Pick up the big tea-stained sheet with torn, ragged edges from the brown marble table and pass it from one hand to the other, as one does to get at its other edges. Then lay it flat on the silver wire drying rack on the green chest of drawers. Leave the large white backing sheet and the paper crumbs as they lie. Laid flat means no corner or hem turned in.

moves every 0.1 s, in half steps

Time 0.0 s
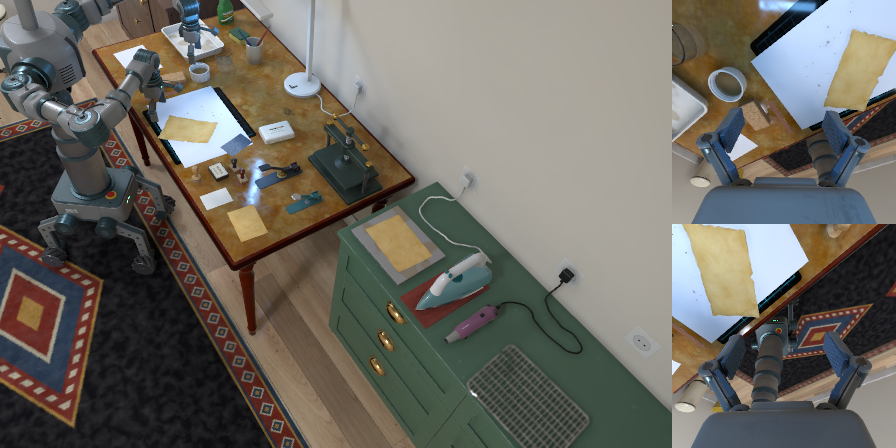C551 R362826631501600500493500400096e330783557 L381827720500600500493500400096e330784780

R497502499500500500496 L497500499500500500497
R496502490 L494506490500494500500
R495502477500500500487 L490512476500484500491
R496500458 L483518457500472500500
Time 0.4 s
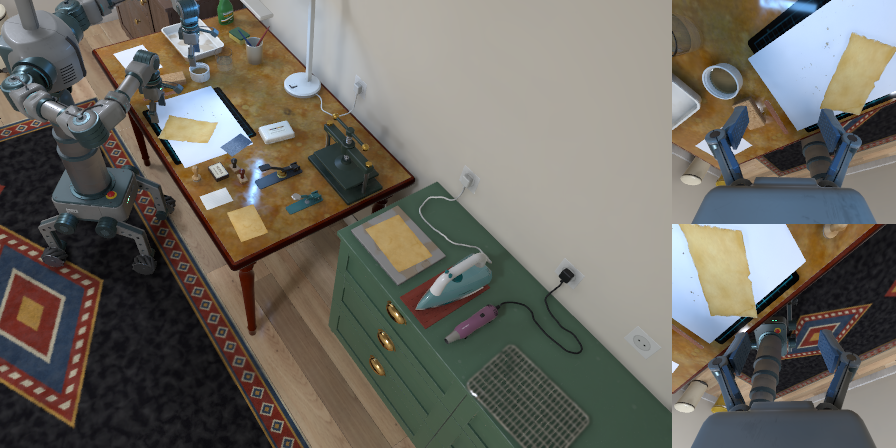C551 R362826629501600499493499400083e329784556 L380829717500600500502500400086e331784779

R494500440500500500488 L477526439500458500492
R493502431 L473532430502450499500
R493502431500500500495 L472536428502448499492
R496502444 L472536428500448500500
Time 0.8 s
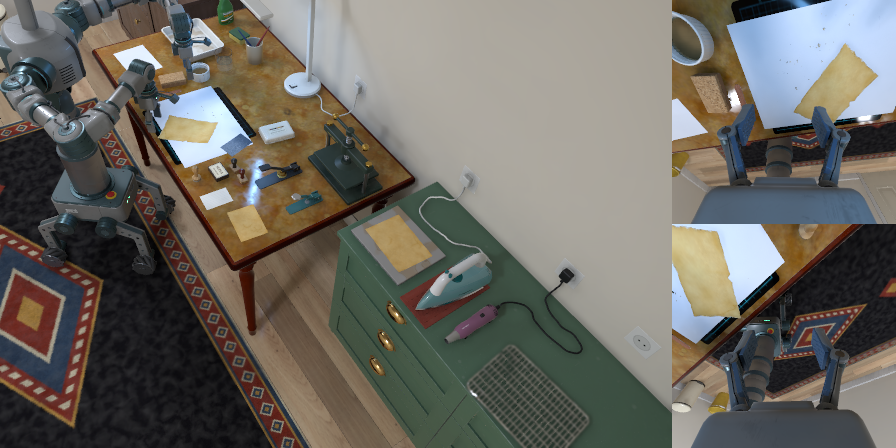C551 R361826614501600500493500400071e322785546 L375836702500600501537501407072e336786772

R496502463500500500500 L472536431498448501492e524508467
R497502480 L473536432497448499500
L473536432499448498492
L473536432500448500500
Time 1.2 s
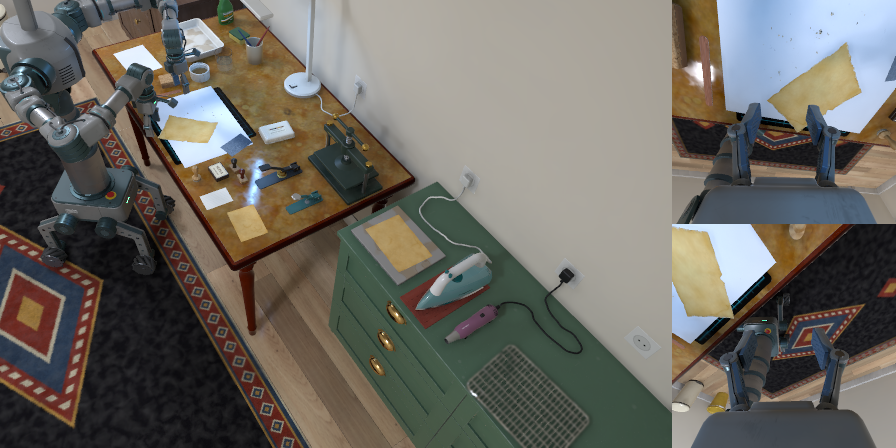C551 R361826611501600500493500400071e319786543 L369844687500600501570500428058e342788763

L473534430498448501493
L474536431498448501500
L474540434500448500497
L477548444499450498500
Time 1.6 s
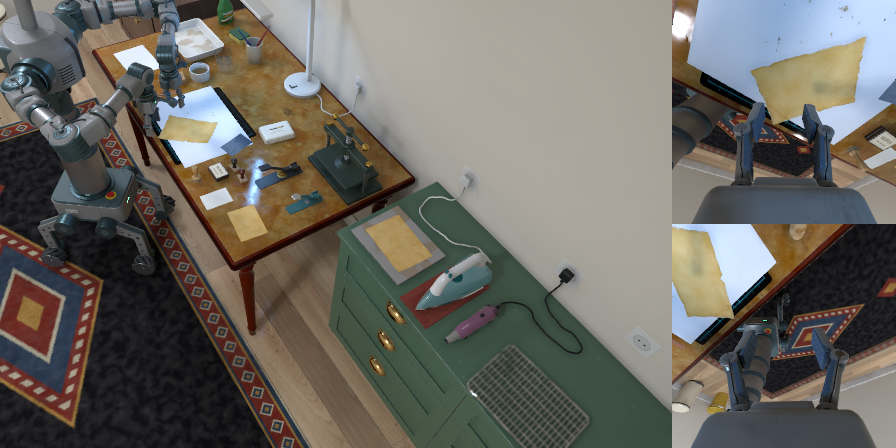C551 R361826611500600499493500400071e319786543 L364852673499600501592501460049e348792752

L482556459499452498500e510528470
L488554477499460498500e505524485
L494544490499470498500
L498528497500484500500
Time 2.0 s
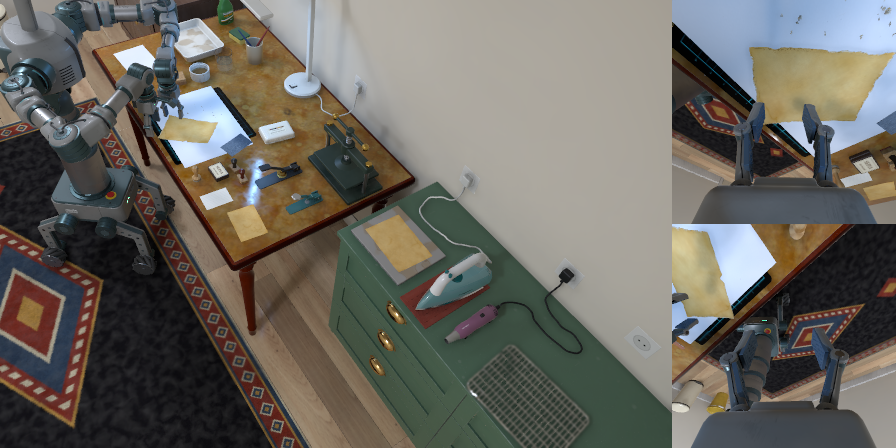C551 R361826611500600500493500400071e319786543 L362862669500600500599500486049e349797747

L499512498500494500500
hold
hold
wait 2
L496500498
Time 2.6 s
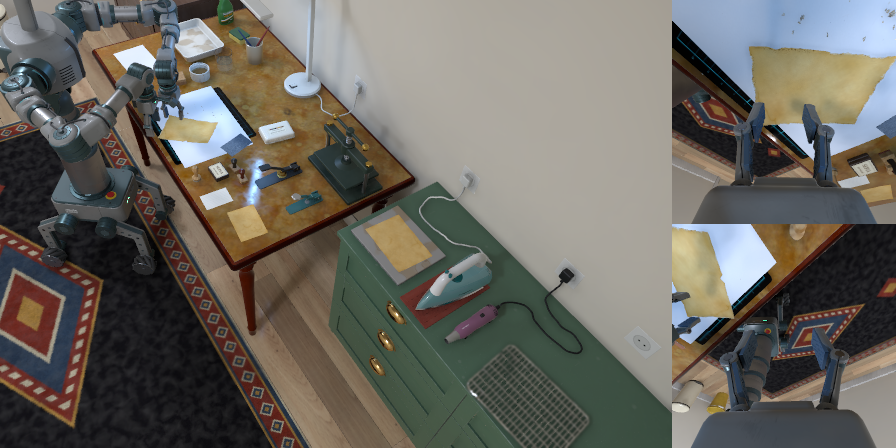C551 R361826611500600500493500400071e319786543 L362863669500600500599500487049e349798746

R495502496
hold
L498502497
R498502497
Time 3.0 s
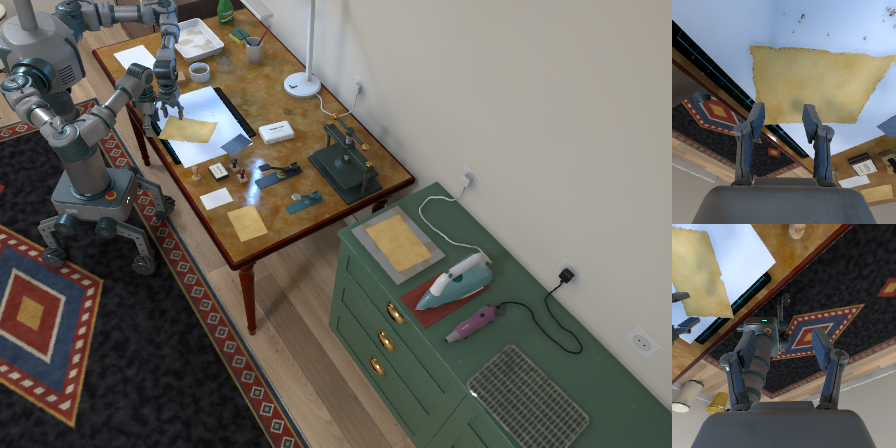C551 R360826611501600500493500400071e319786543 L362863669500600500599500487049e349798746

hold
L496504498
L496520498
L496538498
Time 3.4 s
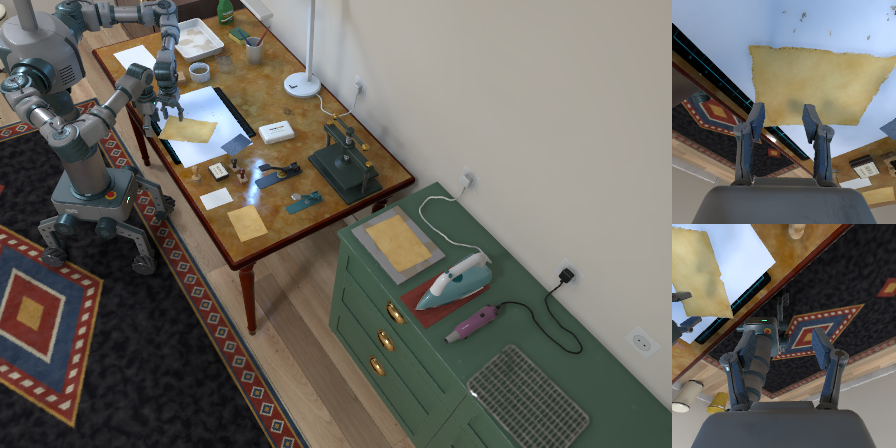C551 R360826611501600500493500400071e319786543 L362866669500600500599500487049e349799746

L498554497500498500500
L498558497
L496546498499498498500
L496534498
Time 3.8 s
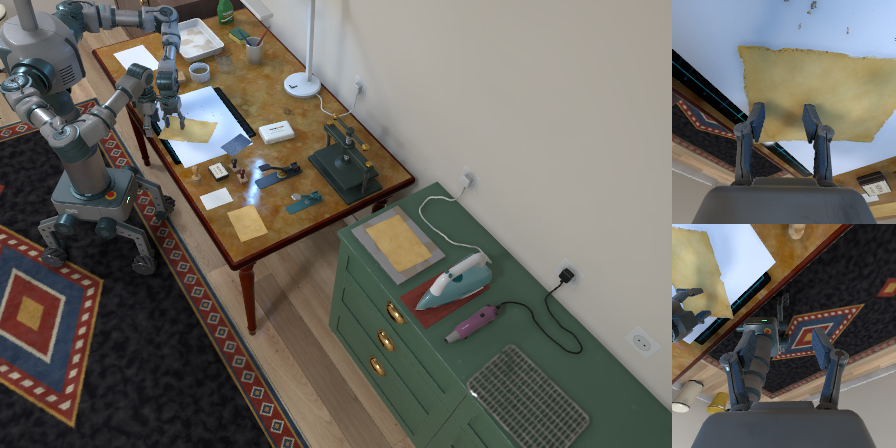C551 R361826611500600500493500400071e319786543 L362876668500600500599500488049e349805745

L497526499
L499522498
L499514498
hold
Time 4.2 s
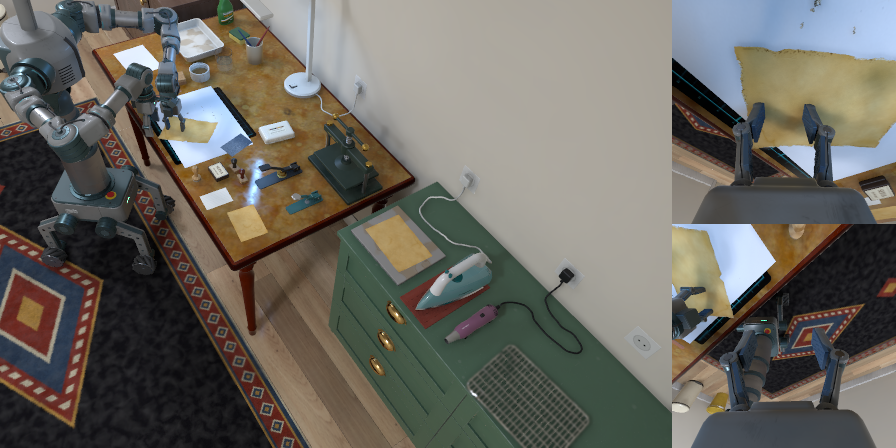C551 R360826611501600500493500400071e319786543 L361878668500600500599500488050e349807745

L499514498
hold
hold
L497510499
L499506498500500500490
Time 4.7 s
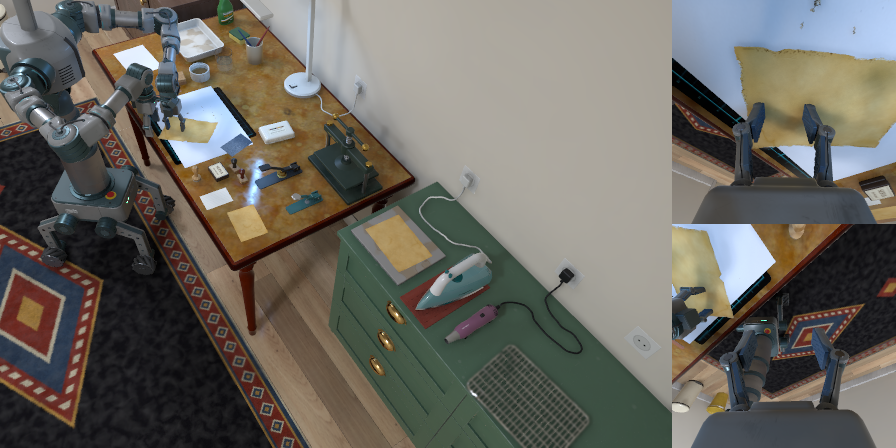C551 R360826611501600500493500400071e319786543 L361878668500600500599500488050e349807745

L499506498500500500490
L498506497500500500490
hold
L497508499500500500497
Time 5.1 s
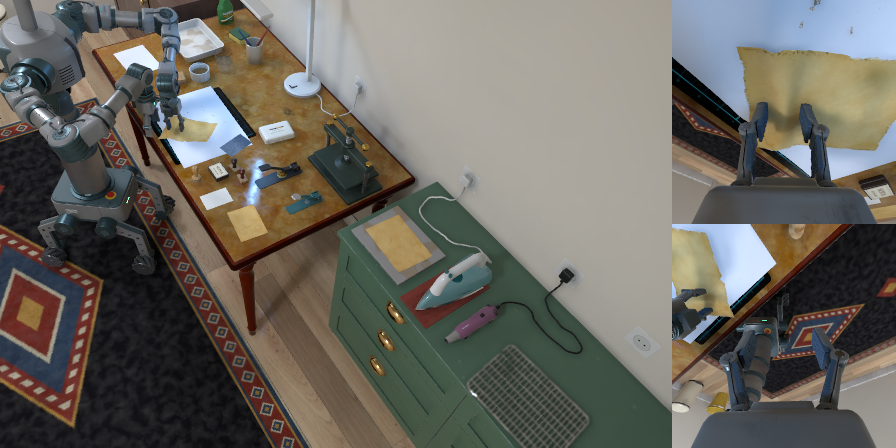C551 R360826611501600500493500400071e319786543 L362878668500600500599500488041e349807745

hold
hold
L498506501
L498504501500500500492
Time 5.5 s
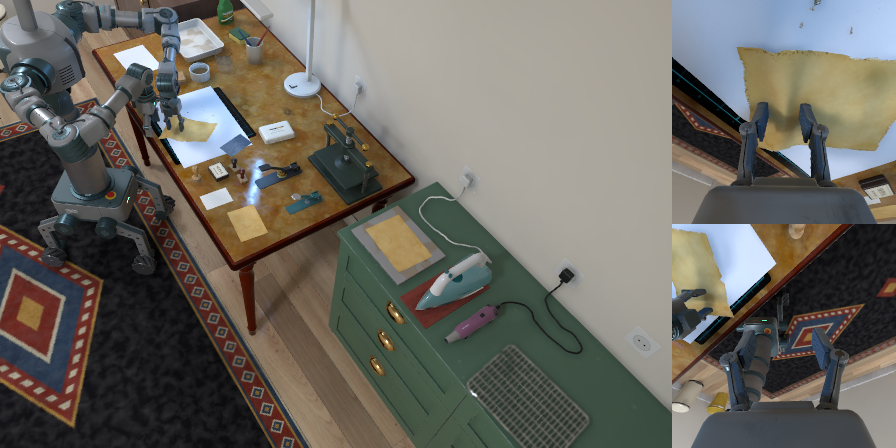C551 R360826611501600500493500400071e319786543 L362878668500600500599500488040e349807745

L497504499
L498504497500498500494
hold
L498506501
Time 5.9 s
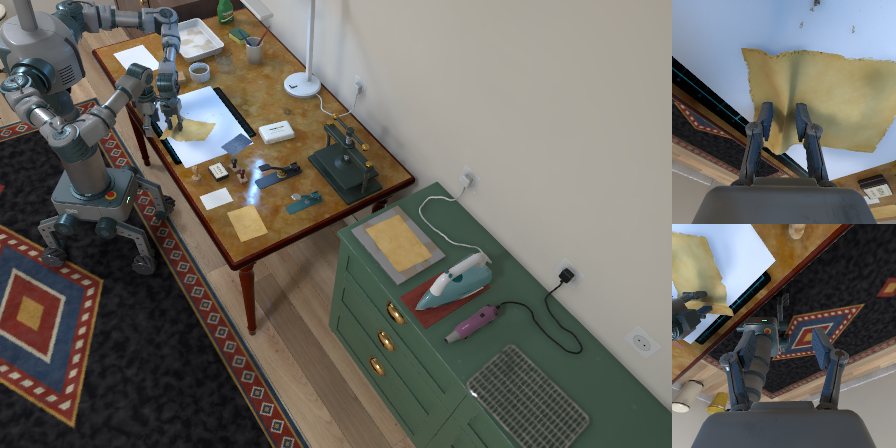C551 R360826611501600500493500400071e319786543 L362878668500600499599500489029e349807745

hold
hold
hold
hold
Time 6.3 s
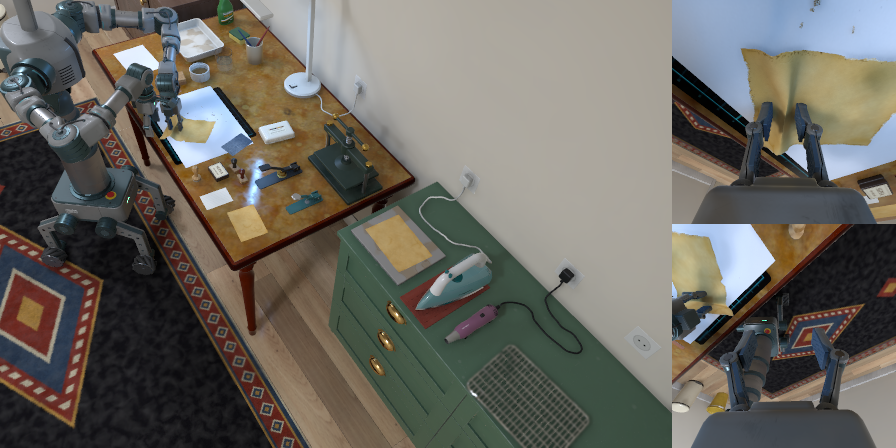C551 R360826611501600500493500400071e319786543 L362878668500600499599500489029e349807745

hold
hold
L497504499503500501492
L498504497503500501490e501496497
L499504498500500500490e500496500
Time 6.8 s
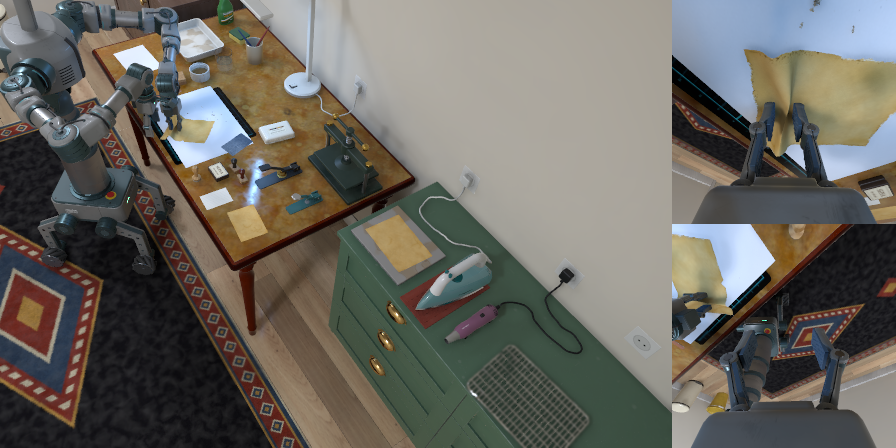C551 R361826611500600500493500400071e319786543 L362878668500600500599500489020e349807745

L497504499500500500490
L497504499500500500491
L499504498500500500494
L497502499500500500495
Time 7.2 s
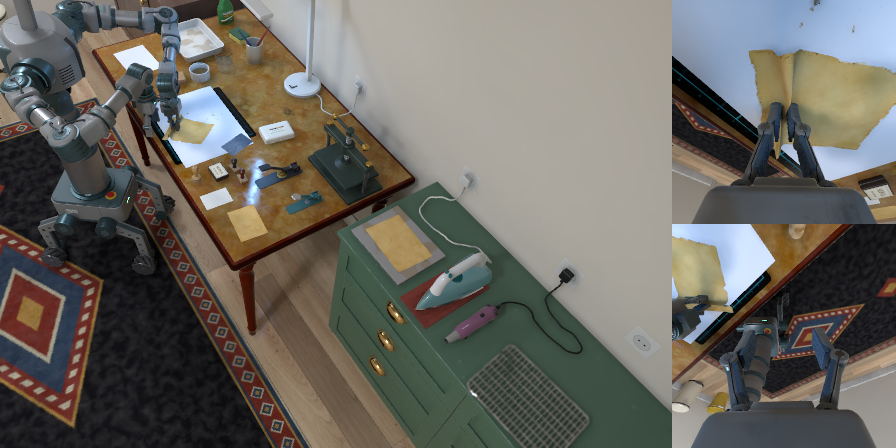C551 R360826611500600500493500400071e319786543 L362878668500600500599500489005e349806745

L498500501
hold
hold
hold
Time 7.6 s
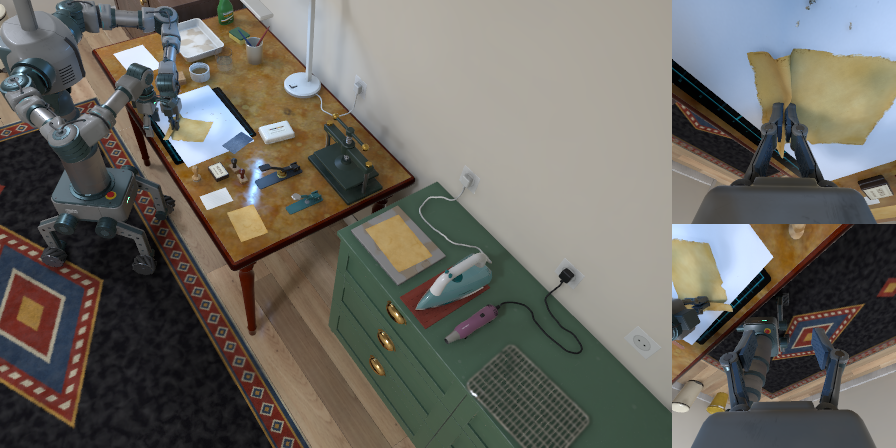C551 R361826611500600500493500400071e319786543 L362877668500600500599500489002e349806745

hold
hold
hold
hold
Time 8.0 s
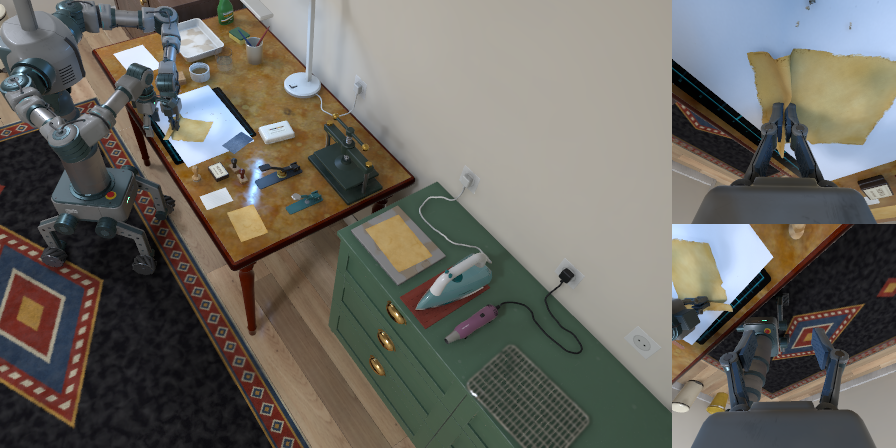C551 R361826611501600500493500400071e319786543 L362877668500600500599500489002e349806745

R497498499507506496500 L496484498
R498496501515514493500 L499466498
R498492504521524492500 L502448496499502498500
R498490504526528489500 L507436496496504498500
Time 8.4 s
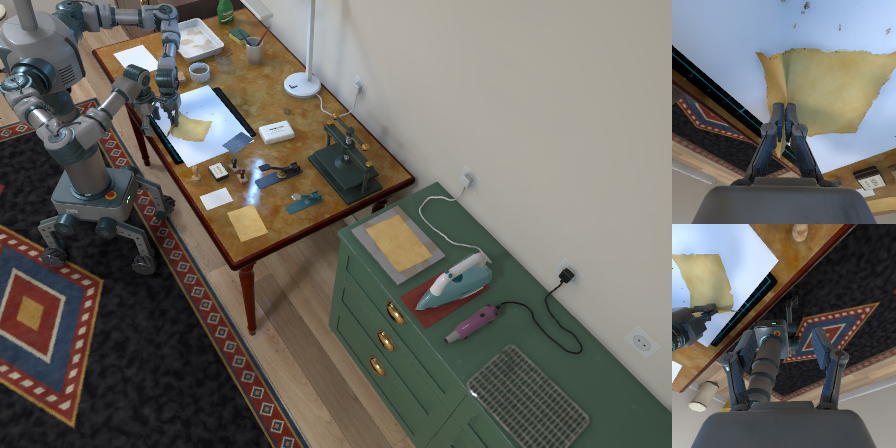C551 R361825611505600508483509402071e315787540 L362871668500600499599500488002e349803746

R500488504528530488500 L513420494495506499500
R500488504528532488500e468504475 L517410494492510498500e497454518
R500488504529532487500 L525408492485514495500e492456526
R500486504529530487500 L530414491479520492500e488470533
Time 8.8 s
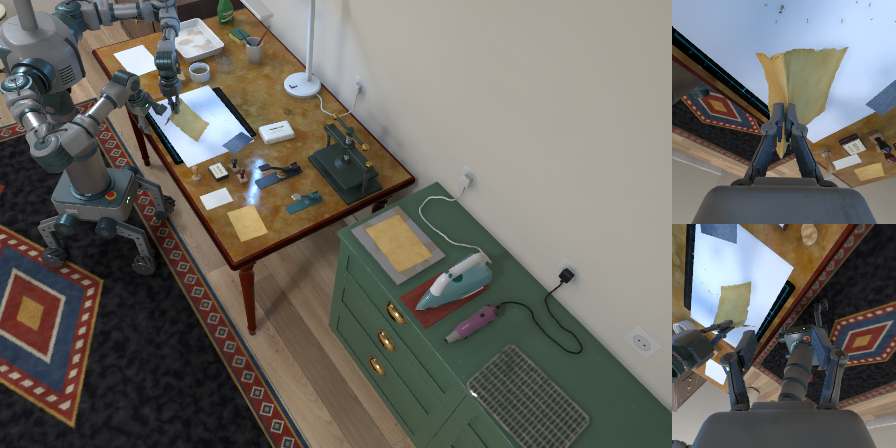C551 R361822613519595526463531412071e307788533 L366852667503600492598496481002e348794749

R500486504529530487500 L533432489475526490500
R500488504530532488500 L534452491472528489500
R501488506530532488500 L534466491469528488500
R502490511529530487500 L531474490467530488500
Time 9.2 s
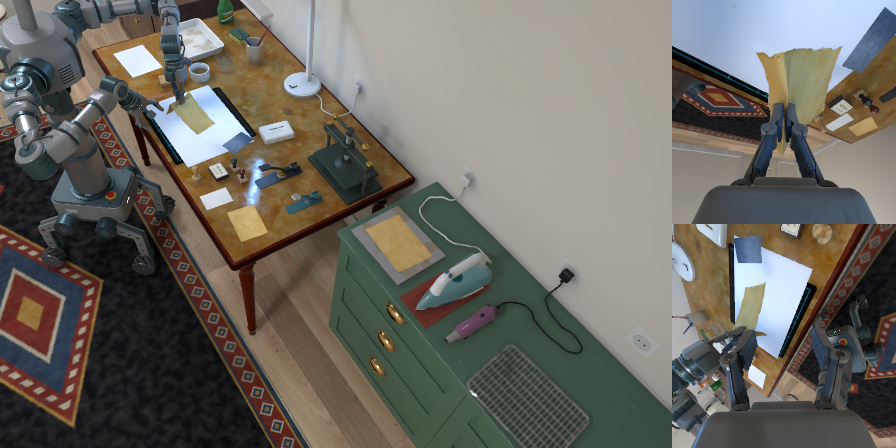C551 R362819614535585539449552432071e298790528 L374840665507595470592483464002e345793757

R502492515529530487500 L531476490468530487500
R504492518529530487500 L531476490469528488500
R507494524528532488500 L530474488469528488500
R509496530528532488500 L530476488469530488500
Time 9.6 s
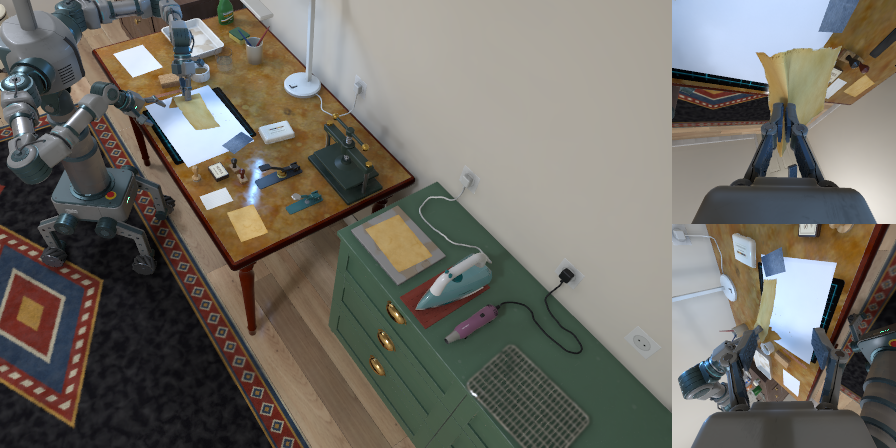C551 R363817619552572545442569458071e294793526 L381834663505585448580465451002e343798762

R509498537529530487500 L530474491468530487500
R511500540529530487500 L530476491469528488500
R511502545529532487500 L523480491475522490500
R510504548528530488500 L514486492481516493500
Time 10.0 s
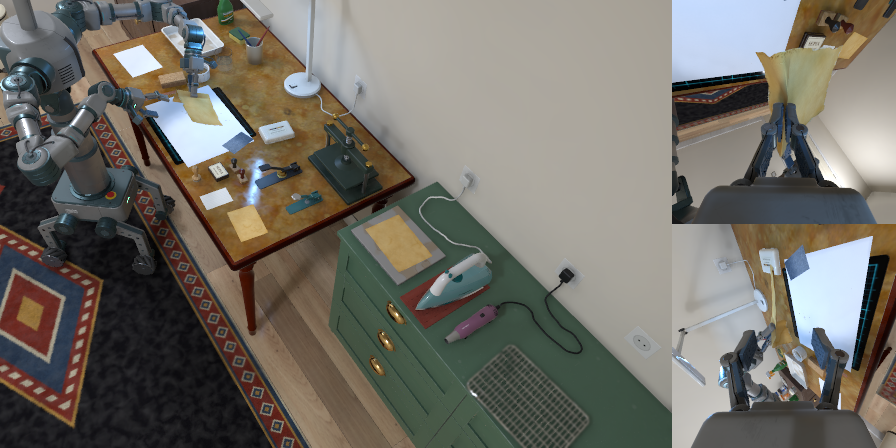C551 R366817628569557545442581487071e299798529 L387828662499572430566448446002e341804763

R509502541522524489500 L507494496491510496500
R506502529516518492500
R502502515 L498500497
R499502503503502498500
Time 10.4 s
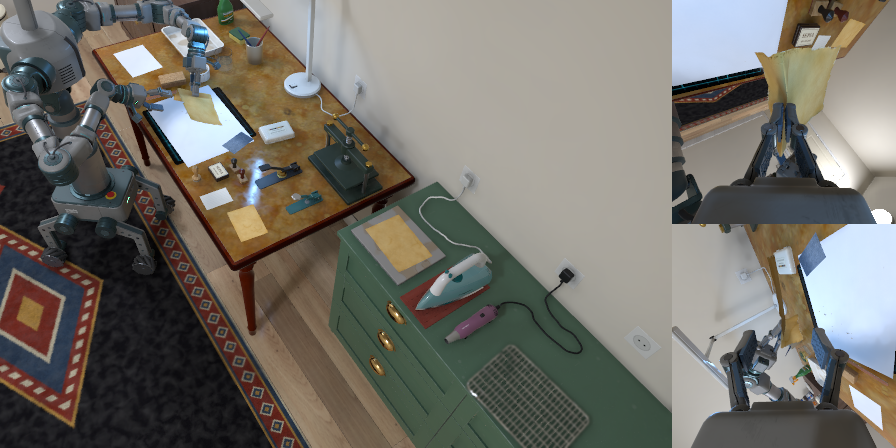C551 R368817635577548542446584504071e308804535 L389828662497569428563445445002e342806763

hold
hold
hold
hold
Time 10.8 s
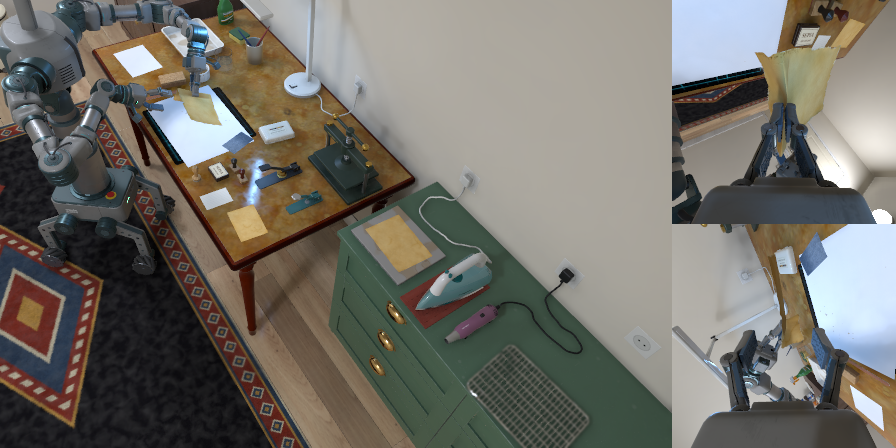C551 R368817635578547542447584504071e308804535 L389827661497569428563445445002e342806762

R512506504500500500495
R526512512500500500484e530504519
R537520518
R542522519500500500485
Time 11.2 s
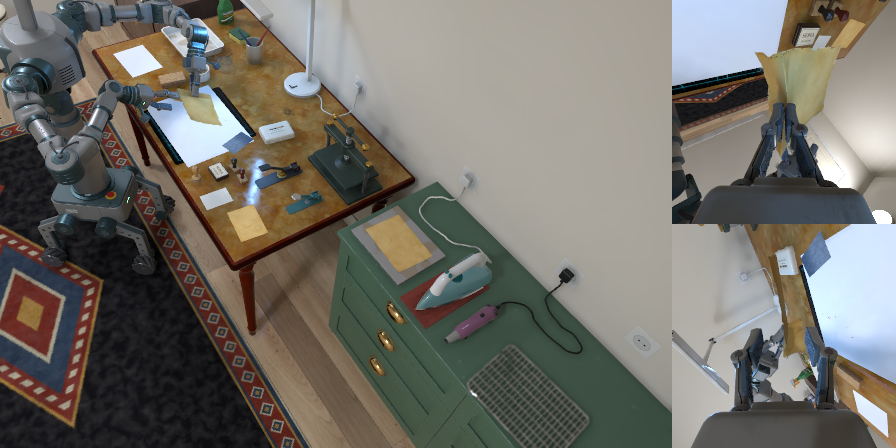C551 R375820638578547542446584504052e311805537 L389828661497569428563445445002e342806762

R538520519
R531520516500500500483
R524518513
R521514511
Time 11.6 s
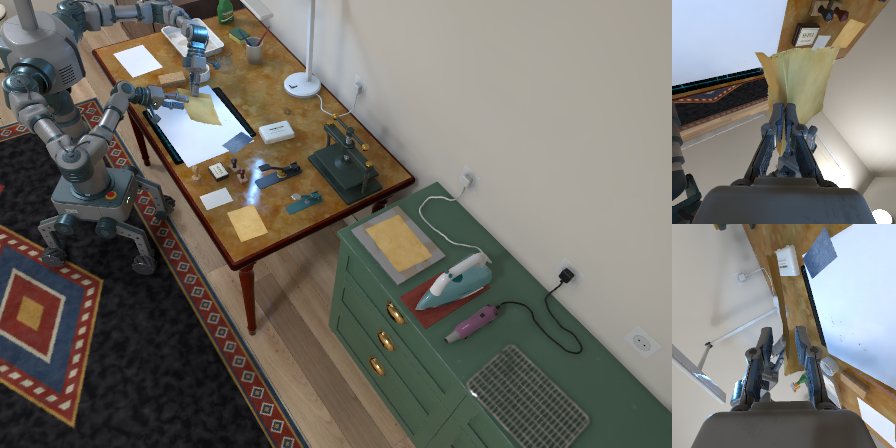C551 R382824642577548542446584504030e316808542 L389828662497569428563445445002e342806762

R512508504
hold
hold
R496502498502500499470
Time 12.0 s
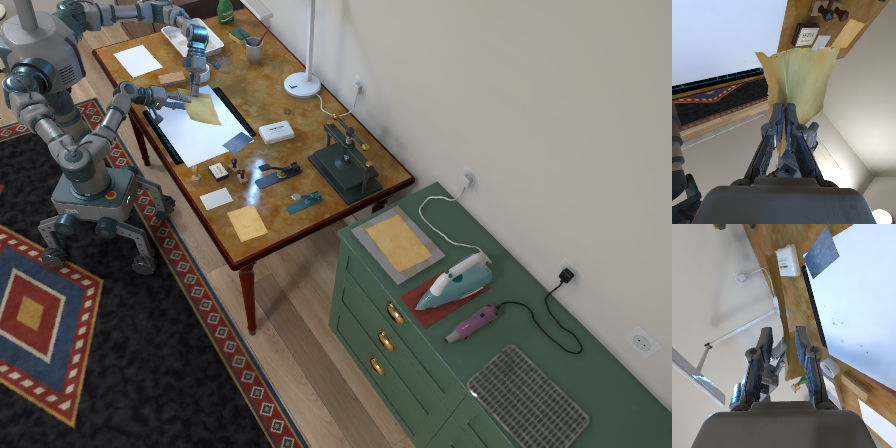C551 R383824643578547542446584504030e317809543 L389827662497569428563445445002e342806762

hold
hold
hold
hold
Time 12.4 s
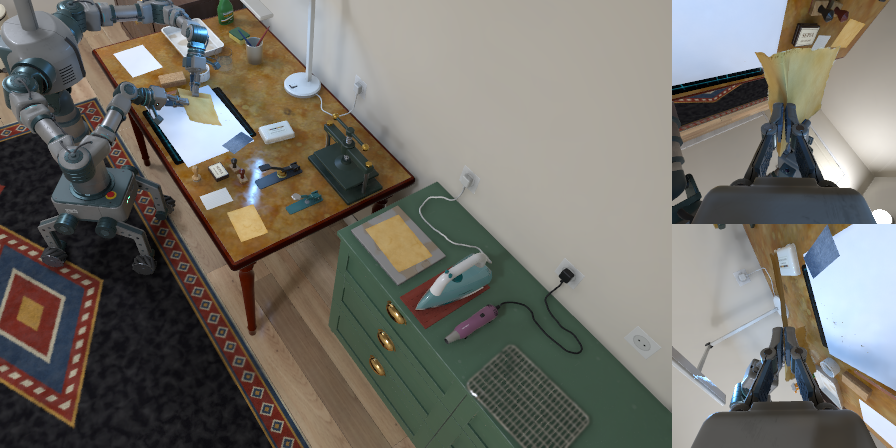C551 R383824643578547542446584505002e317809543 L389827661497569428563445445002e342806762

hold
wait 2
L497500499500500500530
hold
hold
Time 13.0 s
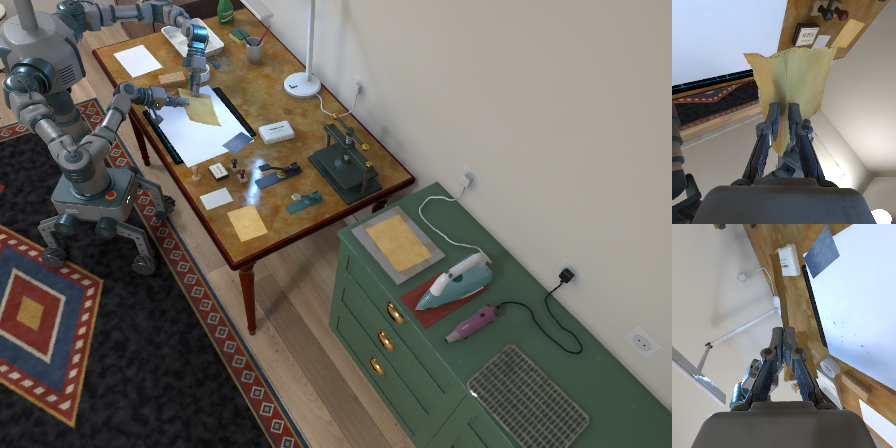C551 R383824643578547542446584505002e317809543 L389827662497569428563445445020e342806763

hold
hold
hold
L498494504500500500504e495494508
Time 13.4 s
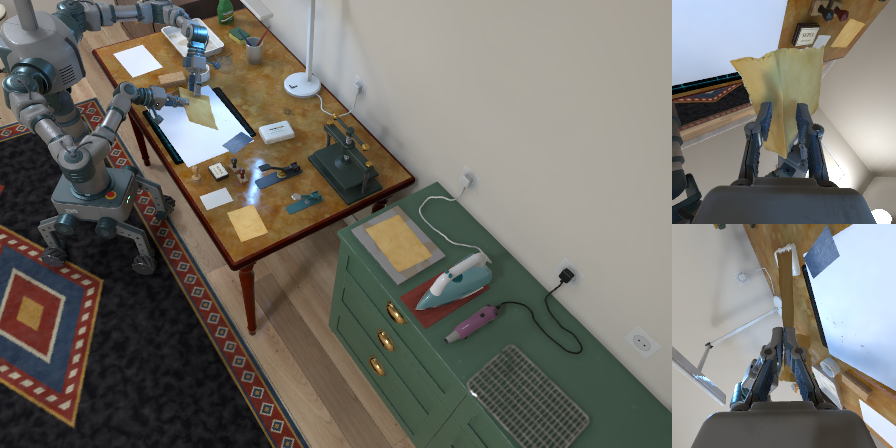C551 R383824643578547542446584505002e317809543 L389827662497569428563445445032e342806763

L497482518
L497464537500500500512
L496452554
R502498492499502498500 L491448569506500499506
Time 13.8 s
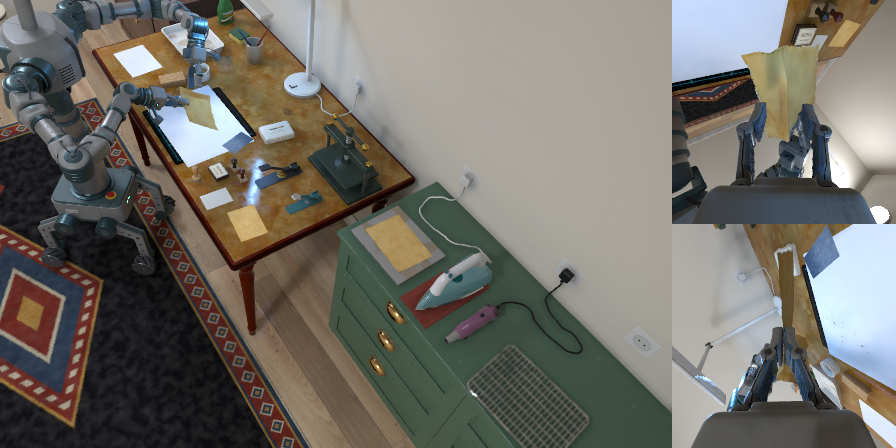C551 R383824643578547542446584505002e317809543 L388820669497569427563445445045e339802768

R506492480498502497500 L479456581514498501500
R511484465497502495500 L463470588523498503500
R519478451496504493500 L447486598532496502500
R527472437493504493500 L439494603539496502500e452464555
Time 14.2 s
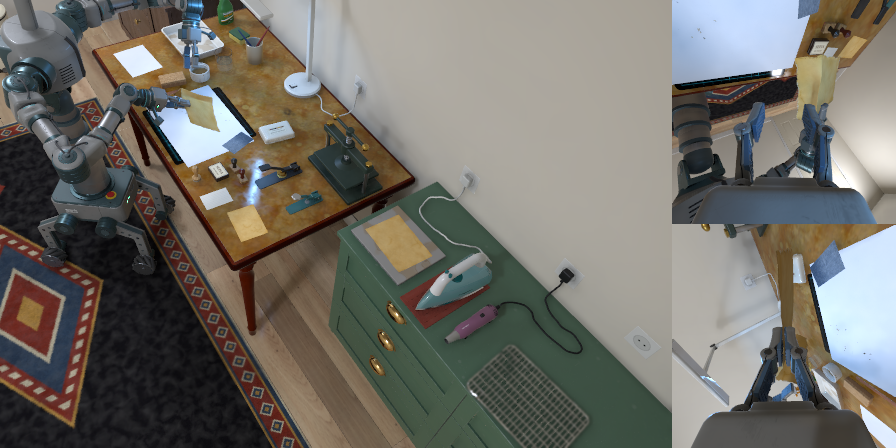C551 R386821636580545539449586504002e314807540 L382814689499579439564453439049e331795778

R531466427492506491500e476470477 L436498602542496503500e455464549
R532466426492506491500 L438498599540496504500e452470544
R528470434492506491500 L441498595538496505500
R520478448495504491500 L450500580533498504500
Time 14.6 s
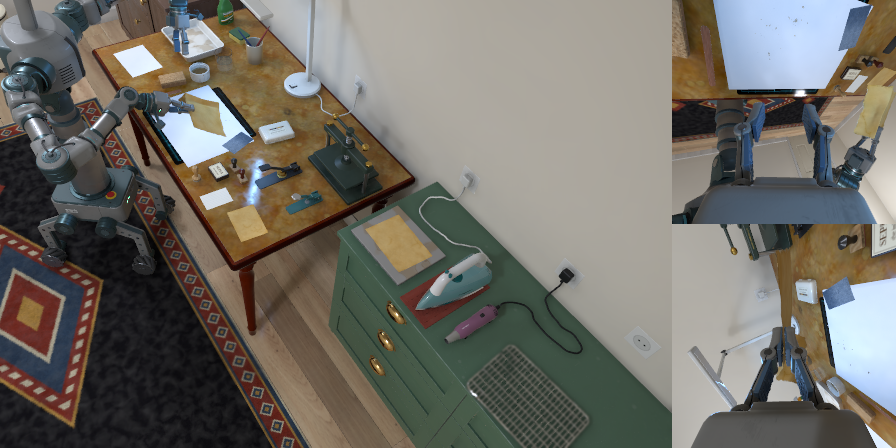C551 R393814621584542533455589500002e307801533 L369813711500593463567472431049e321789788

R515484463497502495500 L466500556524498502500
R510492478498502497500 L479502531515500502500
L490502511
hold
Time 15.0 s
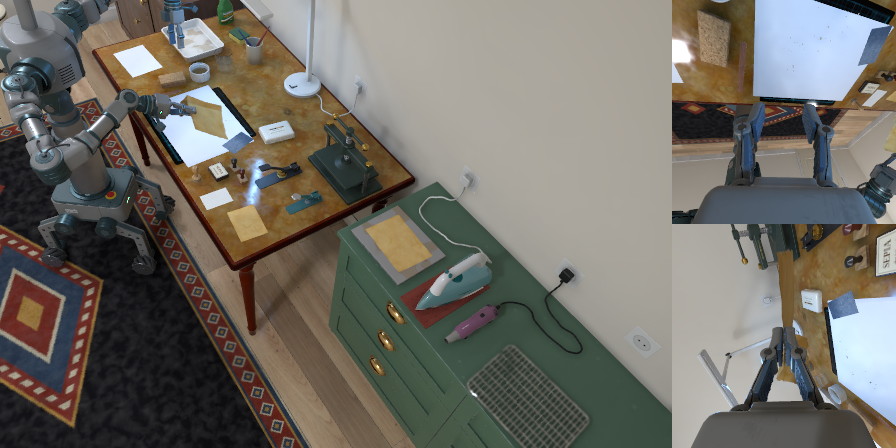C551 R395811616586541532458591499002e304800532 L365813719499596473568481429049e317787791

hold
hold
hold
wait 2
B501498500
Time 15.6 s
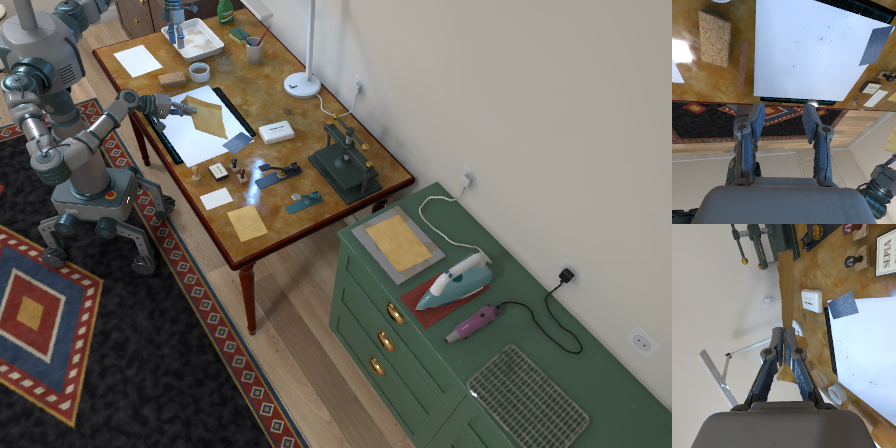C551 R395811616586541531458591499002e304800532 L365813719499597474568481429049e317787791

B502494500
L498500497 B504488501
B506483501
B508479501
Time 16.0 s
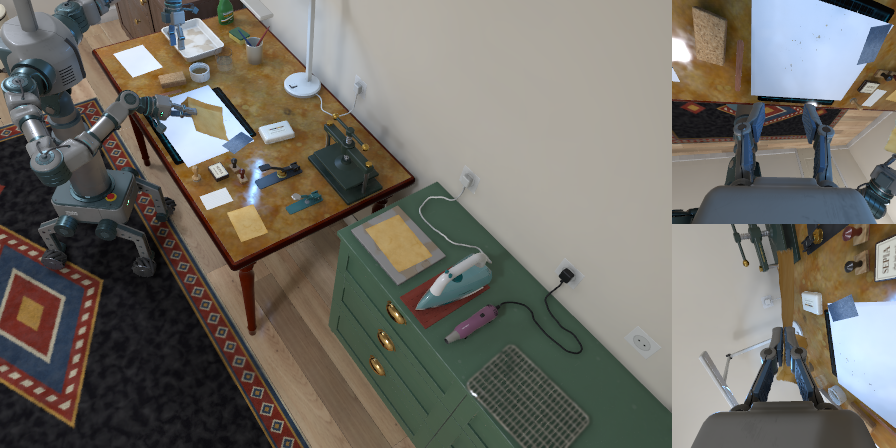C551 R396811613586541531458591499002e306800527 L366813716499596473568481429049e319787786

B510475501
R500502496 B512471502
B514468502
B516464502
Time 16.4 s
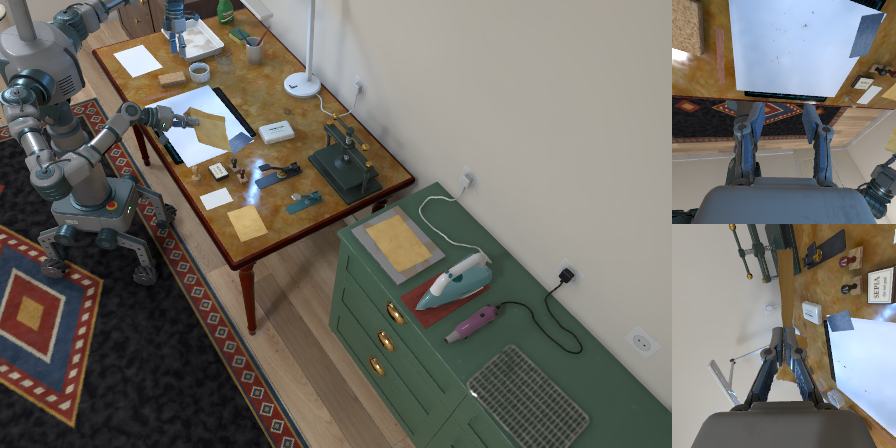C551 R401811599586540532458591499002e311800515 L369813702499597474568481429049e322787774

B517459503
B518455503
B520451503
B521448503
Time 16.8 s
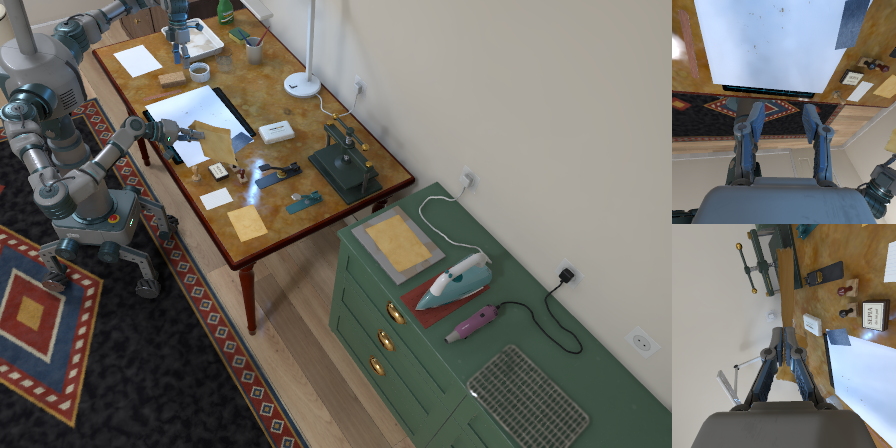C551 R408811582585540533458591498002e319800497 L376813685499596474569481430049e327787756

B522444503
B523442503
B524440504
B525438504
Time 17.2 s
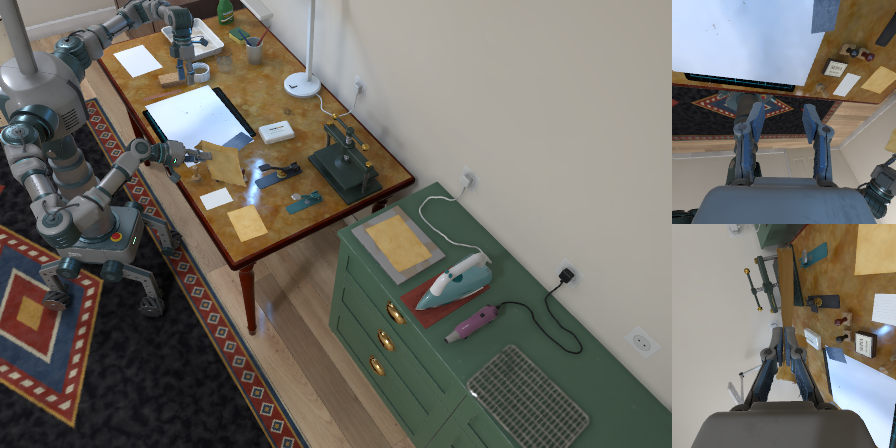C551 R417811558585540534458591498002e329800472 L384813660500597474570481431049e335787731

B526435504
B526433504
B527432504
B527431504
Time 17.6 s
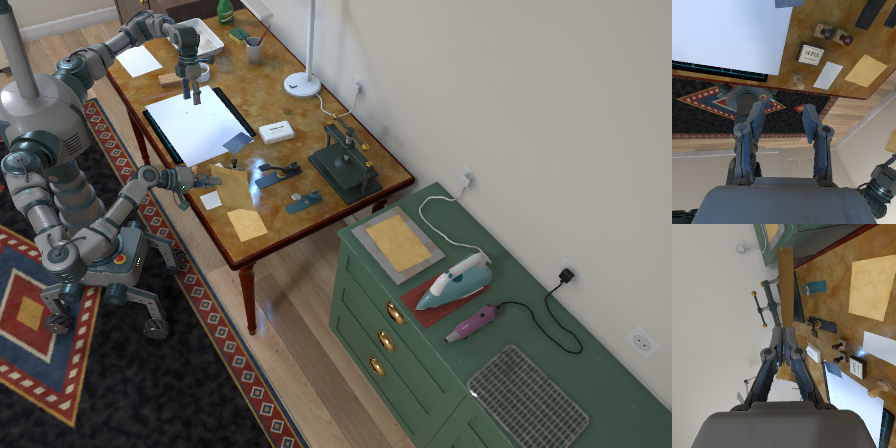C551 R428811531585541535458591497002e341800444 L394813632500596474570481432049e343788703

B528430504
B528430504
B528430504
B528430504
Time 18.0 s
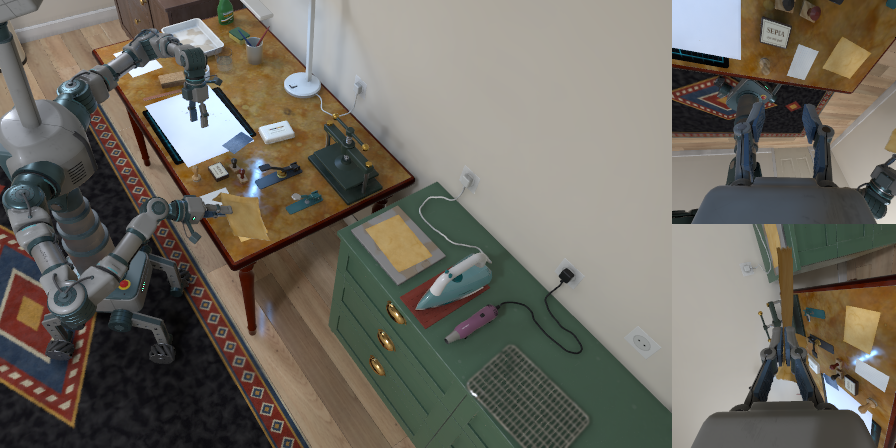C551 R440811502584541536458591497002e354800414 L404813603500597474571481432049e353788673

B528430504
B527431504
B526432504
B526434504
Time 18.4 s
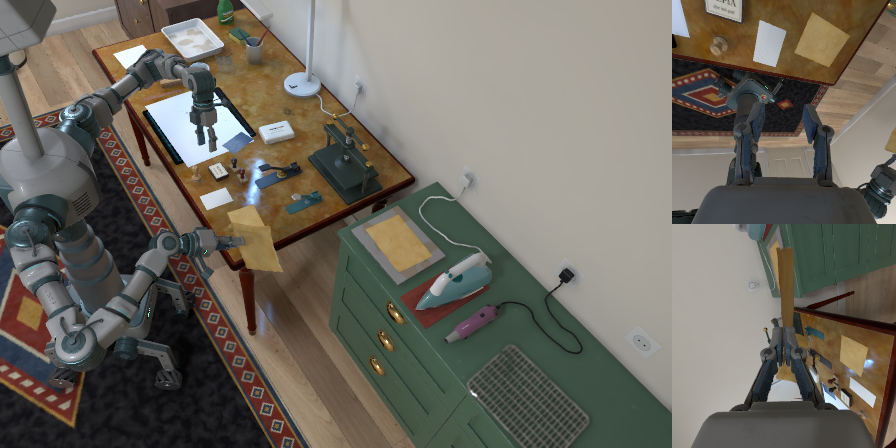C551 R452811473584541537458591497002e367800385 L415813574501597474572481433049e362788644

B526435503
B525437503
B524440504
B523442504
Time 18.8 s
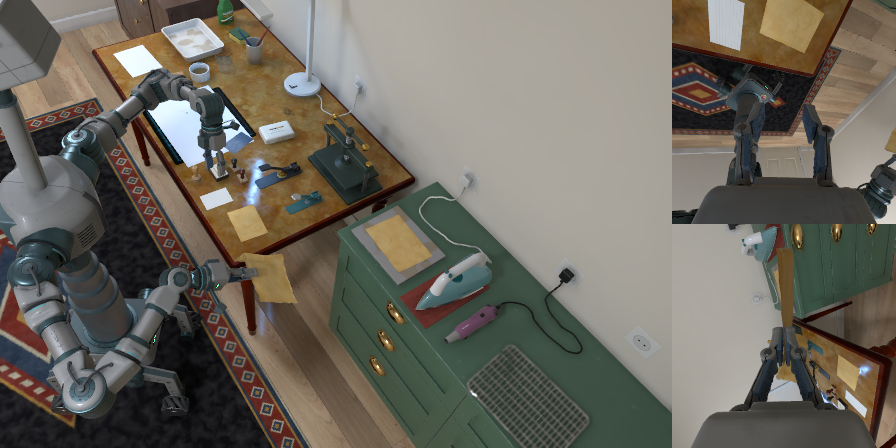C551 R463812448583540538458591496002e380800358 L425813548501597474573482434049e372788617

B522445503
B521448503
B520451503
B518454503
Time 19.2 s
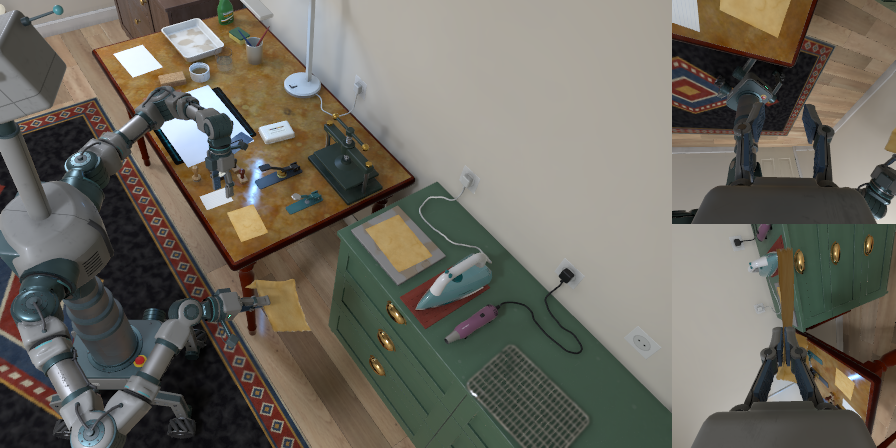C551 R473811426583540539458591496002e390800336 L434813526501597474573482435049e380788595

B516458502
B515462502
B513467502
B512471502
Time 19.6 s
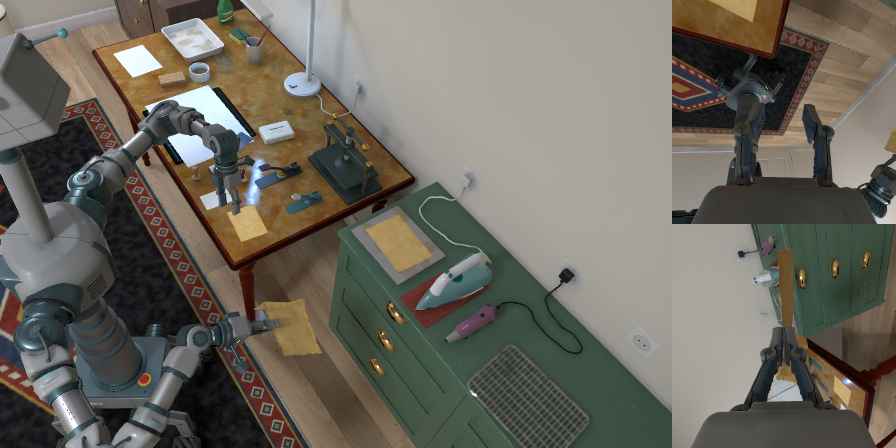C551 R480812410583540539458591496002e398800320 L440812510501597474574482435049e386788579

B510475501
B508479501
B506484501
B505489501
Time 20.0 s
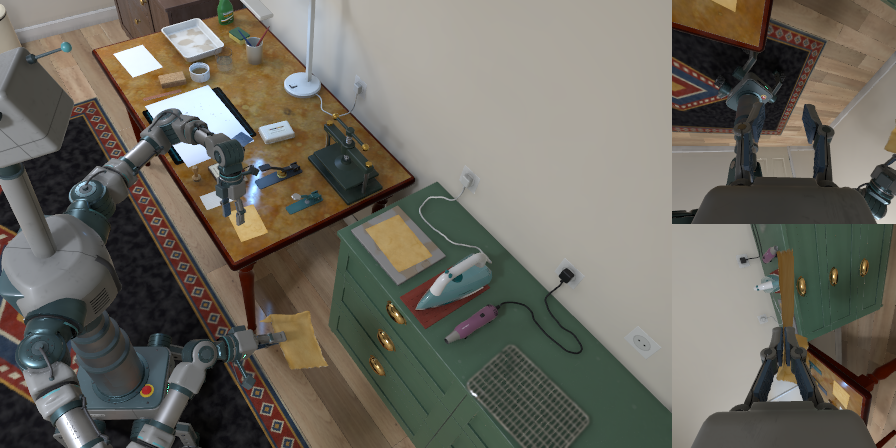C551 R484811402583540539458591495002e402800311 L444813501501597474574482435049e389788570

B503494500
B501497500
B503498501
B509496502
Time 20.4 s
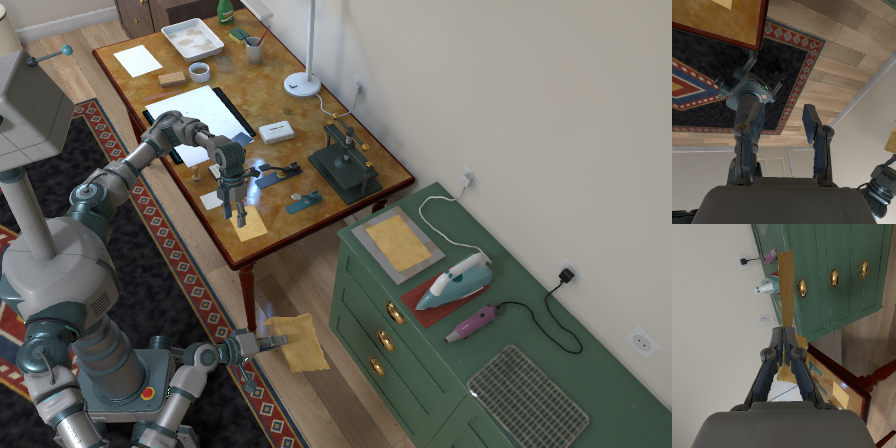C551 R485811401583540539458591495002e404800309 L445813500502597474574481436049e390788568

B515492504
B521488505
B527486506
B532483507
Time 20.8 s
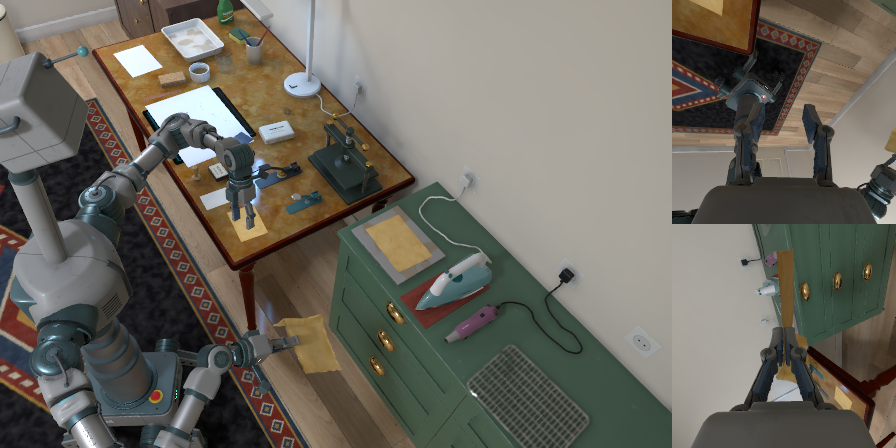C551 R494811399582540540458591494002e414800306 L453813498502596474575481437049e398788564

B537481509
B542479510
B546477511
B550474512
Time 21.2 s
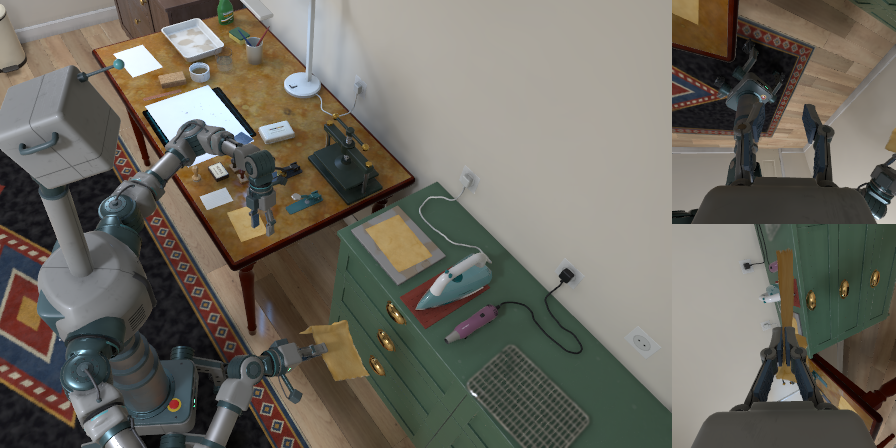C551 R513811395581540543458591493002e435800300 L469813492503597474577481439049e412788557

B554472513
B557471514
B560470514
B562468514
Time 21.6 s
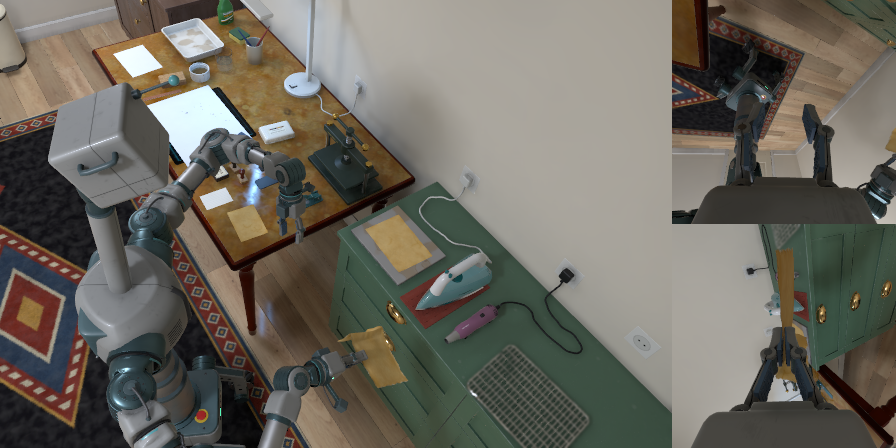C551 R539811390579540546458591492002e466800292 L491813486504597474579481442049e431788549

B564467515
B565467515
B566466515
B566466516
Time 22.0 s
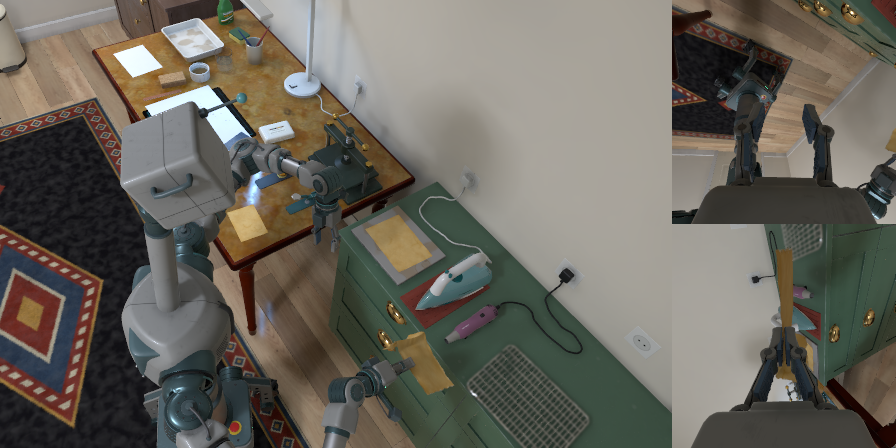C551 R570811386577540550459591490002e501800285 L517813480505597474582481446049e455788540

B565467516
B564467515
B563468515
B561469515
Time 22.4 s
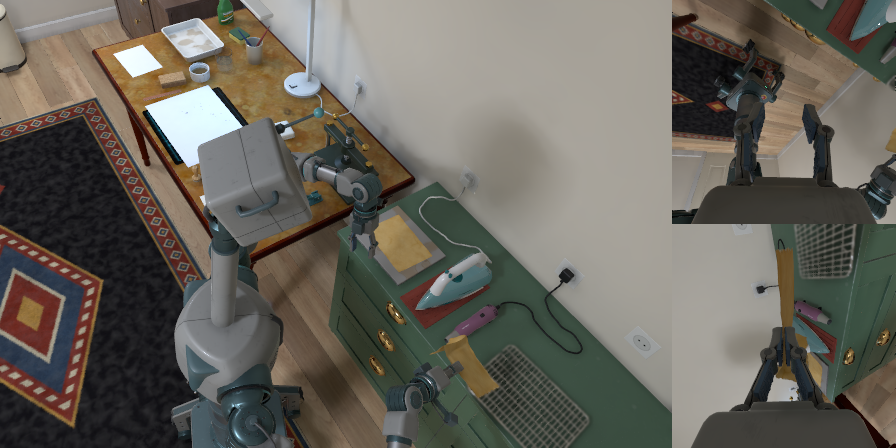C551 R601812384574541553459590488002e536800279 L545814476506596474584482450049e477787532

B558470513
B555471513
B552474512
B548476511
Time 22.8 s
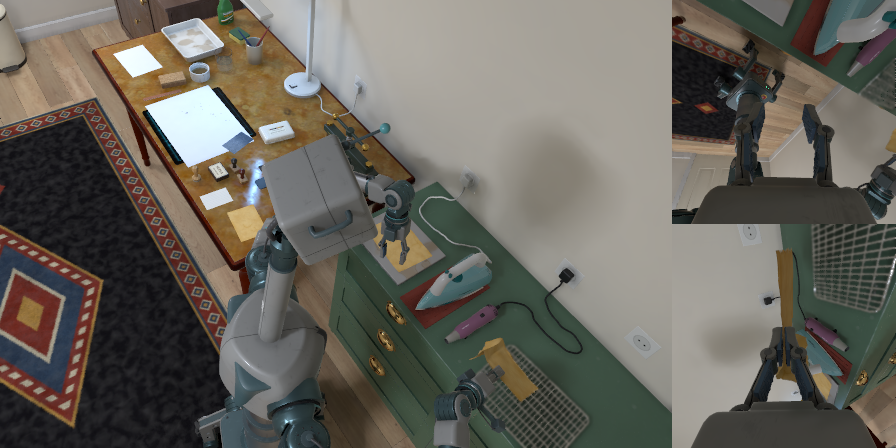C551 R627811382572540556460591487002e566800275 L566813471507597475586482453049e497787526

B544478510
B540479509
B534482508
B528485507
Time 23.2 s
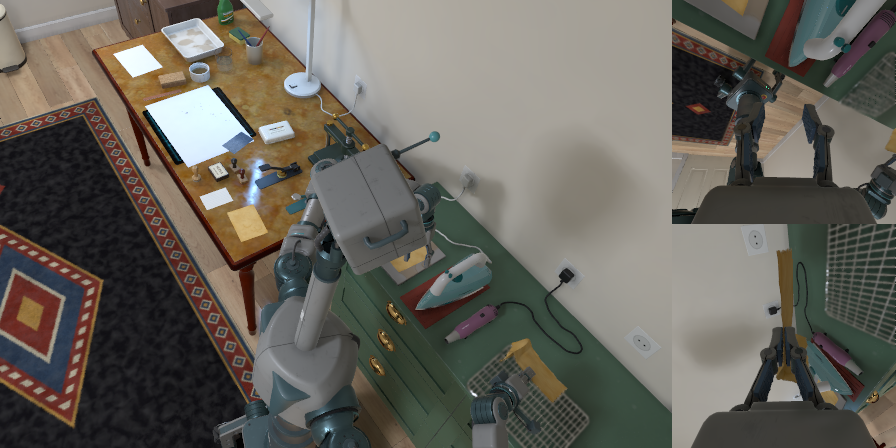C551 R646812381571540558460591486002e588800273 L583813468508597475587482455049e512787522

B523488506
B518491505
B512494503
B506497501
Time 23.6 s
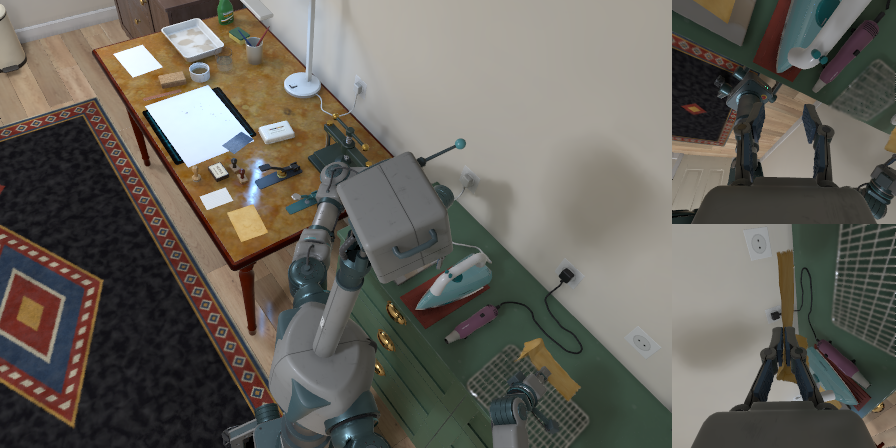C551 R655812383570541559460590485002e599800274 L591813469508597475588482456049e519788521

hold
hold
hold
hold
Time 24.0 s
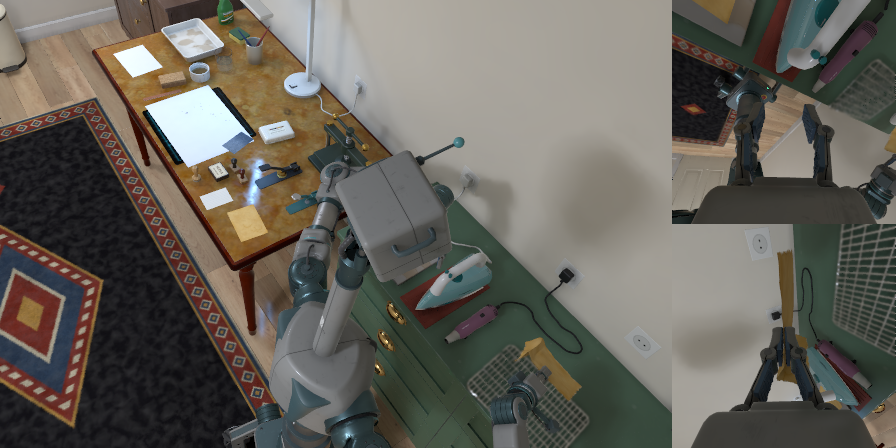C551 R655812382570540559461591485002e600800274 L591813469508597475588481457049e519788521

R496516500
R492534502498502501500
R490558504497502502500
R489578505496502505500
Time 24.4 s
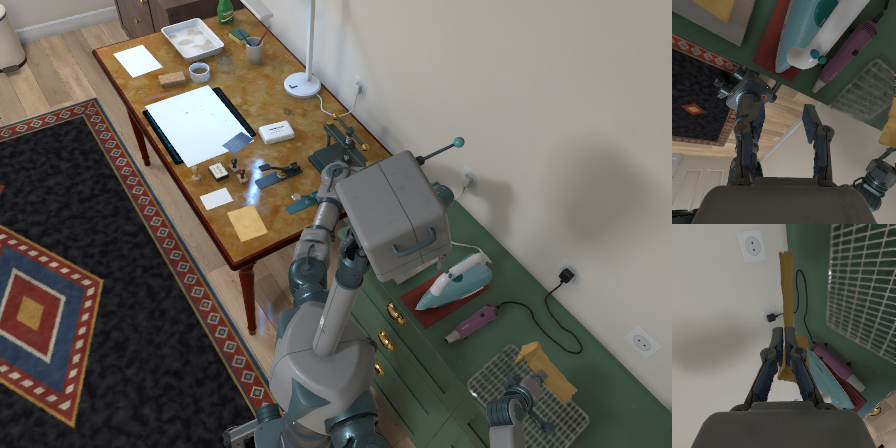C551 R654819383570542558459590484002e599803274 L591813468508597475588482457049e520788521

R489588505496502505500
R488588503496502505500e497536507
R491578496498502504500
R497564488497502502500
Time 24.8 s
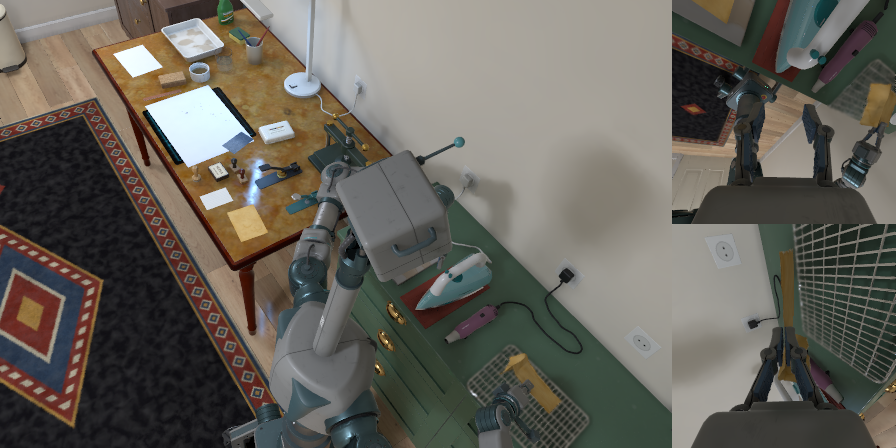C551 R653838383569546556456588483002e598811275 L591813468508597475588482456049e520788521

R501556478
R503550475500500500500
R503544475e479524485
R502538480e474544488
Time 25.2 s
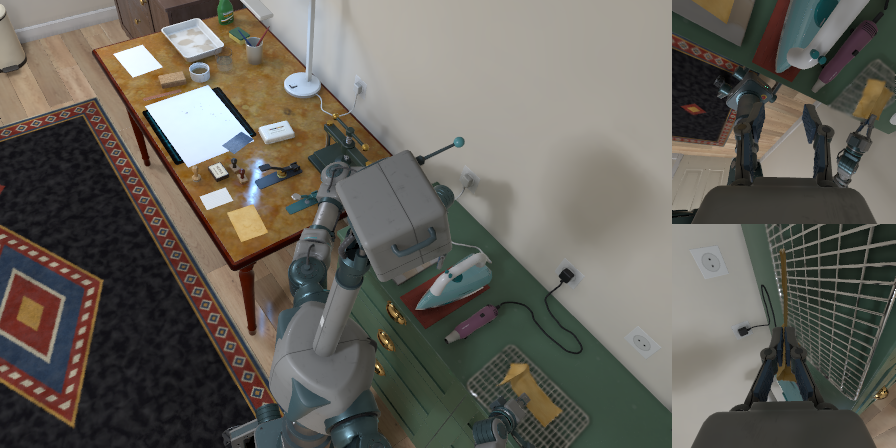C551 R654849377569546555455588482002e594816271 L591813468508597475588482456049e520788521

R500534484e468560494
R497532483e465562496
R497530483e467554496
R499524487500500500510e474542500
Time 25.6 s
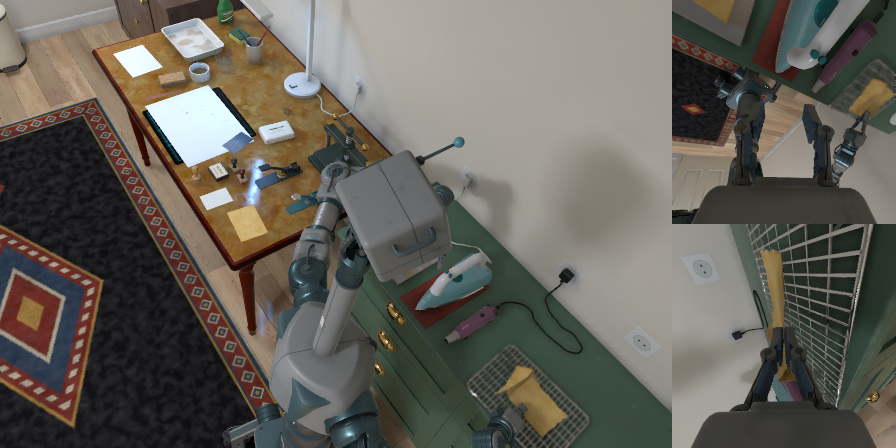C551 R654857374569547556455588482002e587828270 L591813468508597475588482456049e520788521

R501510495
R502494503497500502526
R504488507486498511500
R507486507473496521515
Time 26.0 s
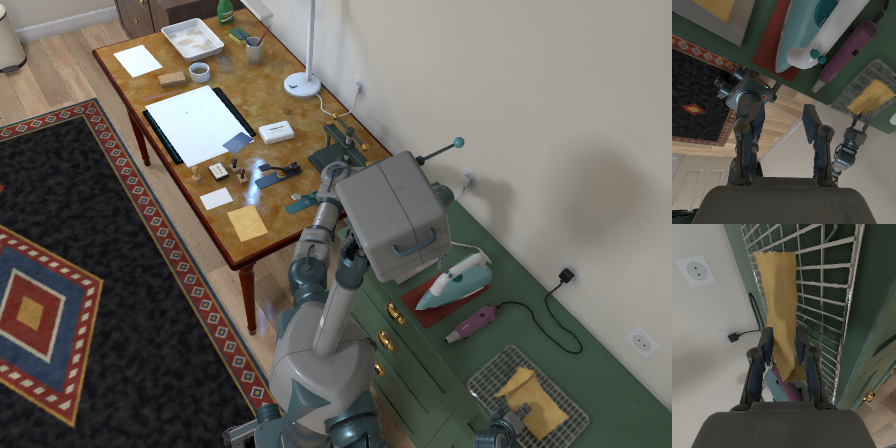C551 R655858373567552554452585478028e587829271 L591813468508597475588482456049e520788521

R504490507465494531500
R500494507461492536506
R499498505461492536500
R496498505464492534503
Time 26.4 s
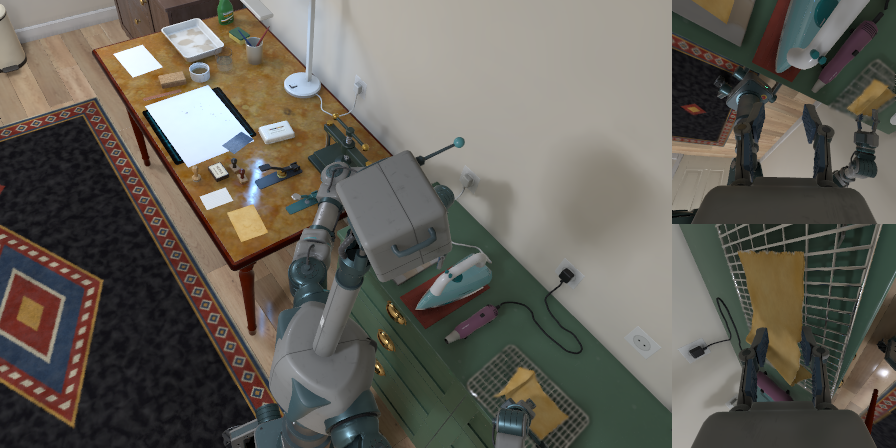C551 R656857374549578539436562455041e599820280 L591813468508597475588482456049e520788521

R495500503469492530500
R494500501475492525500
R494498501485496514500
hold
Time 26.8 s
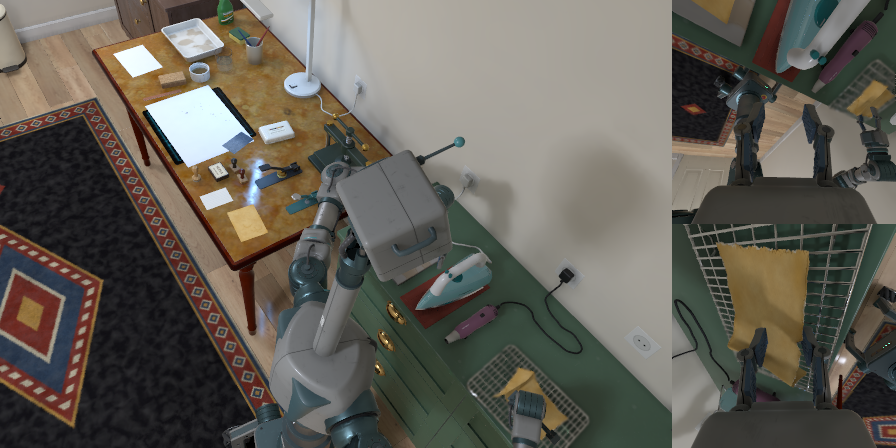C551 R656857374532591526429541443044e605817288 L591813468508597475588482456049e520788521

hold
hold
hold
hold
R498496504
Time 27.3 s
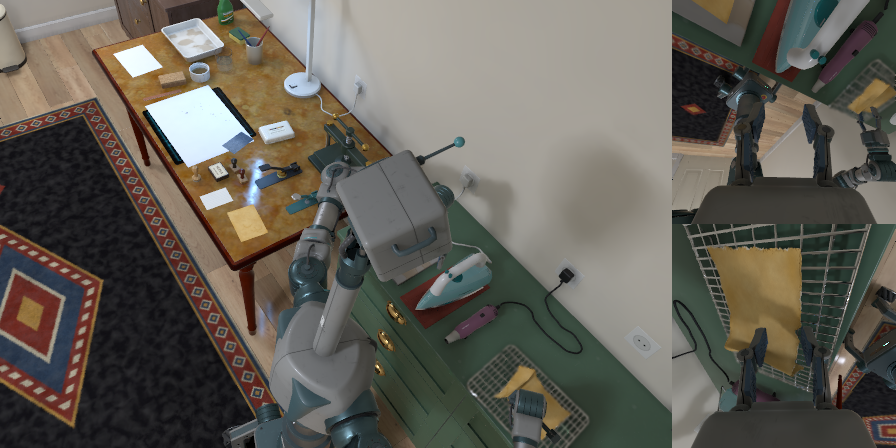C551 R656857374532591526429541443044e605817288 L591813468508597475588482456049e520788521

R498494504
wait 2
R497498502
hold
R491494496496500505503
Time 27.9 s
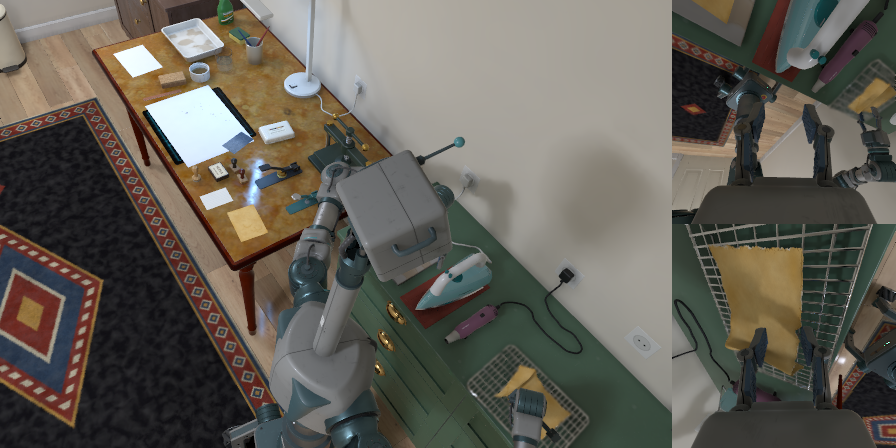C551 R656857375532591526429541443044e605817289 L591813468508597475588482456049e520788521

R477488486490500511500
R473474483485500518500
R480454486480500524500
R492438510477500528504
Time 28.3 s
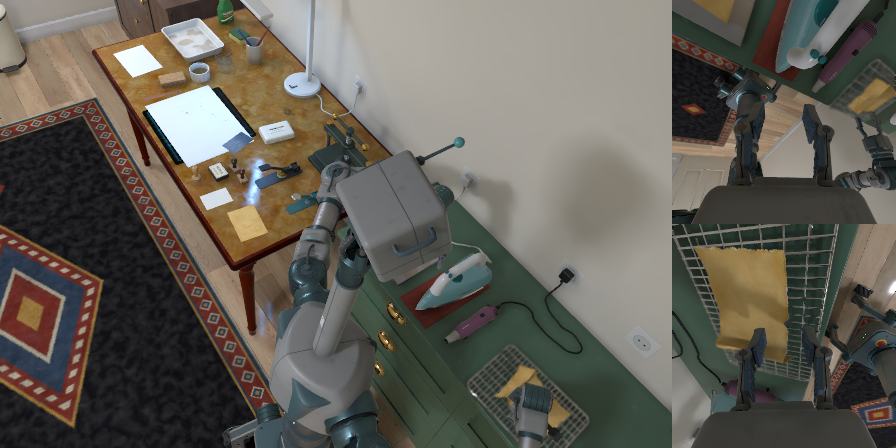C551 R652852371521596516425526440047e608812291 L591813468508597475588482456049e520788521

R506434544477498528500
R513450572480498524500
R512474589484500517500
R508490582489500509500
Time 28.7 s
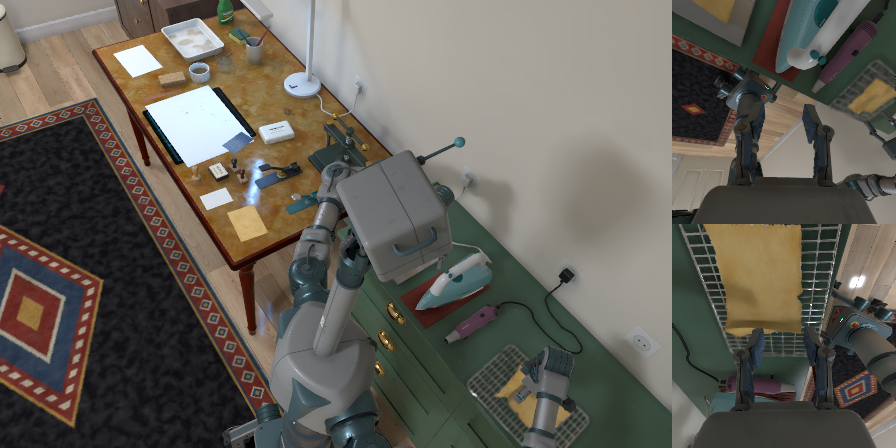C551 R654842384503600503422504437051e616805314 L591813469508597475588482456049e520788521

R505496558493500504500
R502496534498500501500
hold
hold
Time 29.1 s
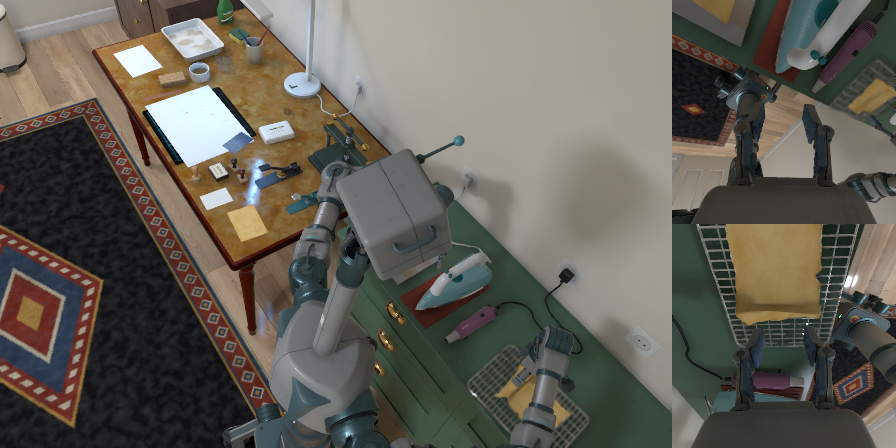C551 R656841393500600500422500437051e617803324 L591813469508597475588482456049e520788521

hold
hold
R499514503
R502528503
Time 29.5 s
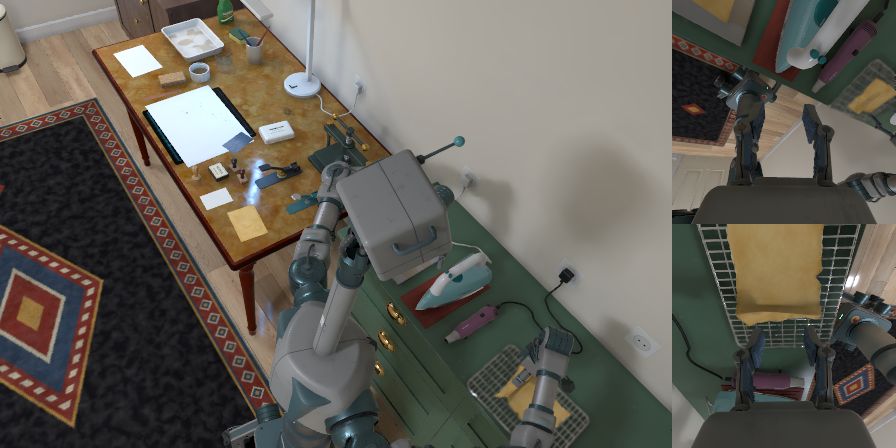C551 R656843393501600500422501437051e617804324 L591813468508597475588482456049e520787521

R504540502
R504542502
R504536500
R504530495
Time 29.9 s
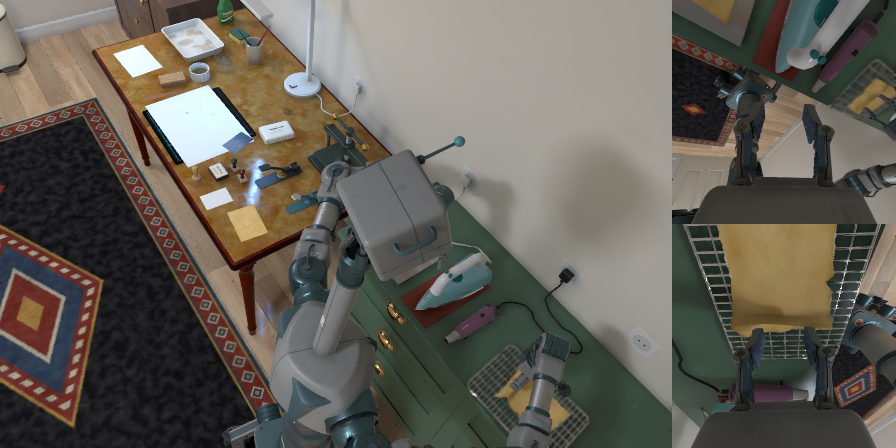C551 R658852393500600500422500437051e616807325 L591813468508597475588482456049e520788521

R503528493
R501526495
R499524498
R497522499
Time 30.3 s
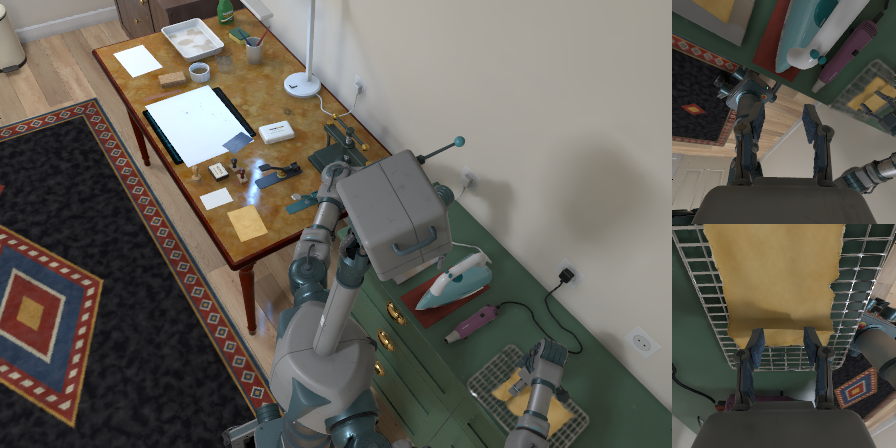C551 R659858392500600500422500437051e616810324 L591813468508597475588482456049e520788521

R497514499
R497502499
R498484501
R497466502
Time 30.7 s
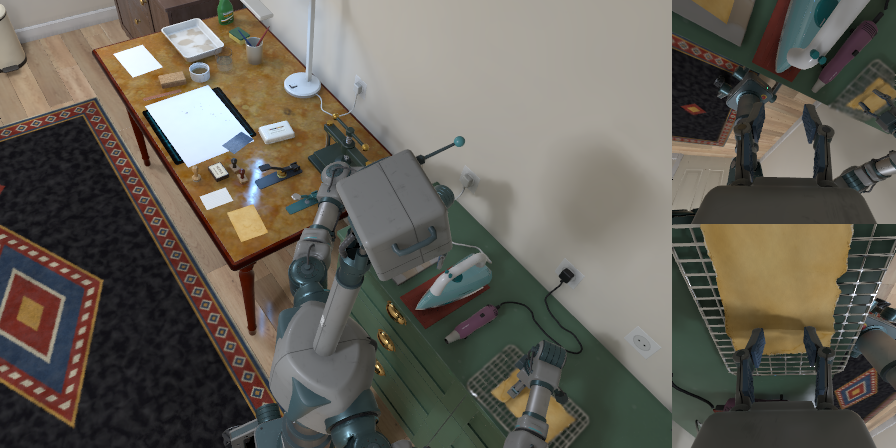C551 R659859391501600500422501437051e616811324 L591813468508597475588482456049e520788521

R495448499
R489438493500500500505
R477436486
R467438476500500500510
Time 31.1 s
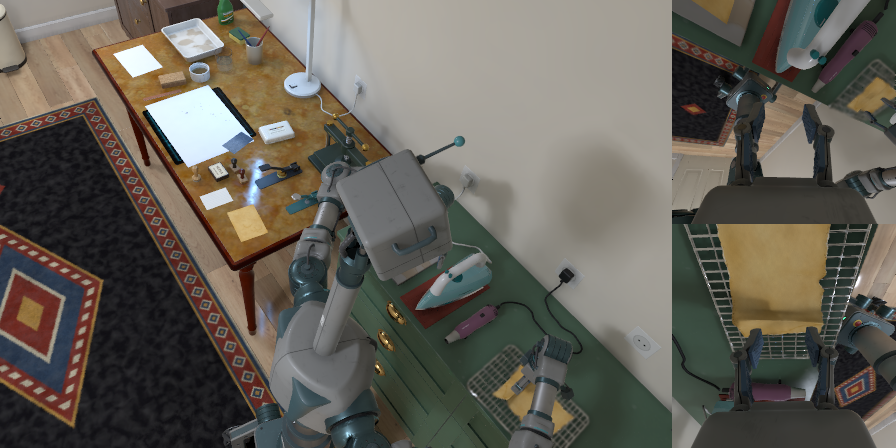C551 R657847390501600501422501437056e616805321 L591813468508597475588482456049e520788521

R447442460e499466449
R433448447498500501506e495458430
R431456444e492458432
R436462450e489466439
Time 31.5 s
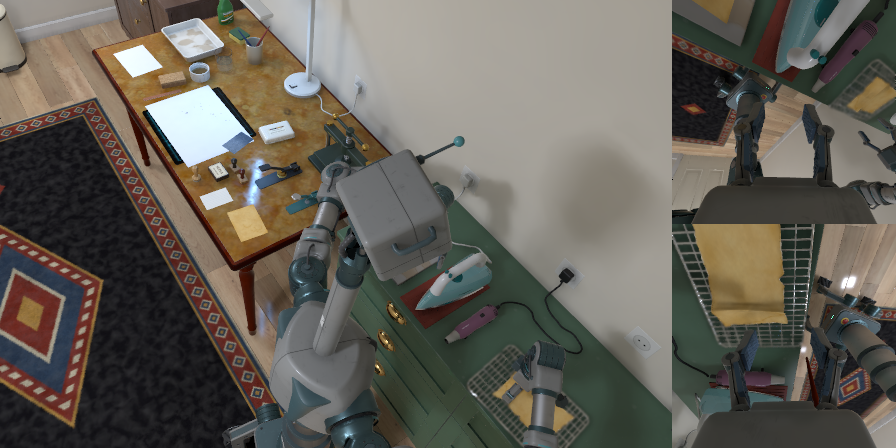C551 R644836380502600500422502437068e615797307 L591813468508597475588482456049e520788521

R452472464
R468482478
R483490492
R493496500498500501503
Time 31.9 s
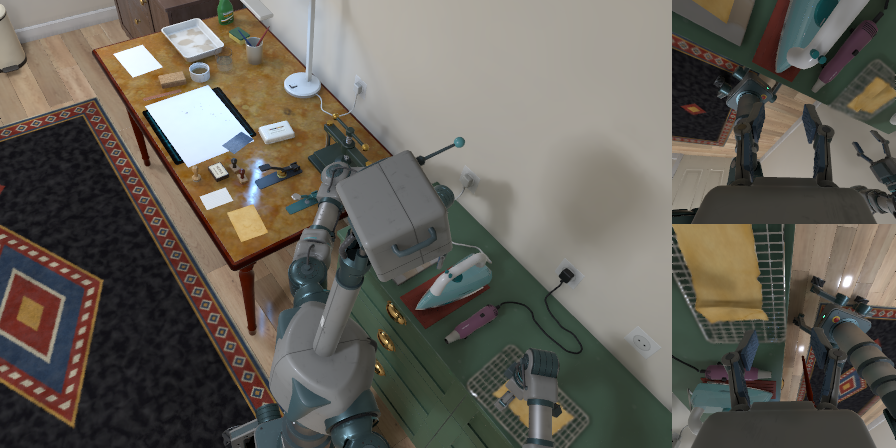C551 R637832374501600501422501437068e613794300 L591813468508597475588482456049e520788521

R497498502498500501503
hold
hold
hold
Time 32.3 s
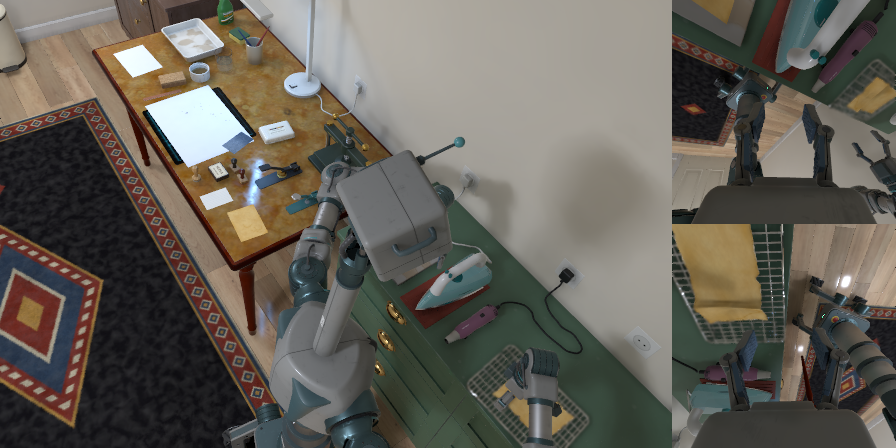C551 R637832374501600500422500437071e614794300 L591813468508597475588482456049e520788521

hold
hold
hold
hold
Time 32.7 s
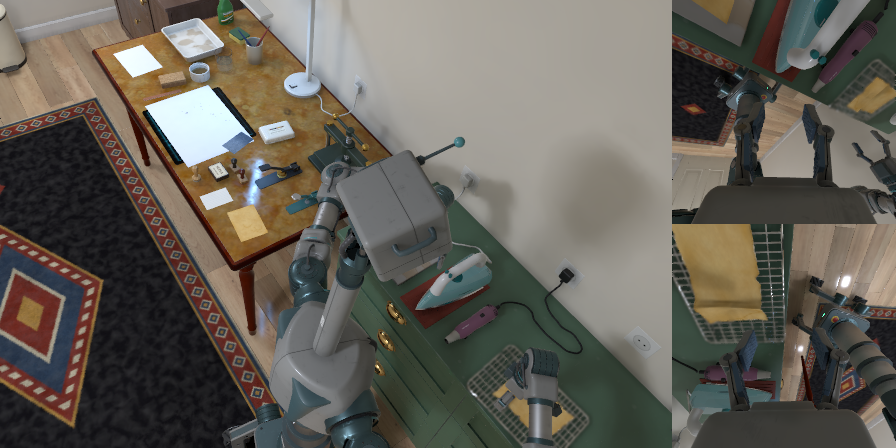C551 R637832374501600500422500437071e614794300 L591813468508597475588482456049e520788521

hold
hold
hold
hold
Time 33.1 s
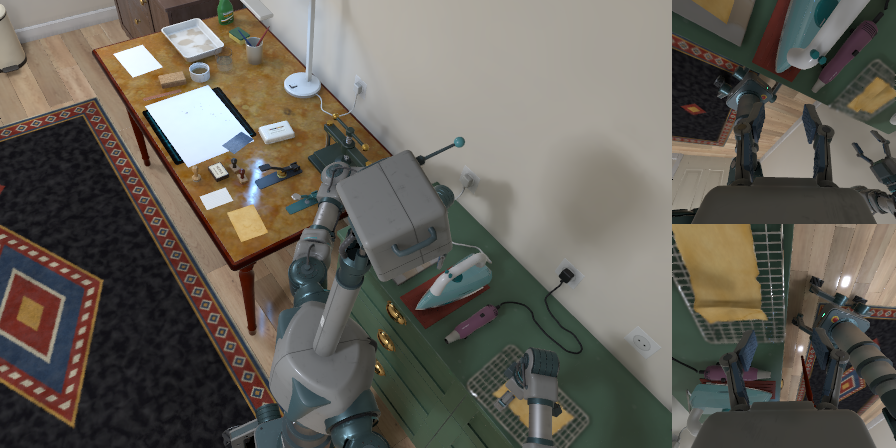C551 R637832374501600500422500437071e614794300 L591813468508597475588482456049e520788521

done
